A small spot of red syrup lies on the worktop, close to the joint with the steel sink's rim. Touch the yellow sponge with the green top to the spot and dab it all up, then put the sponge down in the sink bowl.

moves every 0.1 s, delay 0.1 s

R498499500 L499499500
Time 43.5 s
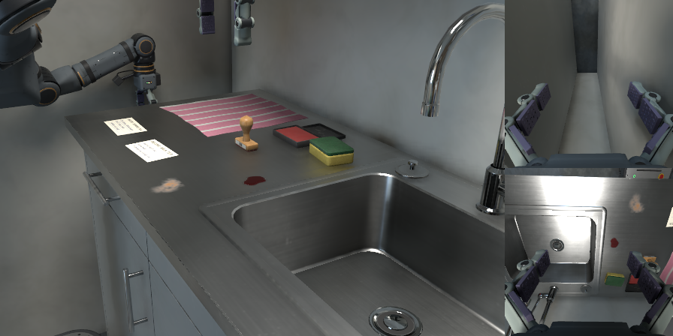C522 R492532456500600500450500587106e428510419 L417627665500600500450500587106e351592623

R499499499
R502500498501499499500
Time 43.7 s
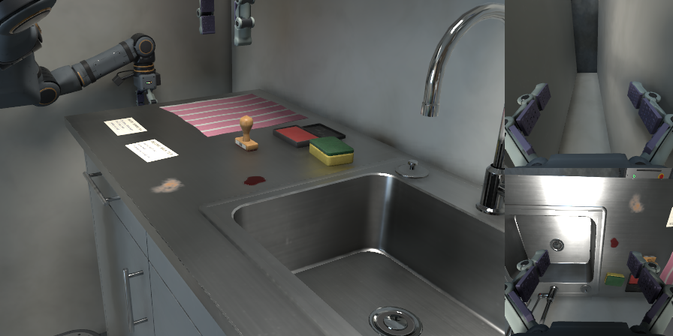C522 R492532456500600500450500587106e428510419 L417627665500600500450500587106e351592623

R509501495503498497500
R517503492505496494500
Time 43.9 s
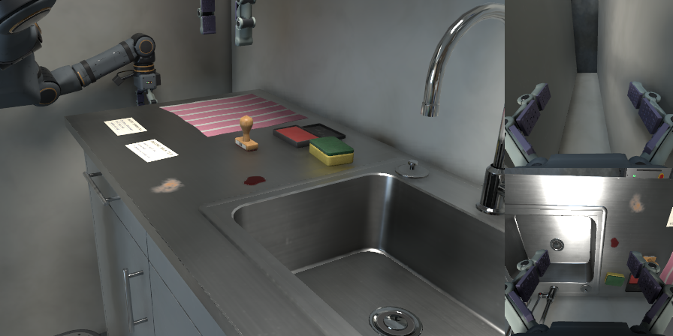C522 R493532456500600500450500587106e428510419 L417627665500600500450500587106e351592623

R525505489507495492500
R533509486509493491500
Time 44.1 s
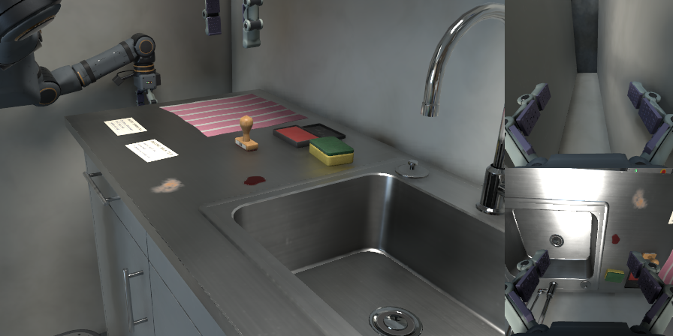C522 R496532455504600504448499585106e430513419 L417627665500600500450500587106e351592622

R540513484510492489500
R547519483510491488500
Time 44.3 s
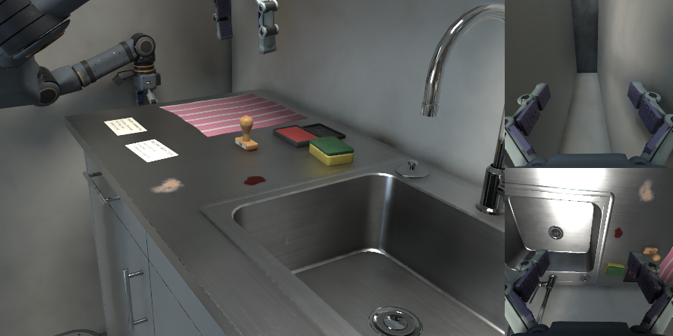C522 R502534452508599510444497583106e432517419 L417627665500600500450500587106e351592623

R552526485509490487500e528547513
R555533489508489487500e531549520
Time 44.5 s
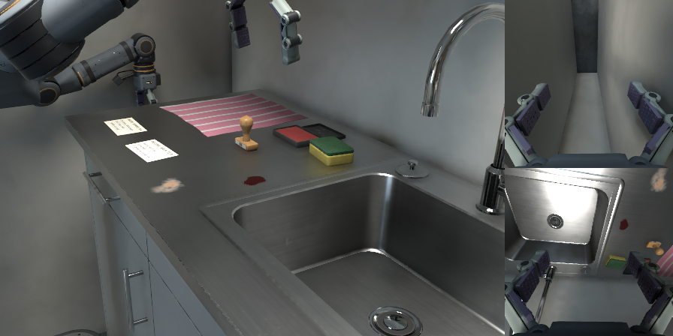C522 R510537449514598517440495580106e435524420 L417627665500600500450500587106e351592623

R557541497508488488500e536552528
R558549507506486490500e538549537
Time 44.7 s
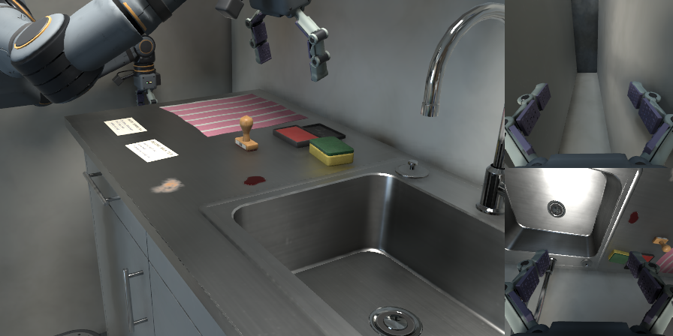C522 R519543447520595523434495575106e440532422 L417627665500600500450500587106e351592623

R557556520504483491500e540545546
R554560534501480493500
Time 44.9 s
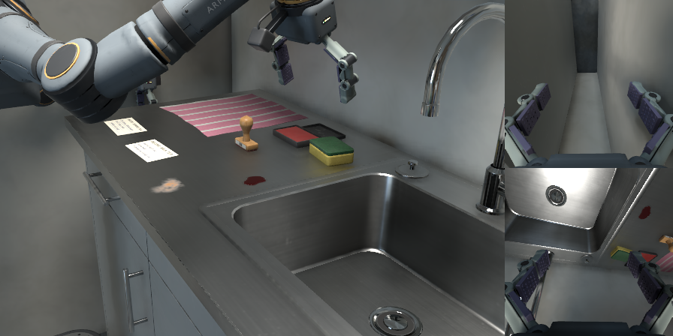C522 R529551448522593529428496569106e446541428 L417627665500600500450500587106e351592623

R549562550499478494500
R542561565497475496500
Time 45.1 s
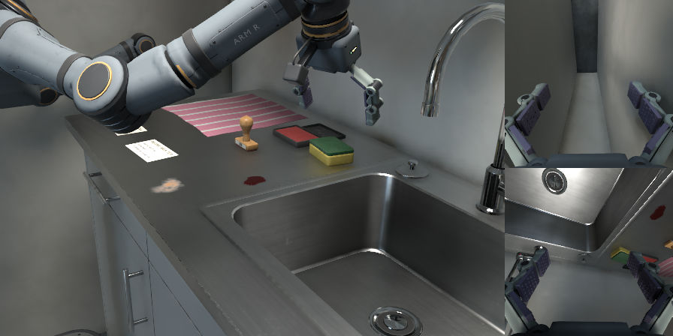C522 R538562453522592533420497560106e453548436 L417627665500600500450500587106e351592623

R533557578495472496500
R524550588493469497500
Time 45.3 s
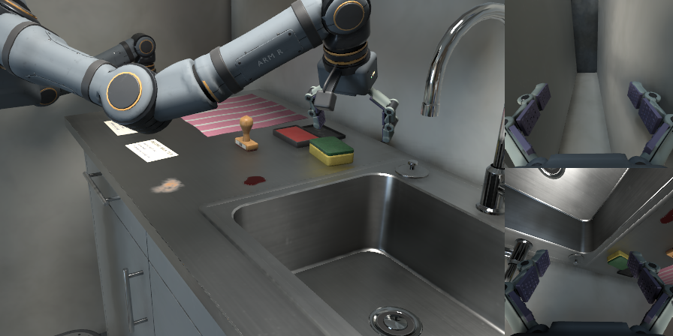C522 R546572464518592535412499548106e459552447 L417627665500600500450500587106e351592623

R515542593491467497500
R507533595490466497500
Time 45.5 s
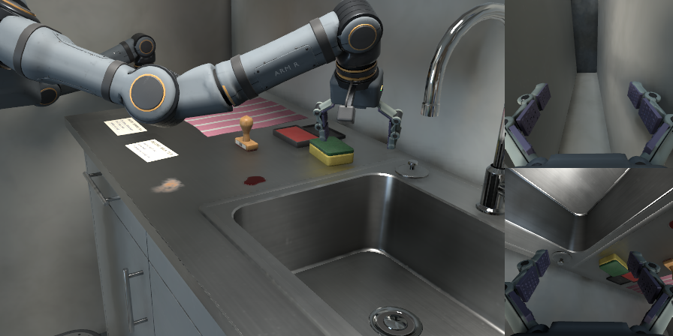C522 R550581479513593535405502531106e464554459 L417627665500600500450500587106e351592623

R499525592490466497500
R494517586490468496500
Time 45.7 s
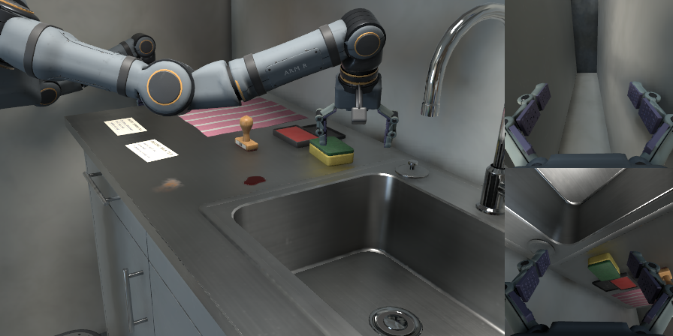C522 R551587494507595532401504512106e467554471 L417627665500600500450500587106e351592623

R490511576491470496500
R488506565491474497500
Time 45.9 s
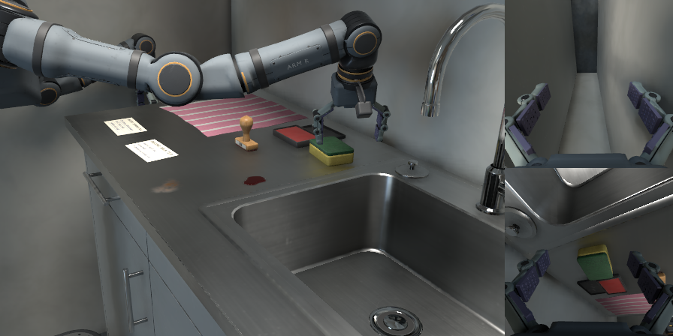C522 R550590509503596527400506492106e469552482 L417627665500600500450500587106e351592623

R488502552493478497500
R489500539494483498500
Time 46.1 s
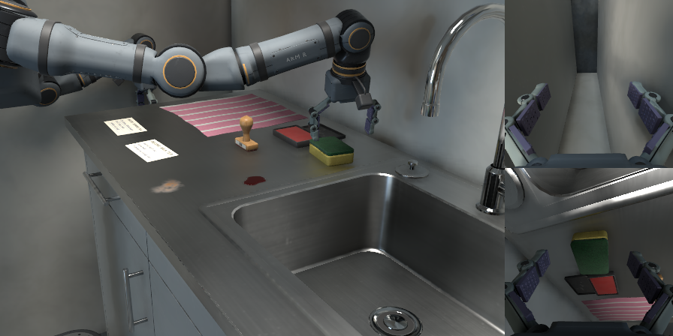C522 R549591519501597523403506477106e469551490 L417627665500600500450500587106e351592623

R491500525496489498500
R494499513498494499500
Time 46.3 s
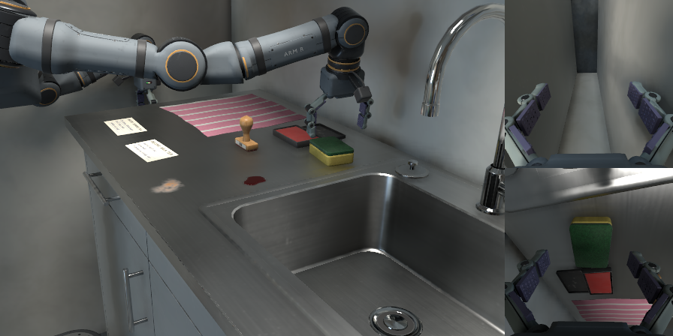C522 R547591526500598520406507468106e468549495 L417628665500600500450500587106e351592623

hold
hold
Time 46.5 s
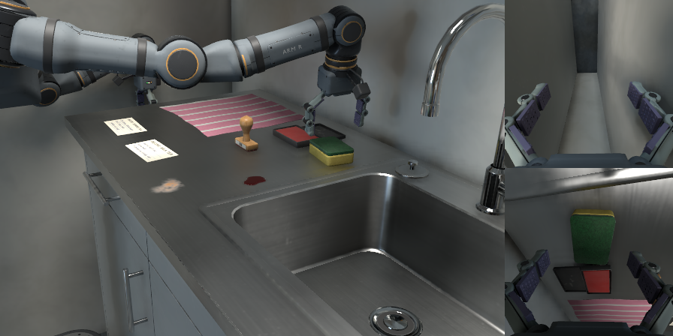C522 R546591528500598518407507464106e468549498 L417628665500600500450500587106e351592623

hold
hold
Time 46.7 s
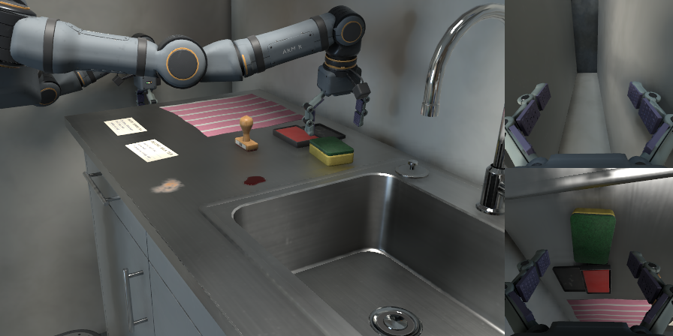C522 R546591528500598518407507464106e468548498 L417627665500600500450500587106e351592623

hold
hold
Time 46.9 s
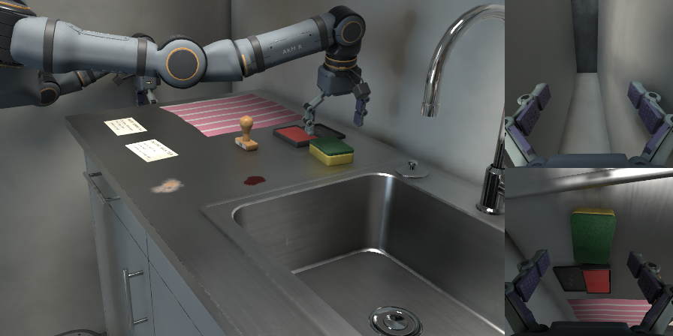C522 R546591528500598518407507464106e468548498 L417627665500600500450500587106e351592623

R496498498
hold
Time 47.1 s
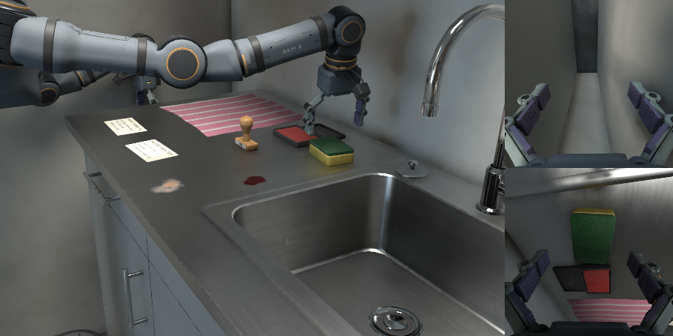C522 R546591528500598518407507464106e468548498 L417627665500600500450500587106e351592623

R496498498
hold
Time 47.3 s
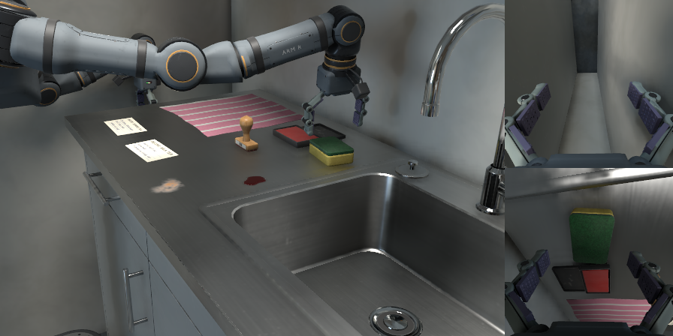C522 R546591528500598518407507464106e468549498 L417627665500600500450500587106e351592623

hold
hold
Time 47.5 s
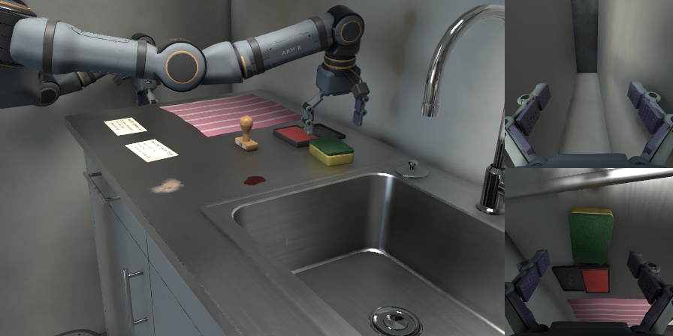C522 R546591528500598518407507464106e468550497 L417627665500600500450500587106e351592623

R498507500500500500482
R498514500
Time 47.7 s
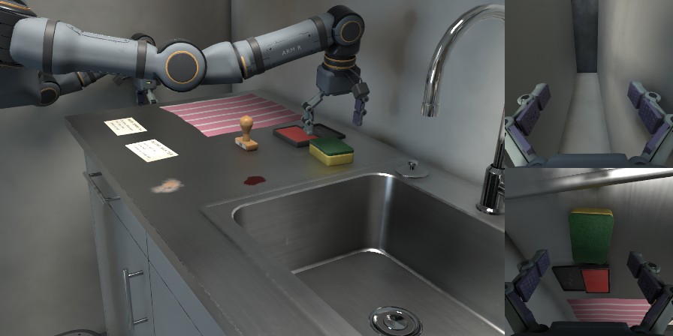C522 R546591528500598518407507464106e468550497 L417627665500600500450500587106e351592623

R499521501
R499523501
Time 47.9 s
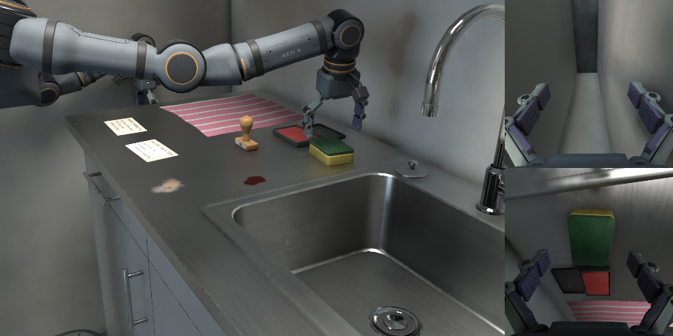C522 R546594528500598518407507464102e468550498 L417627665500600500450500587106e351592623

R499520502
R498515501
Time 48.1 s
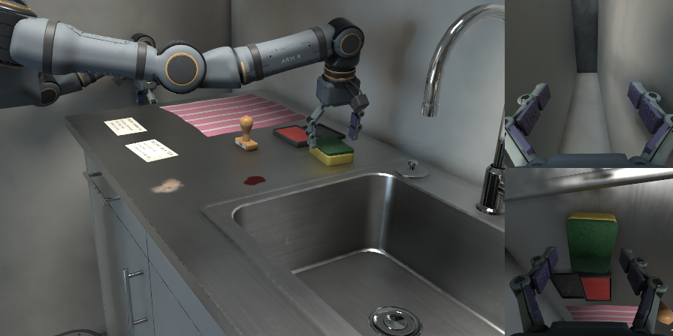C522 R546598528500598518407506464088e467551498 L417627665500600500450500587106e351592623

R498508500
hold
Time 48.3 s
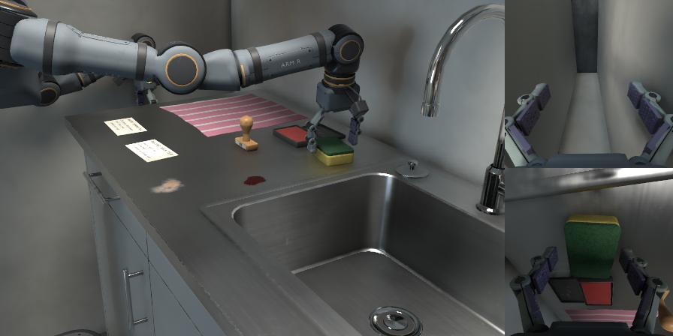C522 R546601529500598518407506464088e467551498 L417627665500600500450500587106e351592623

hold
hold
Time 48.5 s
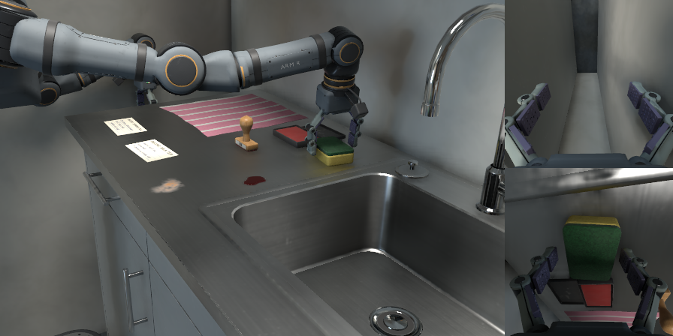C522 R546601529500598518407507464088e467551498 L417627665500600500450500587106e351592623

hold
R498499499500500500465
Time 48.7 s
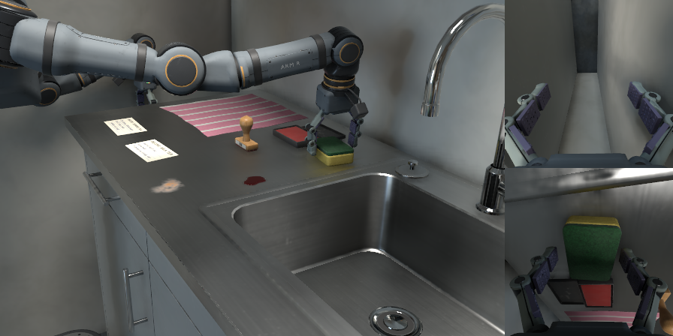C522 R546601529500598518407507464088e467552498 L417627665500600500450500587106e351592623

hold
hold
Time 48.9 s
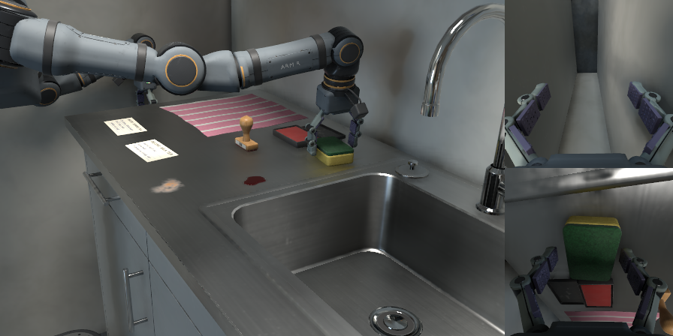C522 R546601529500598518407506464088e467551498 L417627665500600500450500587106e351592623

hold
hold
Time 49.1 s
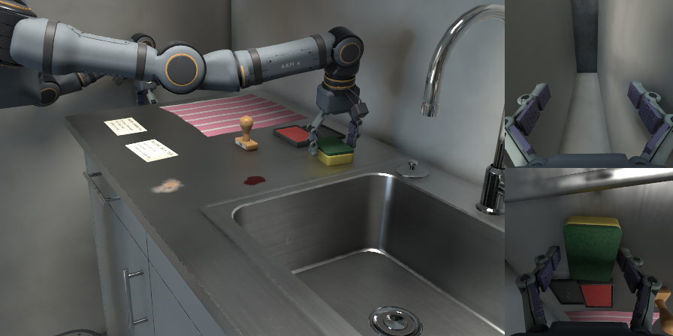C522 R546601529500598518407506464076e467551498 L417627665500600500450500587106e351592623

hold
hold
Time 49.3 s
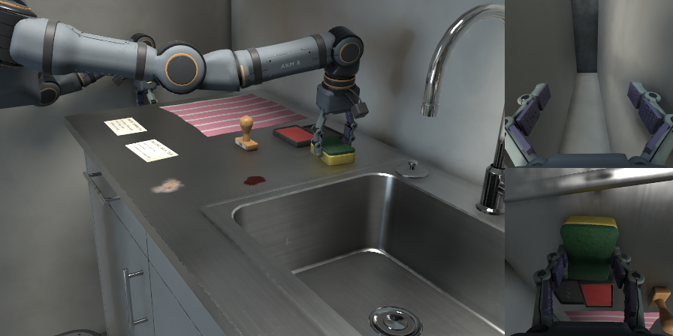C522 R546601529500598518407507464056e467551498 L417627665500600500450500587106e351592623

hold
R498498499
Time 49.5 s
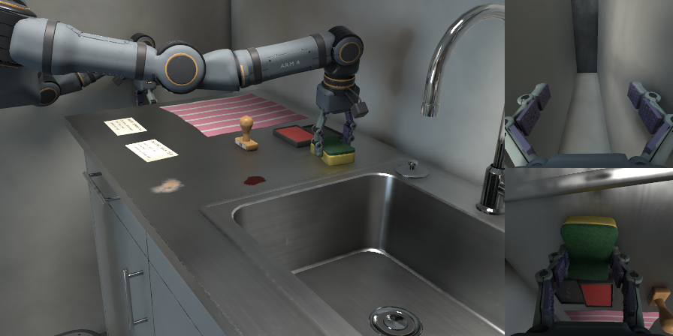C522 R546601529500598518407507464055e467551498 L417627665500600500450500587106e351592623

R497493499
R497486499501505500500
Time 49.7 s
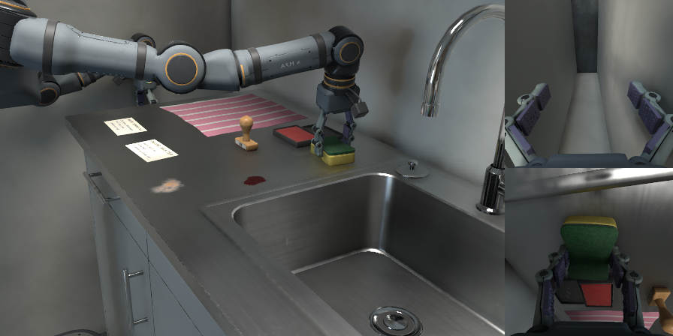C522 R546601529500598518407506464055e467551498 L417627665500600500450500587106e351592623

R495479497501511500500
R490475492501518499500
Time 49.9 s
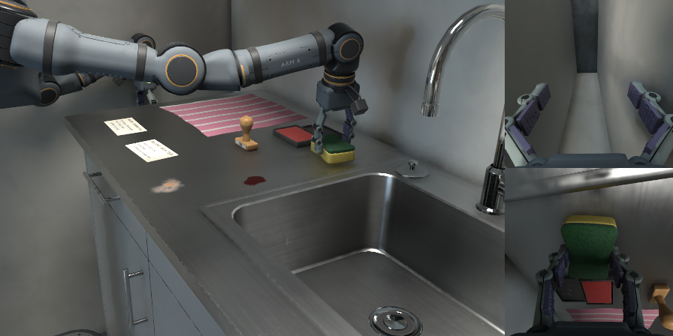C522 R546599529500598519406507467055e467551498 L417628665500600500450500587106e351592623

R481475486502521498500
R473481480503522497500
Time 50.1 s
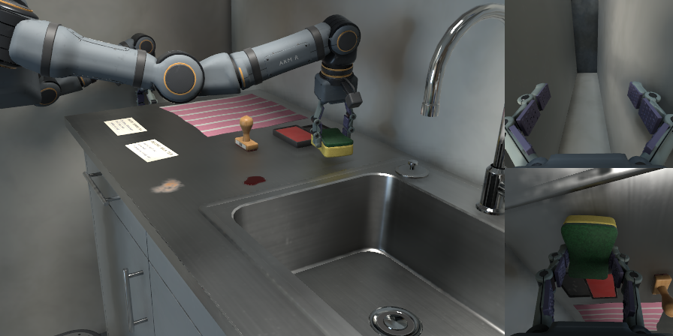C522 R545594528503598519403508477055e467555497 L417628665500600500450500587106e351592623

R467489475504522497500
R464495473504521497500
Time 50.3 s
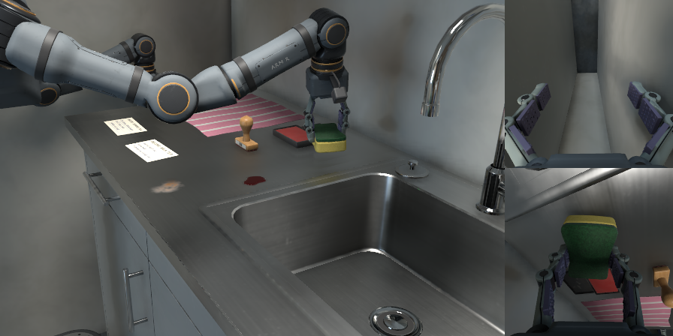C522 R541591524508598520401511490055e464564492 L417627665500600500450500587106e351592623

R463499473504521498500
R463500473503521500500
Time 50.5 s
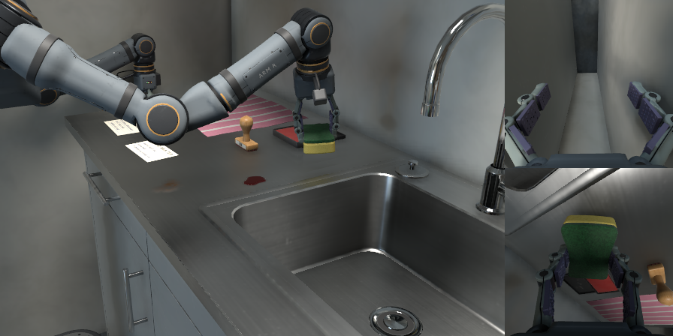C522 R535591520514597521401513503055e461572485 L417627665500600500450500587106e351592623

R464500473503522502500
R464500473503522503500
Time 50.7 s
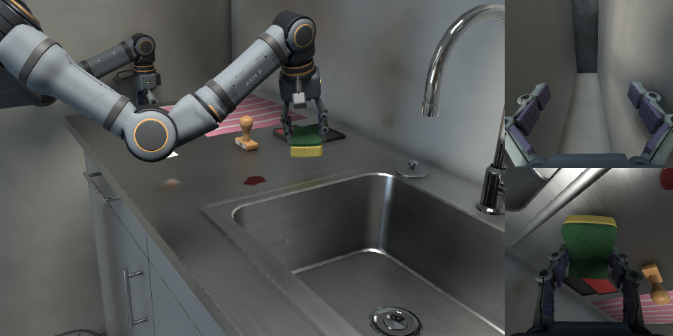C522 R529591515517596521402514515055e457577477 L417627665500600500450500587106e351592623

R464500472502522504500
R464500472502521505500
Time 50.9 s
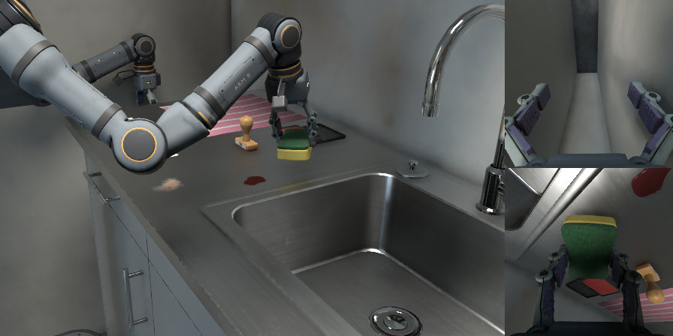C522 R523591511519596520405513528055e453580469 L417627665500600500450500587106e351592623

R464499472501521507500
R465499473501522508500
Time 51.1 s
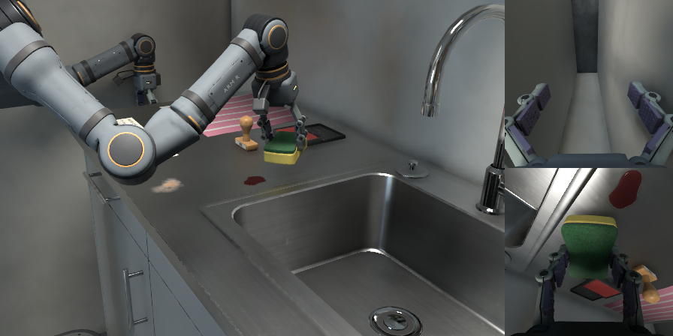C522 R517591507519596519409510540055e450580460 L417627665500600500450500587106e351592623

R465500473500522508500
R468503476499522508500
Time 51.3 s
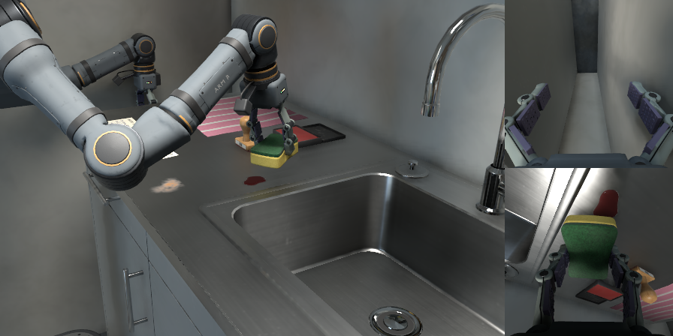C522 R512591502517597517414506551055e448578451 L417627665500600500450500587106e351592623

R473508480499522508500
R481511486500521506500
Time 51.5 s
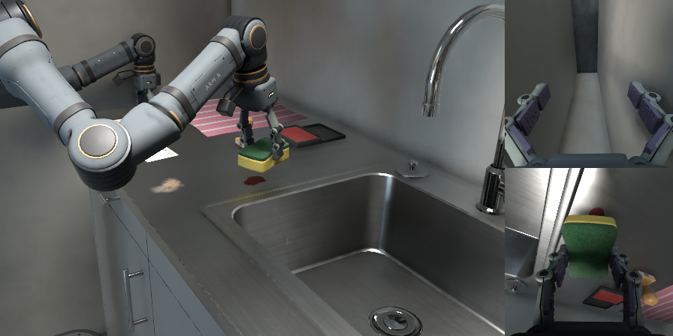C522 R506592498516598514421504561055e445573442 L417627665500600500450500587106e351592623

R489512491500518504500
R494509495500513503500
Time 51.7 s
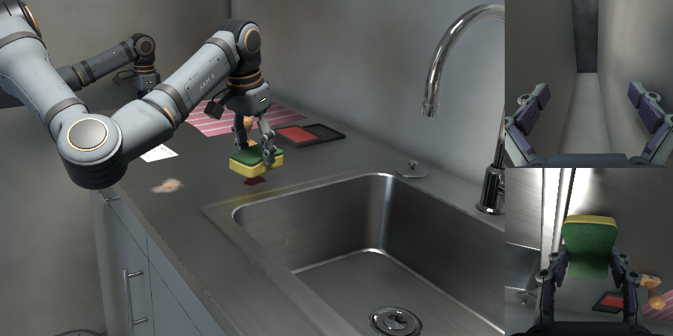C522 R504594496514598512429501571055e443570437 L417627665500600500450500587106e351592623

R497505497500508502500
hold
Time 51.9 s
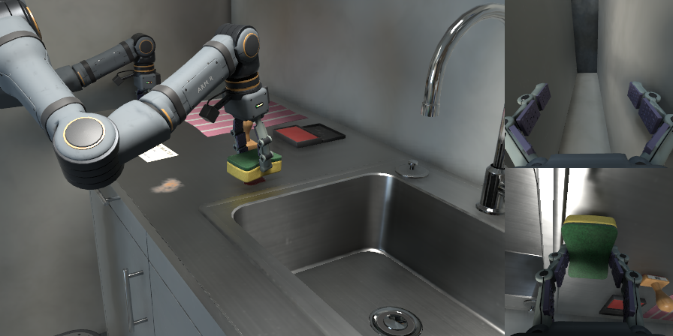C522 R503595496513598511435500576055e442569435 L417627665500600500450500587106e351592623

hold
hold
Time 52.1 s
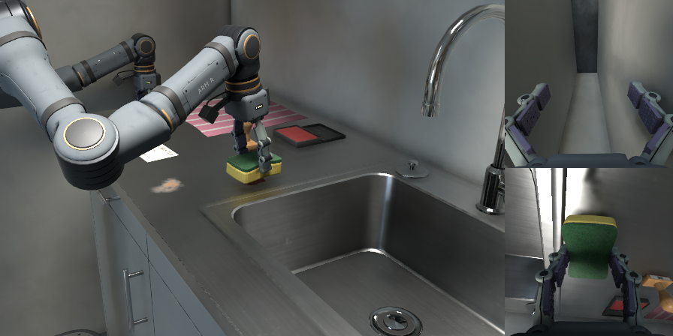C522 R503596495513599511436500577055e442569435 L417627665500600500450500587106e351592623

hold
hold
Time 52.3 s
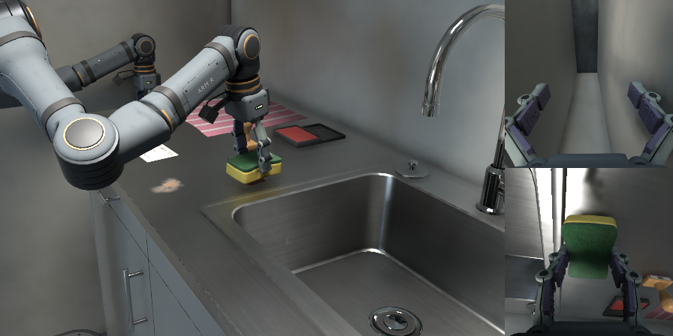C522 R503596495513599511436500577055e442569435 L417627665500600500450500587106e351592623

R499499500
hold
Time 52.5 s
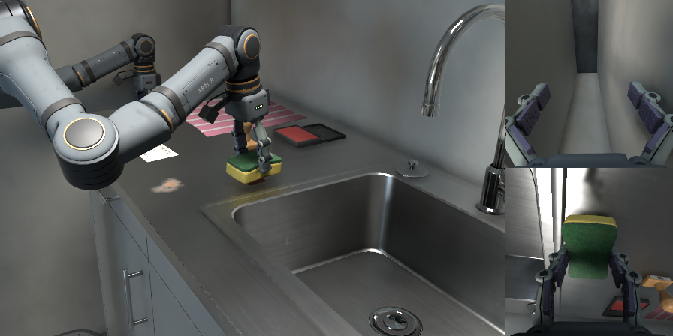C522 R503596495513599511436500577055e442569435 L417627665500600500450500587106e351592623

hold
hold
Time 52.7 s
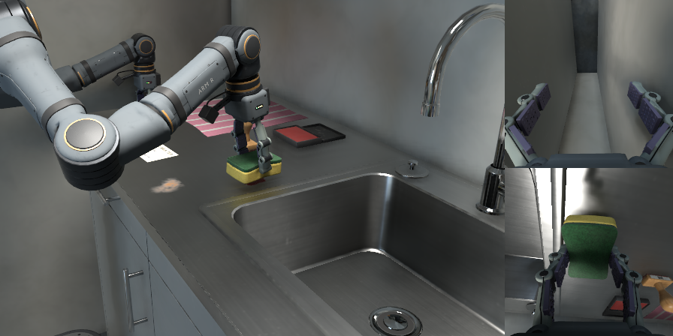C522 R503596495513599511436500577055e442570436 L417627665500600500450500587106e351592623

R499504499500500499500
R499509499499500498500
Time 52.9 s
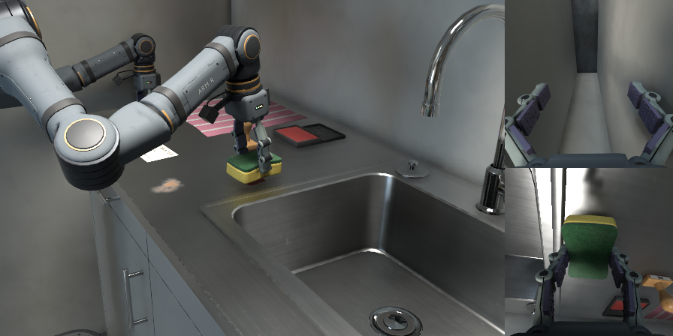C522 R503596496513599511436500577055e442570436 L417627665500600500450500587106e351592623

R499512499498500498500
R498513500497500498500
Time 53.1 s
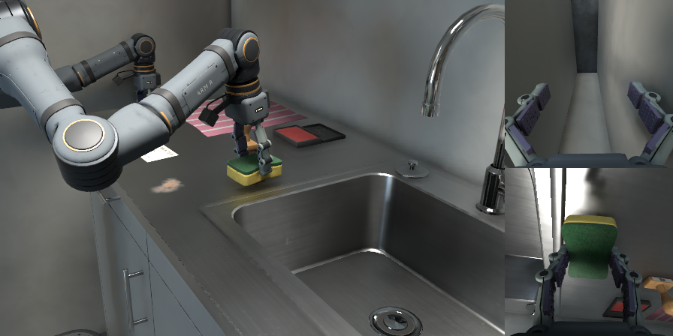C522 R503598495514598510436501577055e442570435 L417627665500600500450500587106e351592623

R498510500497500498500
R498508500498500498500
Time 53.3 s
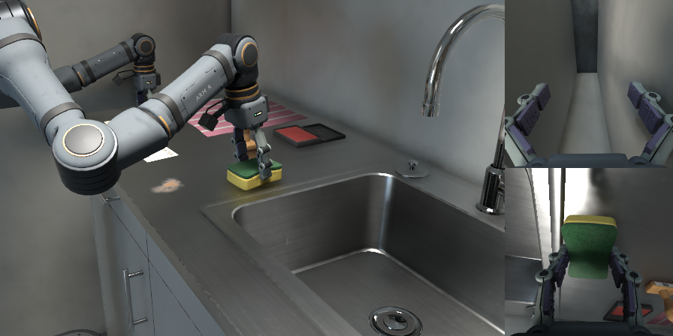C522 R503600496515598509436503577055e441572436 L417627665500600500450500587106e351592623

R499504499498500498500
hold
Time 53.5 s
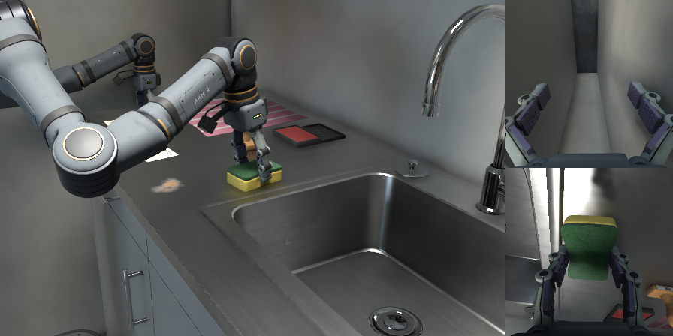C522 R503601496516598507436505577055e440573437 L417627665500600500450500587106e351592623

hold
R499500499
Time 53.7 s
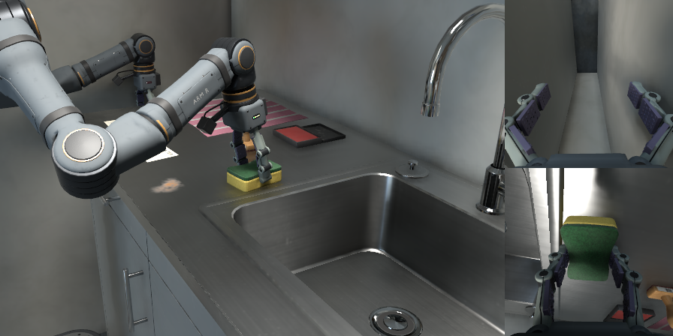C522 R503601496517598507436506577055e440574437 L417627665500600500450500587106e351592623

R499495499
R499490499
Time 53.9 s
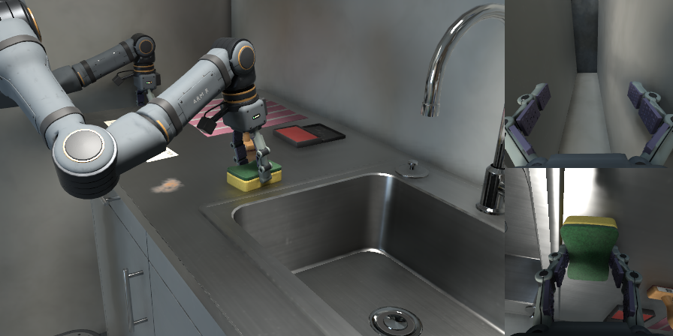C522 R503601496517598506436506577055e440574437 L417627665500600500450500587106e351592623

R499486499
R499487499
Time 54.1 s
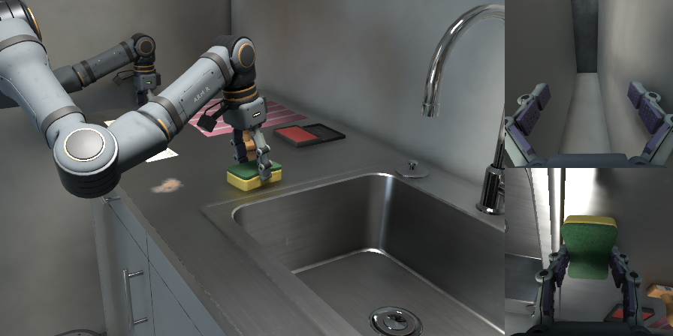C522 R503600496517598506436506577055e440574437 L417627665500600500450500587106e351592623

R499495499
R498505499
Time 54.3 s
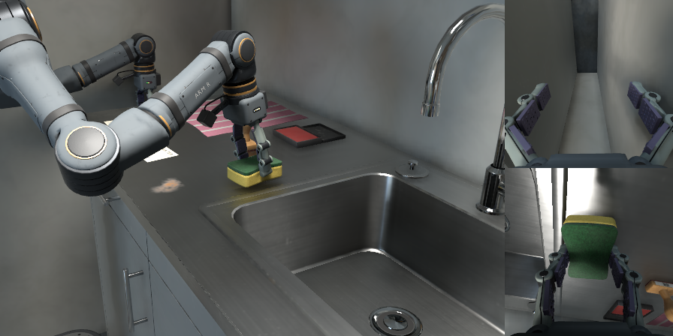C522 R503598495517598506436506577055e441573437 L417627665500600500450500587106e351592623

R499511499
R499512499
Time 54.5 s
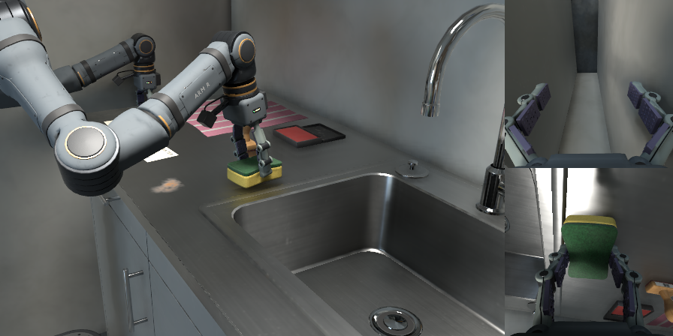C522 R503599495517598506436506577055e441573437 L417627665500600500450500587106e351592623

R499508500
R499503500
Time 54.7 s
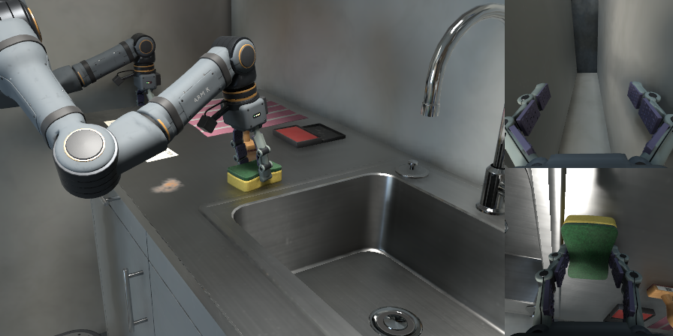C522 R503601495517598506436506577055e440574437 L417627665500600500450500587106e351592623

R499496499
R499490499
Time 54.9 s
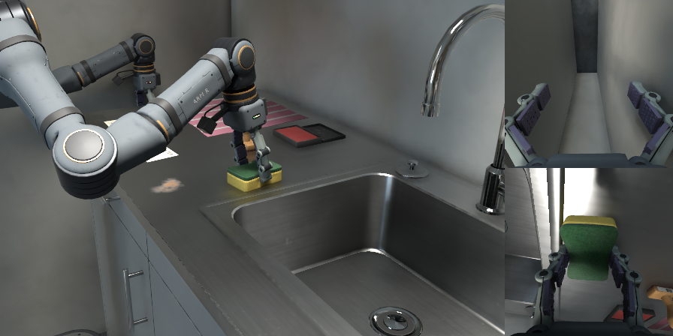C522 R503601496517598506436506577055e440574438 L417627665500600500450500587106e351592623

R499486499
R499487499
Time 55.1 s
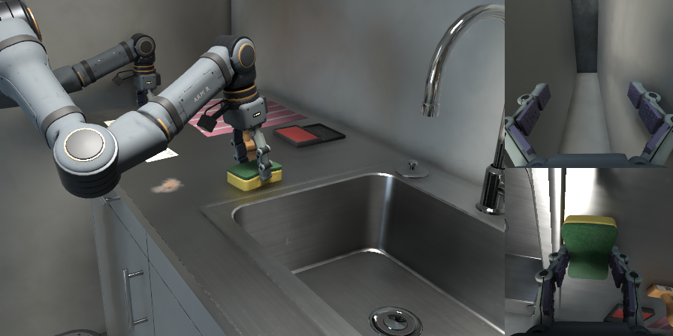C522 R503600495517598506436506577055e440574437 L417627665500600500450500587106e351592623

R498495499
R498505499
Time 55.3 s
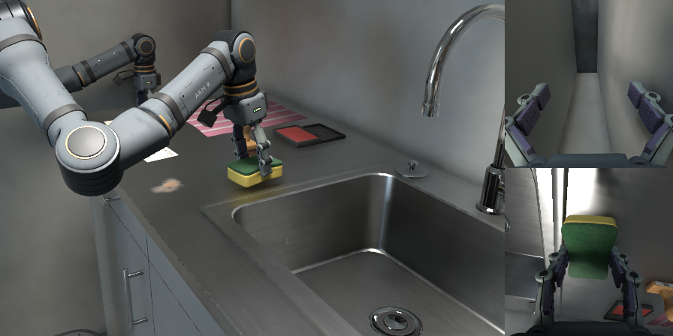C522 R503598495517598506436506577055e441573437 L417627665500600500450500587106e351592623

R498511500
R499512500
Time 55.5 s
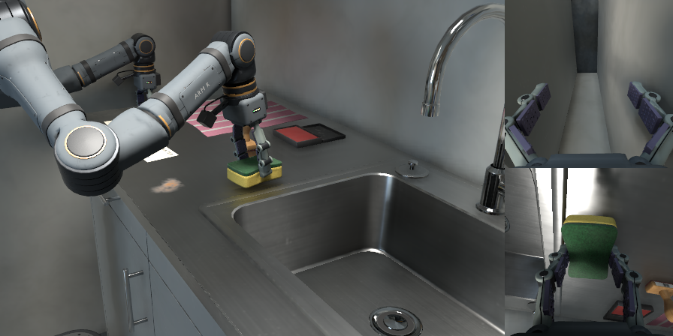C522 R503599495517598506436506577055e441573437 L417627665500600500450500587106e351592623

R499508499
hold
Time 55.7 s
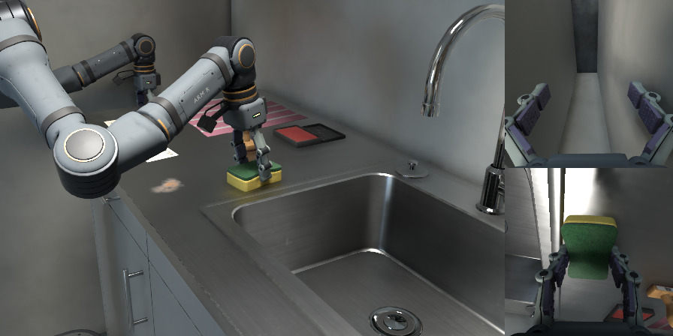C522 R503601496517598506436506577055e440574438 L417627665500600500450500587106e351592623

hold
R499501499
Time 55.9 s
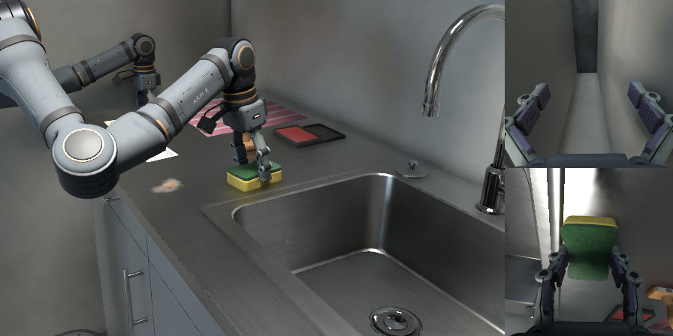C522 R503601496517598507436506577055e440574437 L417627665500600500450500587106e351592623

hold
hold
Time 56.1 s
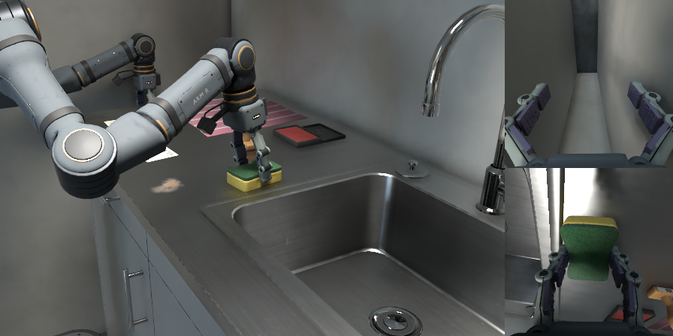C522 R503601496517598507436506577055e440574437 L417627665500600500450500587106e351592623

hold
R499493499
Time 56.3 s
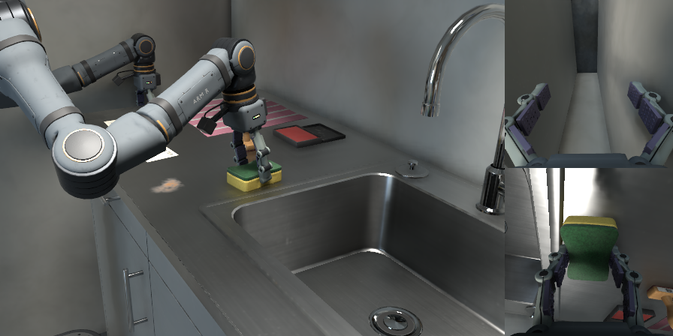C522 R503601496517598507436506577055e440574437 L417627665500600500450500587106e351592623

R500485498
R504476495
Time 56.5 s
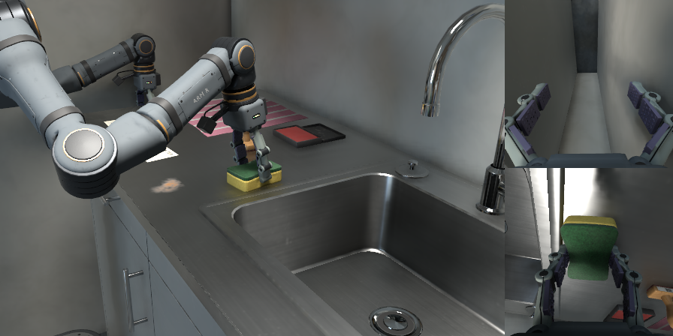C522 R503601495517598506436506577055e440574437 L417627665500600500450500587106e351592623

R509471489
R519476477
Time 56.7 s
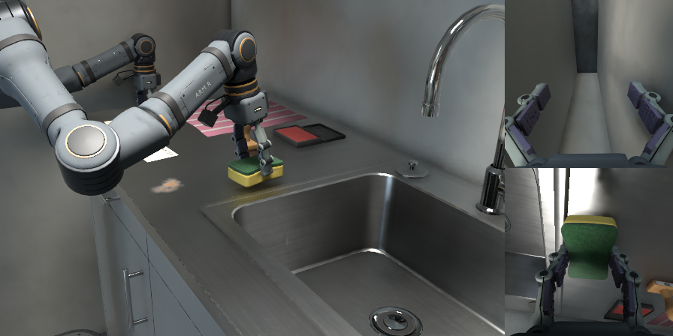C522 R504597495517598507436506577055e441572437 L417627665500600500450500587106e351592623

R528485467
R533493462
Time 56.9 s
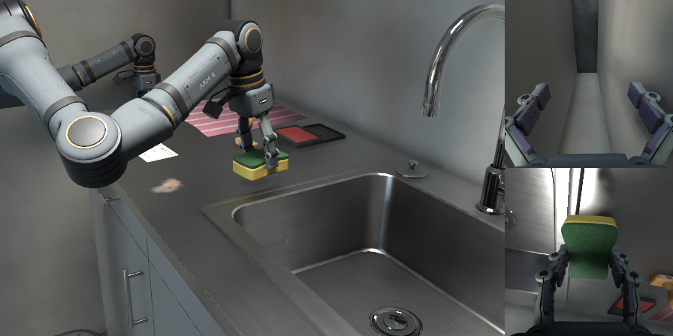C522 R507593491517598506436506577055e443569436 L417627665500600500450500587106e351592623

R532497463
R526499470
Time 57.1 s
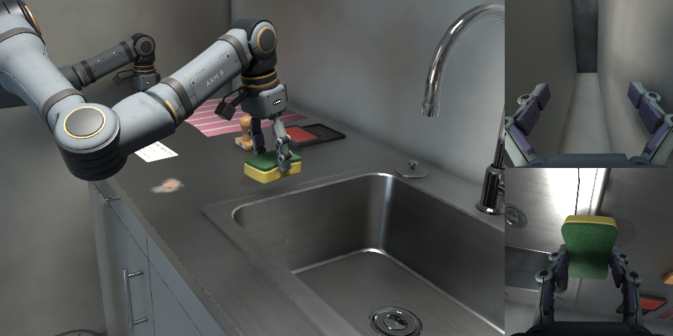C522 R513592485516598507436505577055e444565434 L417627665500600500450500587106e351592623

R520499477500500499500
R512499486
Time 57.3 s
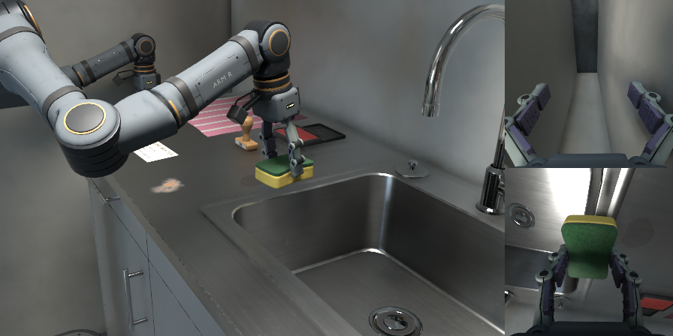C522 R518592480516598507436505577055e444563434 L417627665500600500450500587106e351592623

hold
hold
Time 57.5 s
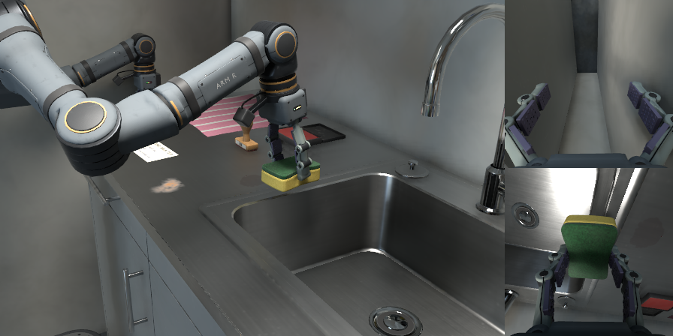C522 R520592478516598507436505577055e445563434 L417627665500600500450500587106e351592623

hold
hold
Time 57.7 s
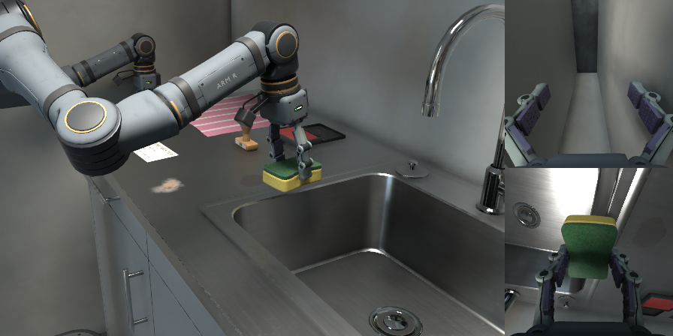C522 R520592477517598507436505577055e445563434 L417627665500600500450500587106e351592623

R493499505
R487499511
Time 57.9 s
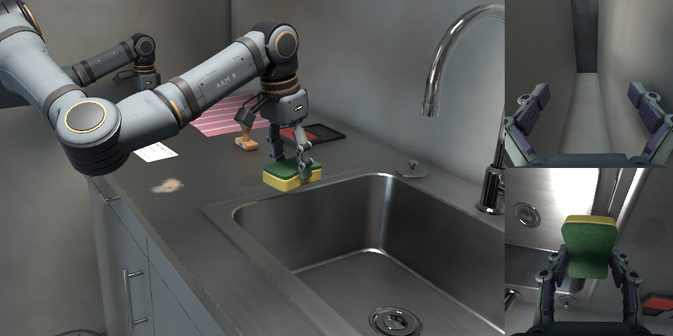C522 R520592477517598507436506577055e445563434 L417627665500600500450500587106e351592623

R481499519
R476498525
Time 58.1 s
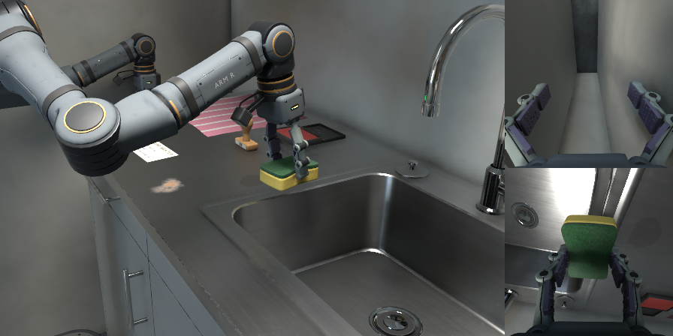C522 R518592480517598507436506577055e444563433 L417627665500600500450500587106e351592623

R471499531
R467499535
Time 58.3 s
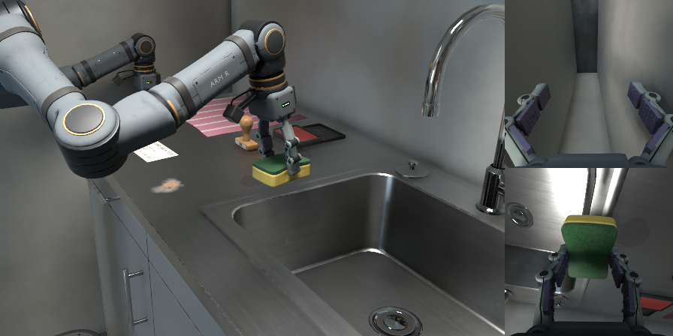C522 R514592484517598506436506577055e444564433 L417627665500600500450500587106e351592623

R465500537
R466501536
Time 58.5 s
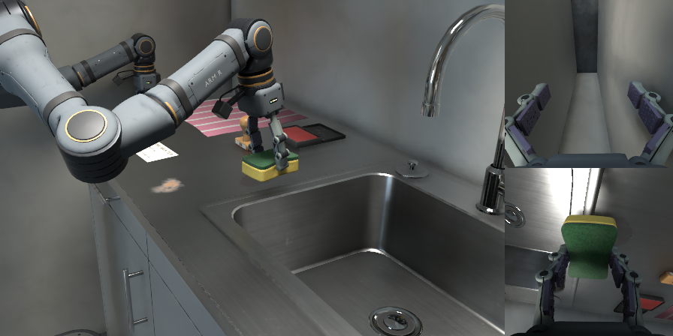C522 R509592490517598506436506577055e444566435 L417627665500600500450500587106e351592623

R472509529
R480517520
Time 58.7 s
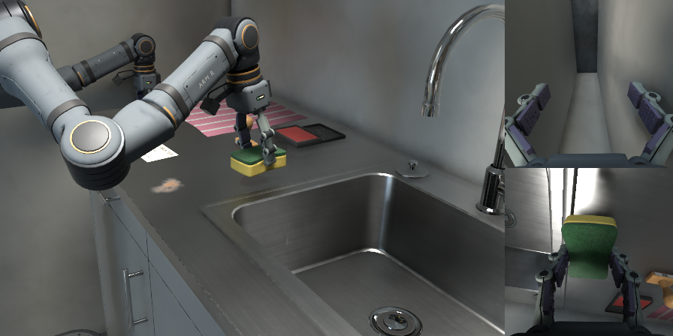C522 R504592496518598507436506577055e444571438 L417627665500600500450500587106e351592623

R489523511
R494522504
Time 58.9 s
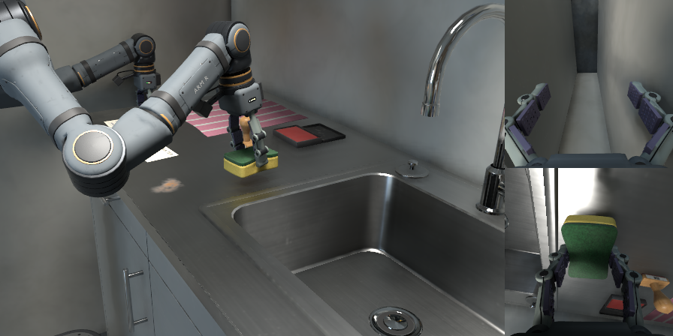C522 R501595499517598506436506577055e442575441 L417627665500600500450500587106e351592623

R498517501
R499511500
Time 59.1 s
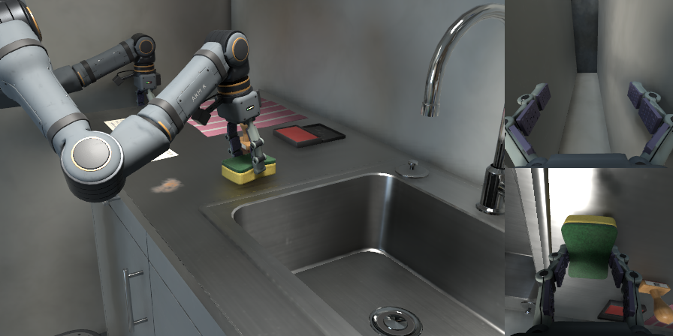C522 R500599500517598507436506577055e441578442 L417627665500600500450500587106e351592623

hold
R498502499
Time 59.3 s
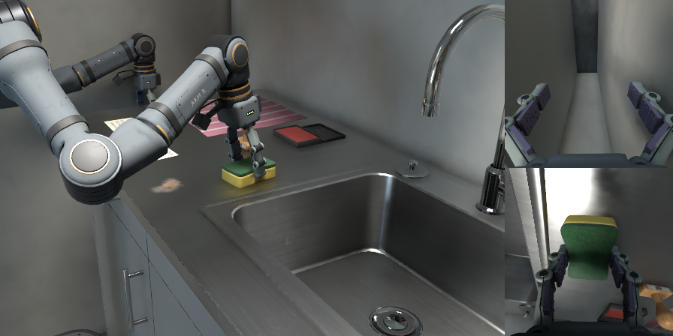C522 R500601500517598507436506577055e440579442 L417627665500600500450500587106e351592623

hold
R499501499
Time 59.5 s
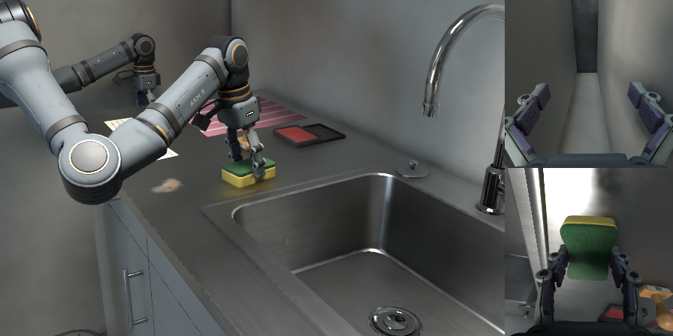C522 R500601500517598507436506577055e440579442 L417627665500600500450500587106e351592623

hold
hold
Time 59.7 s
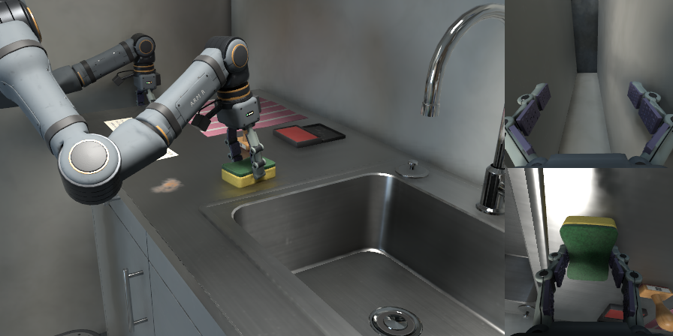C522 R500601500517598507436506577055e440579442 L417627665500600500450500587106e351592623

R499492499
R500483497
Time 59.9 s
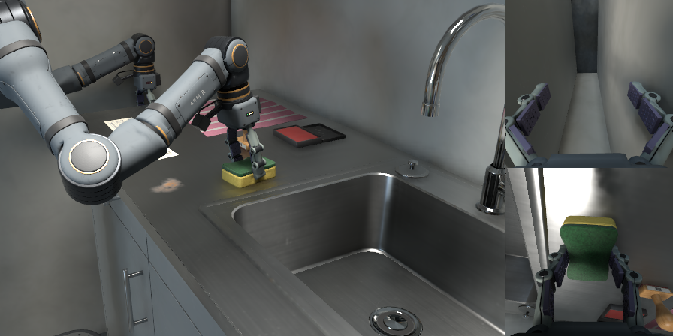C522 R500601500517598507436506577055e440579442 L417627665500600500450500587106e351592623

R506474492
R513470483
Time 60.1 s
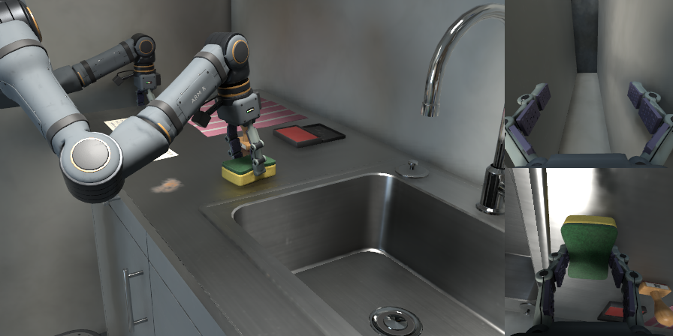C522 R500599500517598507436506577055e440579442 L417628665500600500450500587106e351592623

R525477470
R534487459
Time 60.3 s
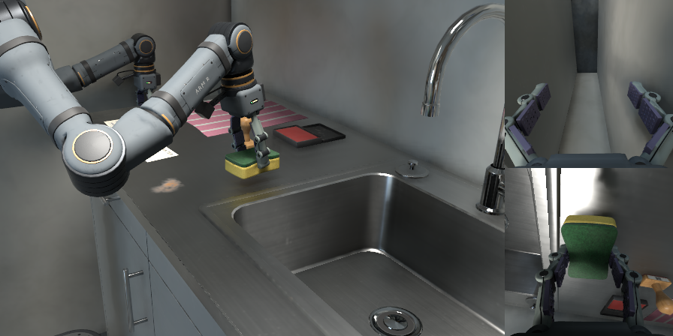C522 R503594497517598507436506577055e443575441 L417627665500600500450500587106e351592623

R538495454
R536497456
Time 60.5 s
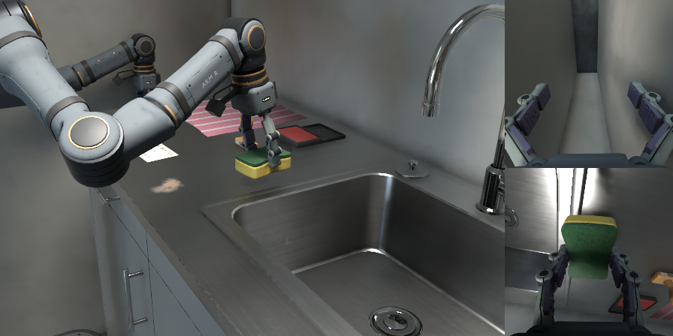C522 R509592490516598507436505577055e444569437 L417627665500600500450500587106e351592623

R530498464
R522498472
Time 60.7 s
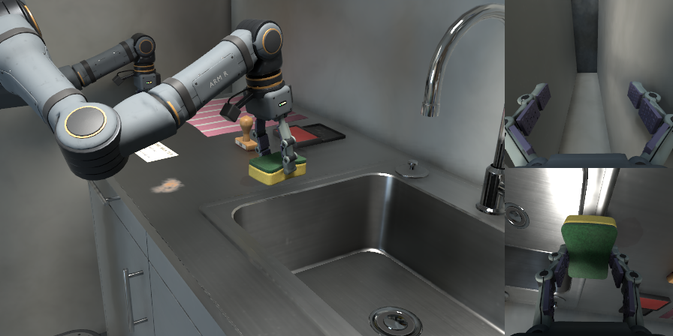C522 R515592483516598507436505577055e444565434 L417627665500600500450500587106e351592623

R513499483
R506499491
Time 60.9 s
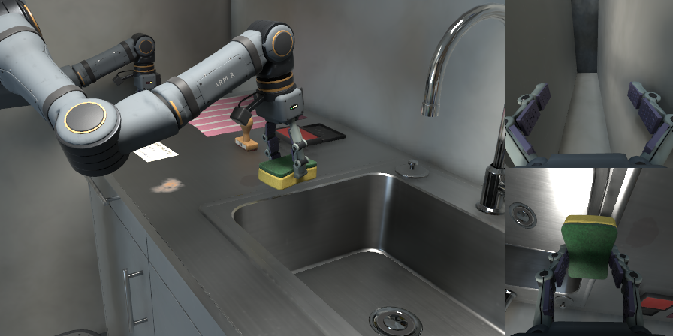C522 R519592479516598507436505577055e445563434 L417627665500600500450500587106e351592623

hold
R499499499
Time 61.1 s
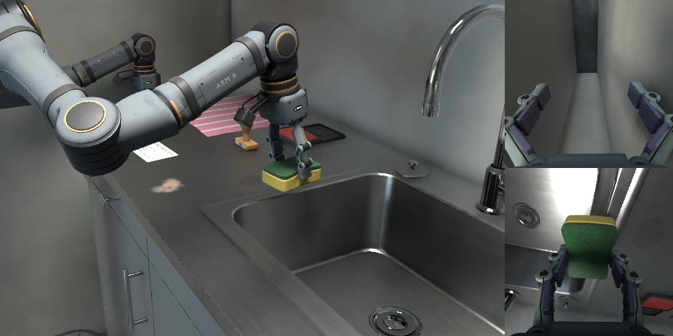C522 R520592477517598507436505577055e445562434 L417627665500600500450500587106e351592623

hold
hold
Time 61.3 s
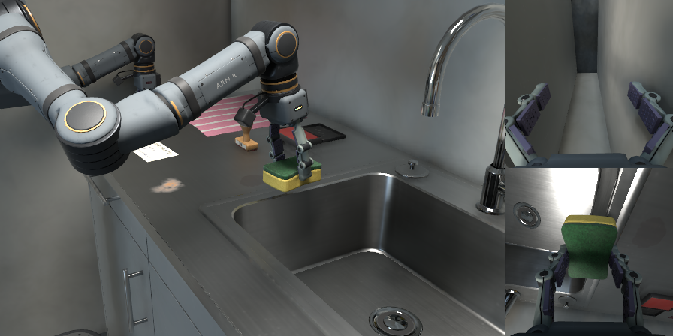C522 R520592477517598507436506577055e445562434 L417627665500600500450500587106e351592623

R506502492
R514505483500499500500
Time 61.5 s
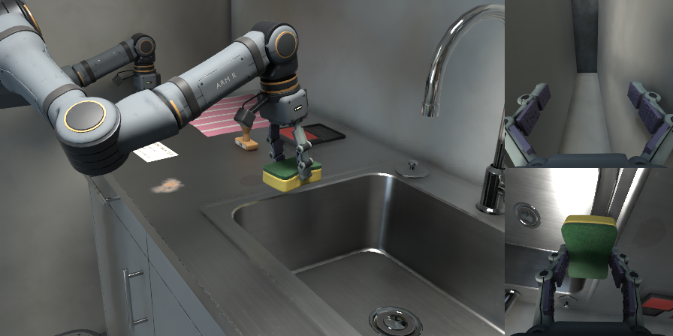C522 R520592477517598507436506577055e445562433 L417627665500600500450500587106e351592623

R523511474
R528518469500498500500
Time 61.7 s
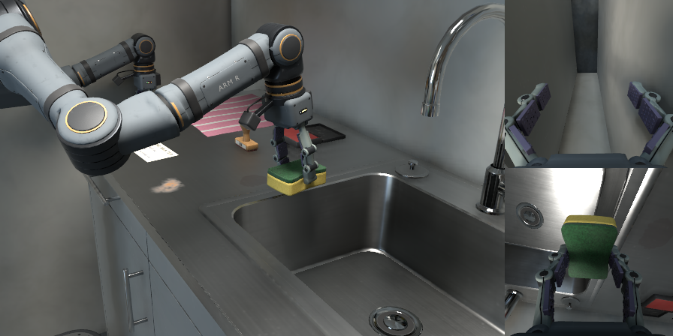C522 R523593474517598507436505576055e445563434 L417627665500600500450500587106e351592623

R530530467500498499500
R528541469500498499500
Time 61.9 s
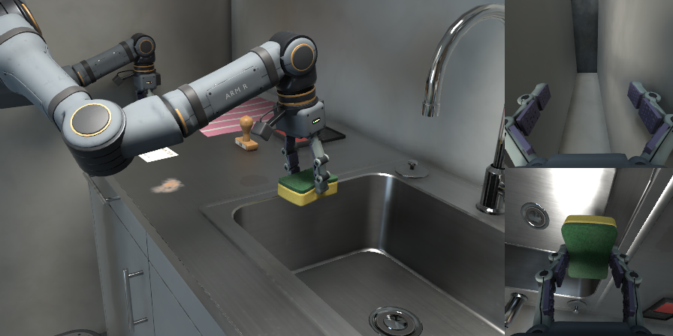C522 R528596469516598507435505576055e446564436 L417627665500600500450500587106e351592623

R520553476499498499500
R512560484499498499500
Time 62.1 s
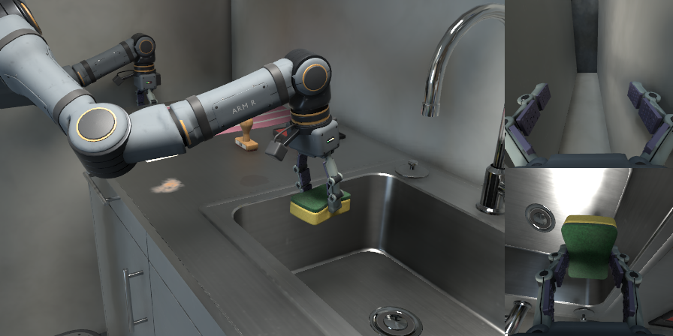C522 R533603464516598508434504575055e447566438 L417627665500600500450500587106e351592623

R506565492499498499500
R502566497499498499500
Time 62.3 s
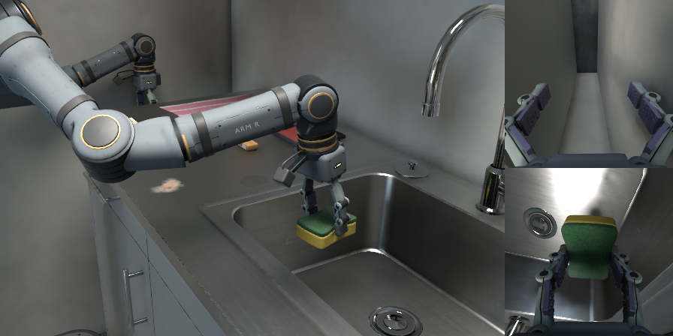C522 R536614461516598508433505574055e447569441 L417627665500600500450500587106e351592623

R499563499499498499500
R498556500499498499500
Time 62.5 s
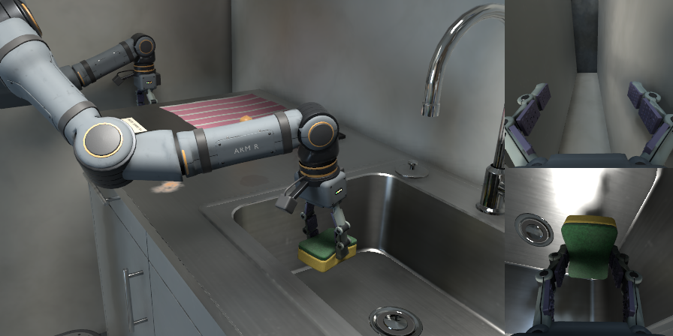C522 R536625461516598508432505573055e447573444 L417627665500600500450500587106e351592623

R498547500500498499500
R498538501
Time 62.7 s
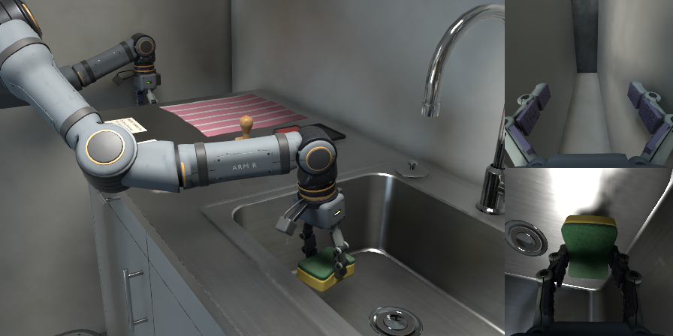C522 R536634461516598508431505572055e446576446 L417627665500600500450500587106e351592623

R498526501500499499500
R498516501
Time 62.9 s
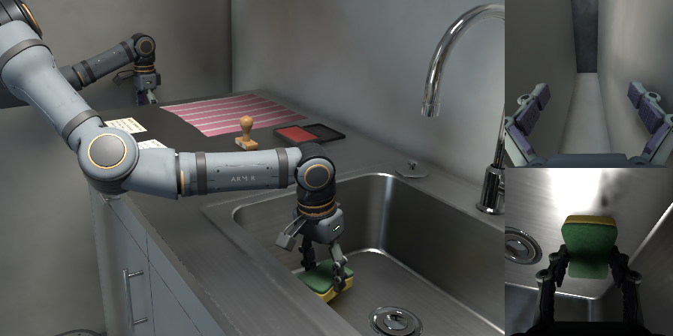C522 R536641461516598509431505572055e446578449 L417627665500600500450500587106e351592623

R499508500
hold
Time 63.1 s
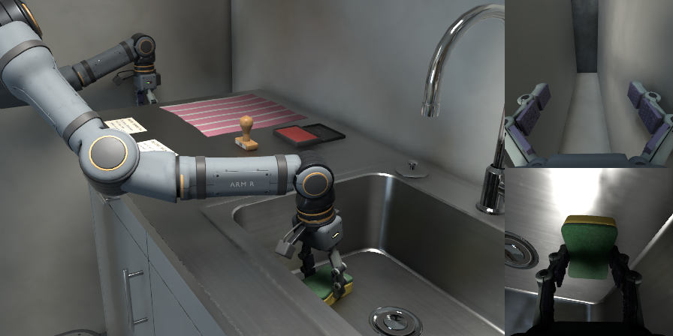C522 R536643461516598508430505572055e446579450 L417627665500600500450500587106e351592623

hold
hold
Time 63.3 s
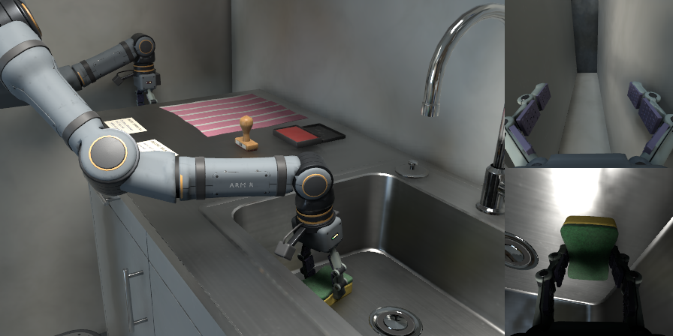C522 R536644461517598508430506572055e446579450 L417627665500600500450500587106e351592623

R499500500500500500527
R498500500
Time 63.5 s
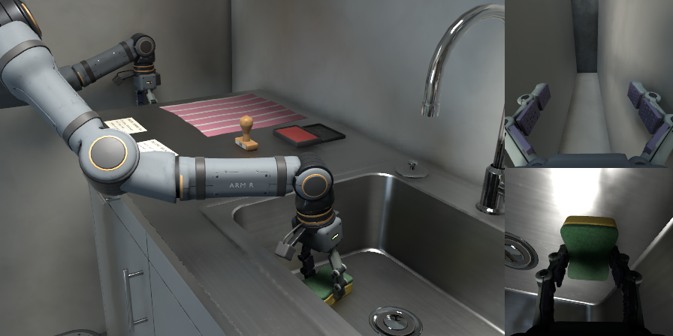C522 R536644461517598508430506572055e446579450 L417627665500600500450500587106e351592623

hold
hold
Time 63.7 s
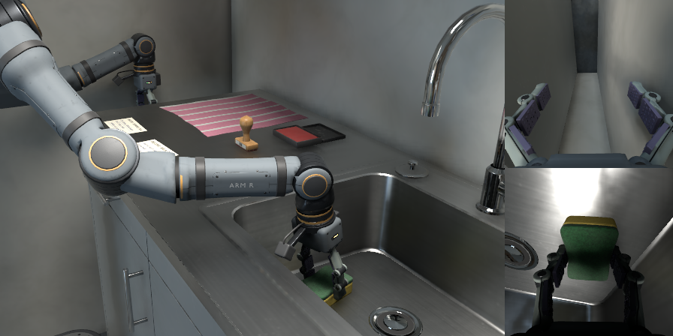C522 R536644461517598508430506572062e446579450 L417627665500600500450500587106e351592623

hold
hold
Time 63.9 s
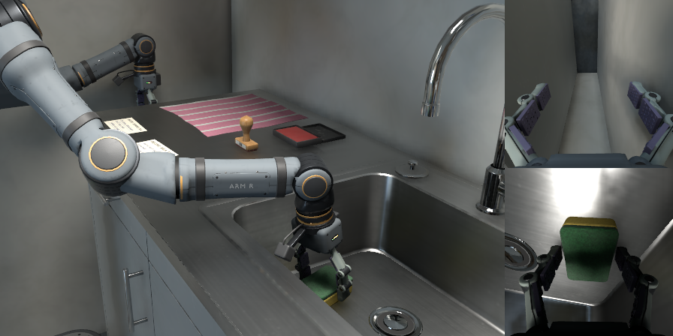C522 R536644461516598508430506572082e445580450 L417627665500600500450500587106e351592623

R499497500
R499488500
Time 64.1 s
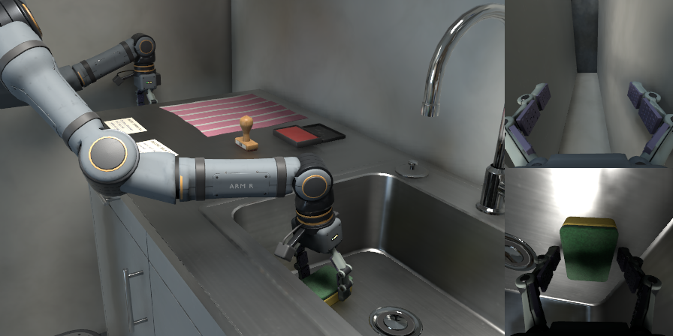C522 R536644461516598508430506572082e445580450 L417627665500600500450500587106e351592623

R499476500
R499460500
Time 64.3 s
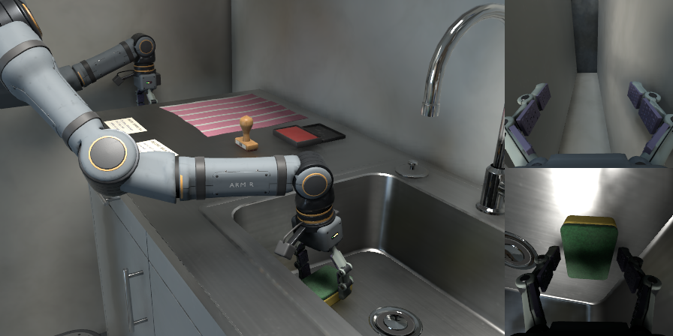C522 R536642461517598508430506571082e445579450 L417627665500600500450500587106e351592623

R499448499
R499438500
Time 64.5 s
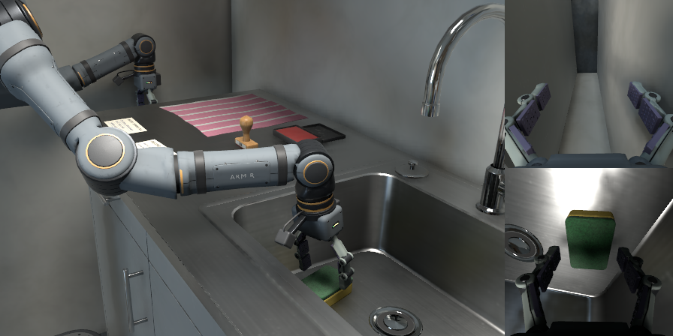C522 R536636461517598508430506572082e445578447 L417627665500600500450500587106e351592623

R499432500
R499429500
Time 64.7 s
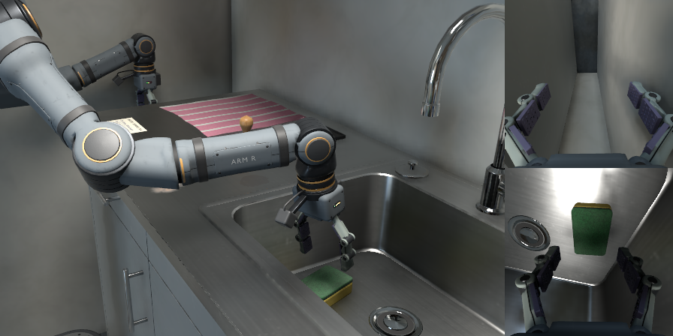C522 R536626461517598508430506572082e446575444 L417627665500600500450500587106e351592623

R498428500
R498430500
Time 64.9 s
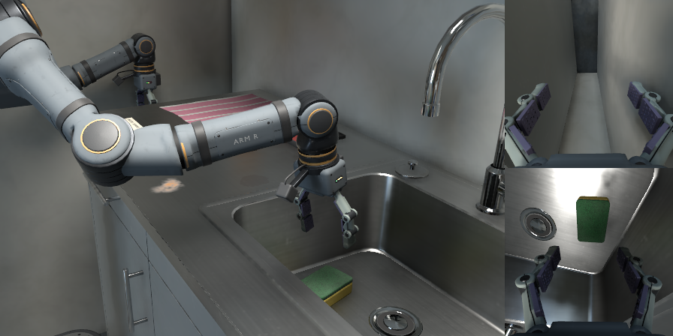C522 R536614461517598508430506572082e447571442 L417627665500600500450500587106e351592623

R498435500
R498445499
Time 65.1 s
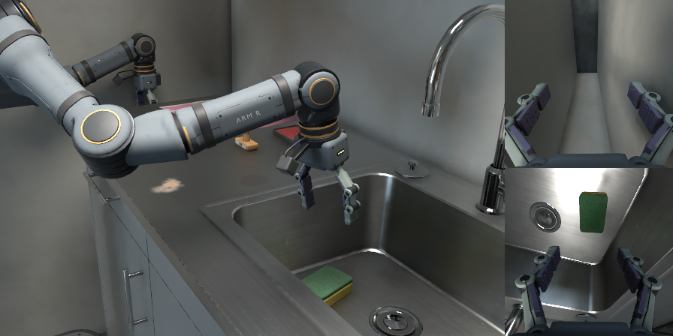C522 R536603461517598508430506572082e448567440 L417627665500600500450500587106e351592623

R499457500
R499473499
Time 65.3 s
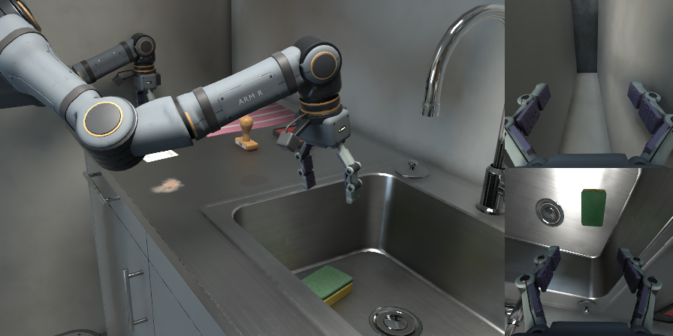C522 R536594461517598508430506572082e450564440 L417627665500600500450500587106e351592623

R498486500
R498495500
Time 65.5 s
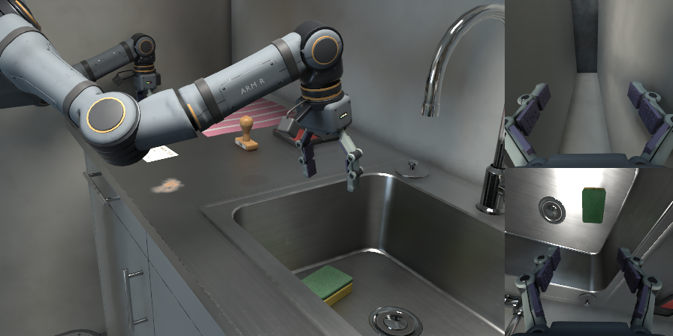C522 R536589461517598508430506572082e452562441 L417627665500600500450500587106e351592623

hold
hold
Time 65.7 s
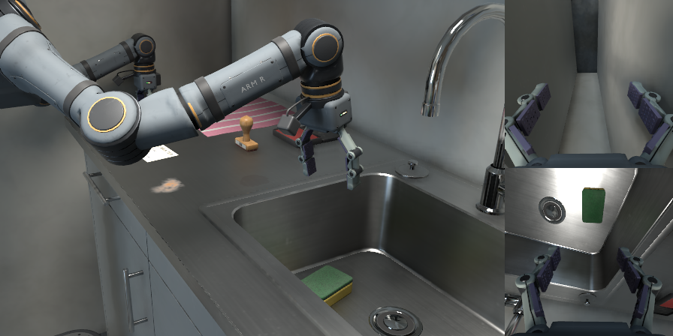C522 R536589461516598508430506572082e452562441 L417627665500600500450500587106e351592623

hold
hold
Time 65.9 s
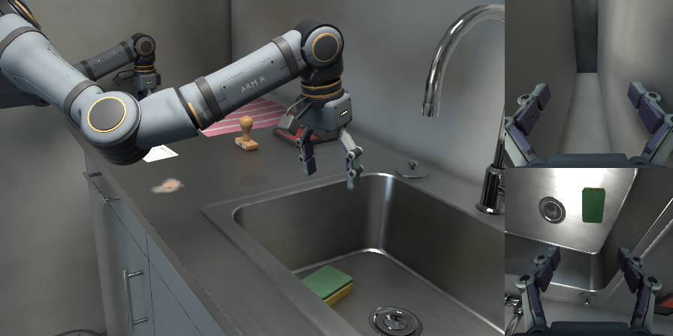C522 R536589461516598508430506572082e452562441 L417627665500600500450500587106e351592623

hold
hold
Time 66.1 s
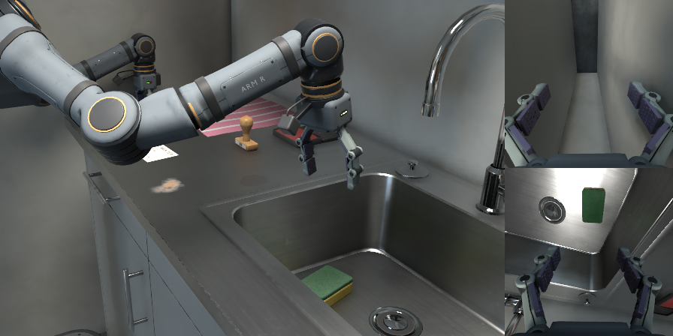C522 R536589461516598508430506572082e452562441 L417627665500600500450500587106e351592623

hold
hold
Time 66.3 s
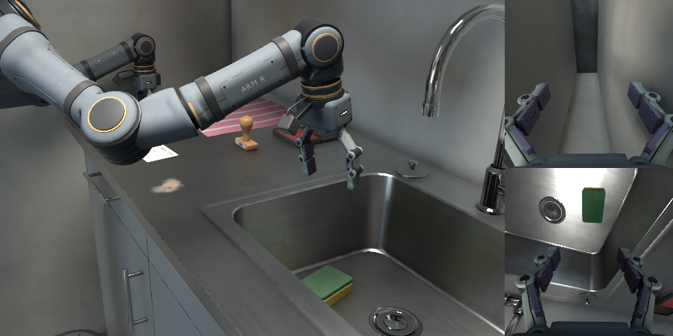C522 R536589461516598508430506572082e452562441 L417627665500600500450500587106e351592623

hold
hold
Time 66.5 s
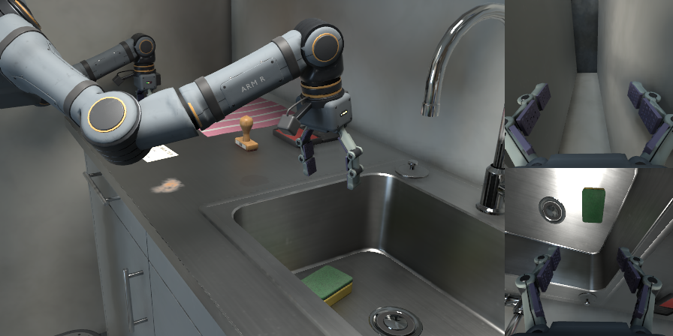C522 R536589461516598508430506572082e452562441 L417627665500600500450500587106e351592623

hold
hold
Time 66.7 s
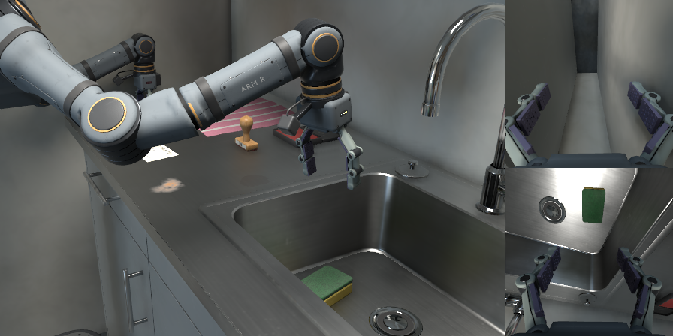C522 R536589461516598508430506572082e452562441 L417627665500600500450500587106e351592623

hold
hold
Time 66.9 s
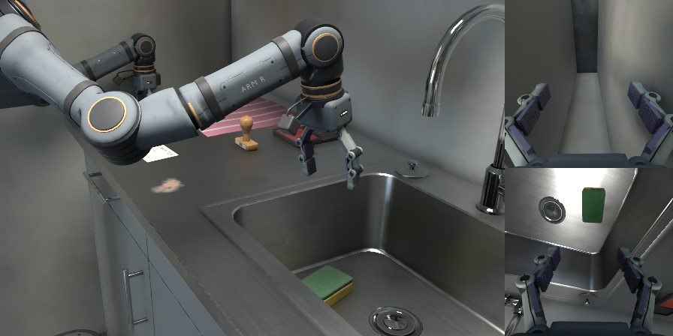C522 R536589461516598508430506572082e452562441 L417627665500600500450500587106e351592623

hold
hold
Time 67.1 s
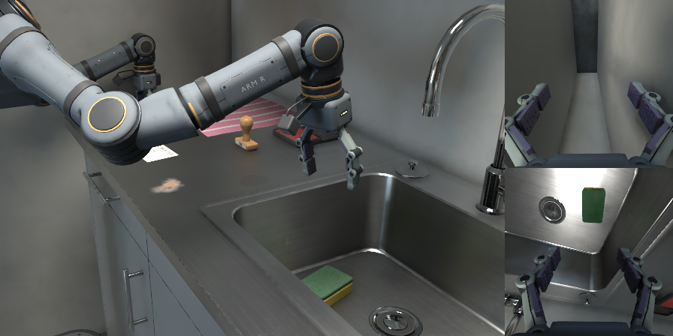C522 R536589461516598508430506572082e452562441 L417627665500600500450500587106e351592623

done
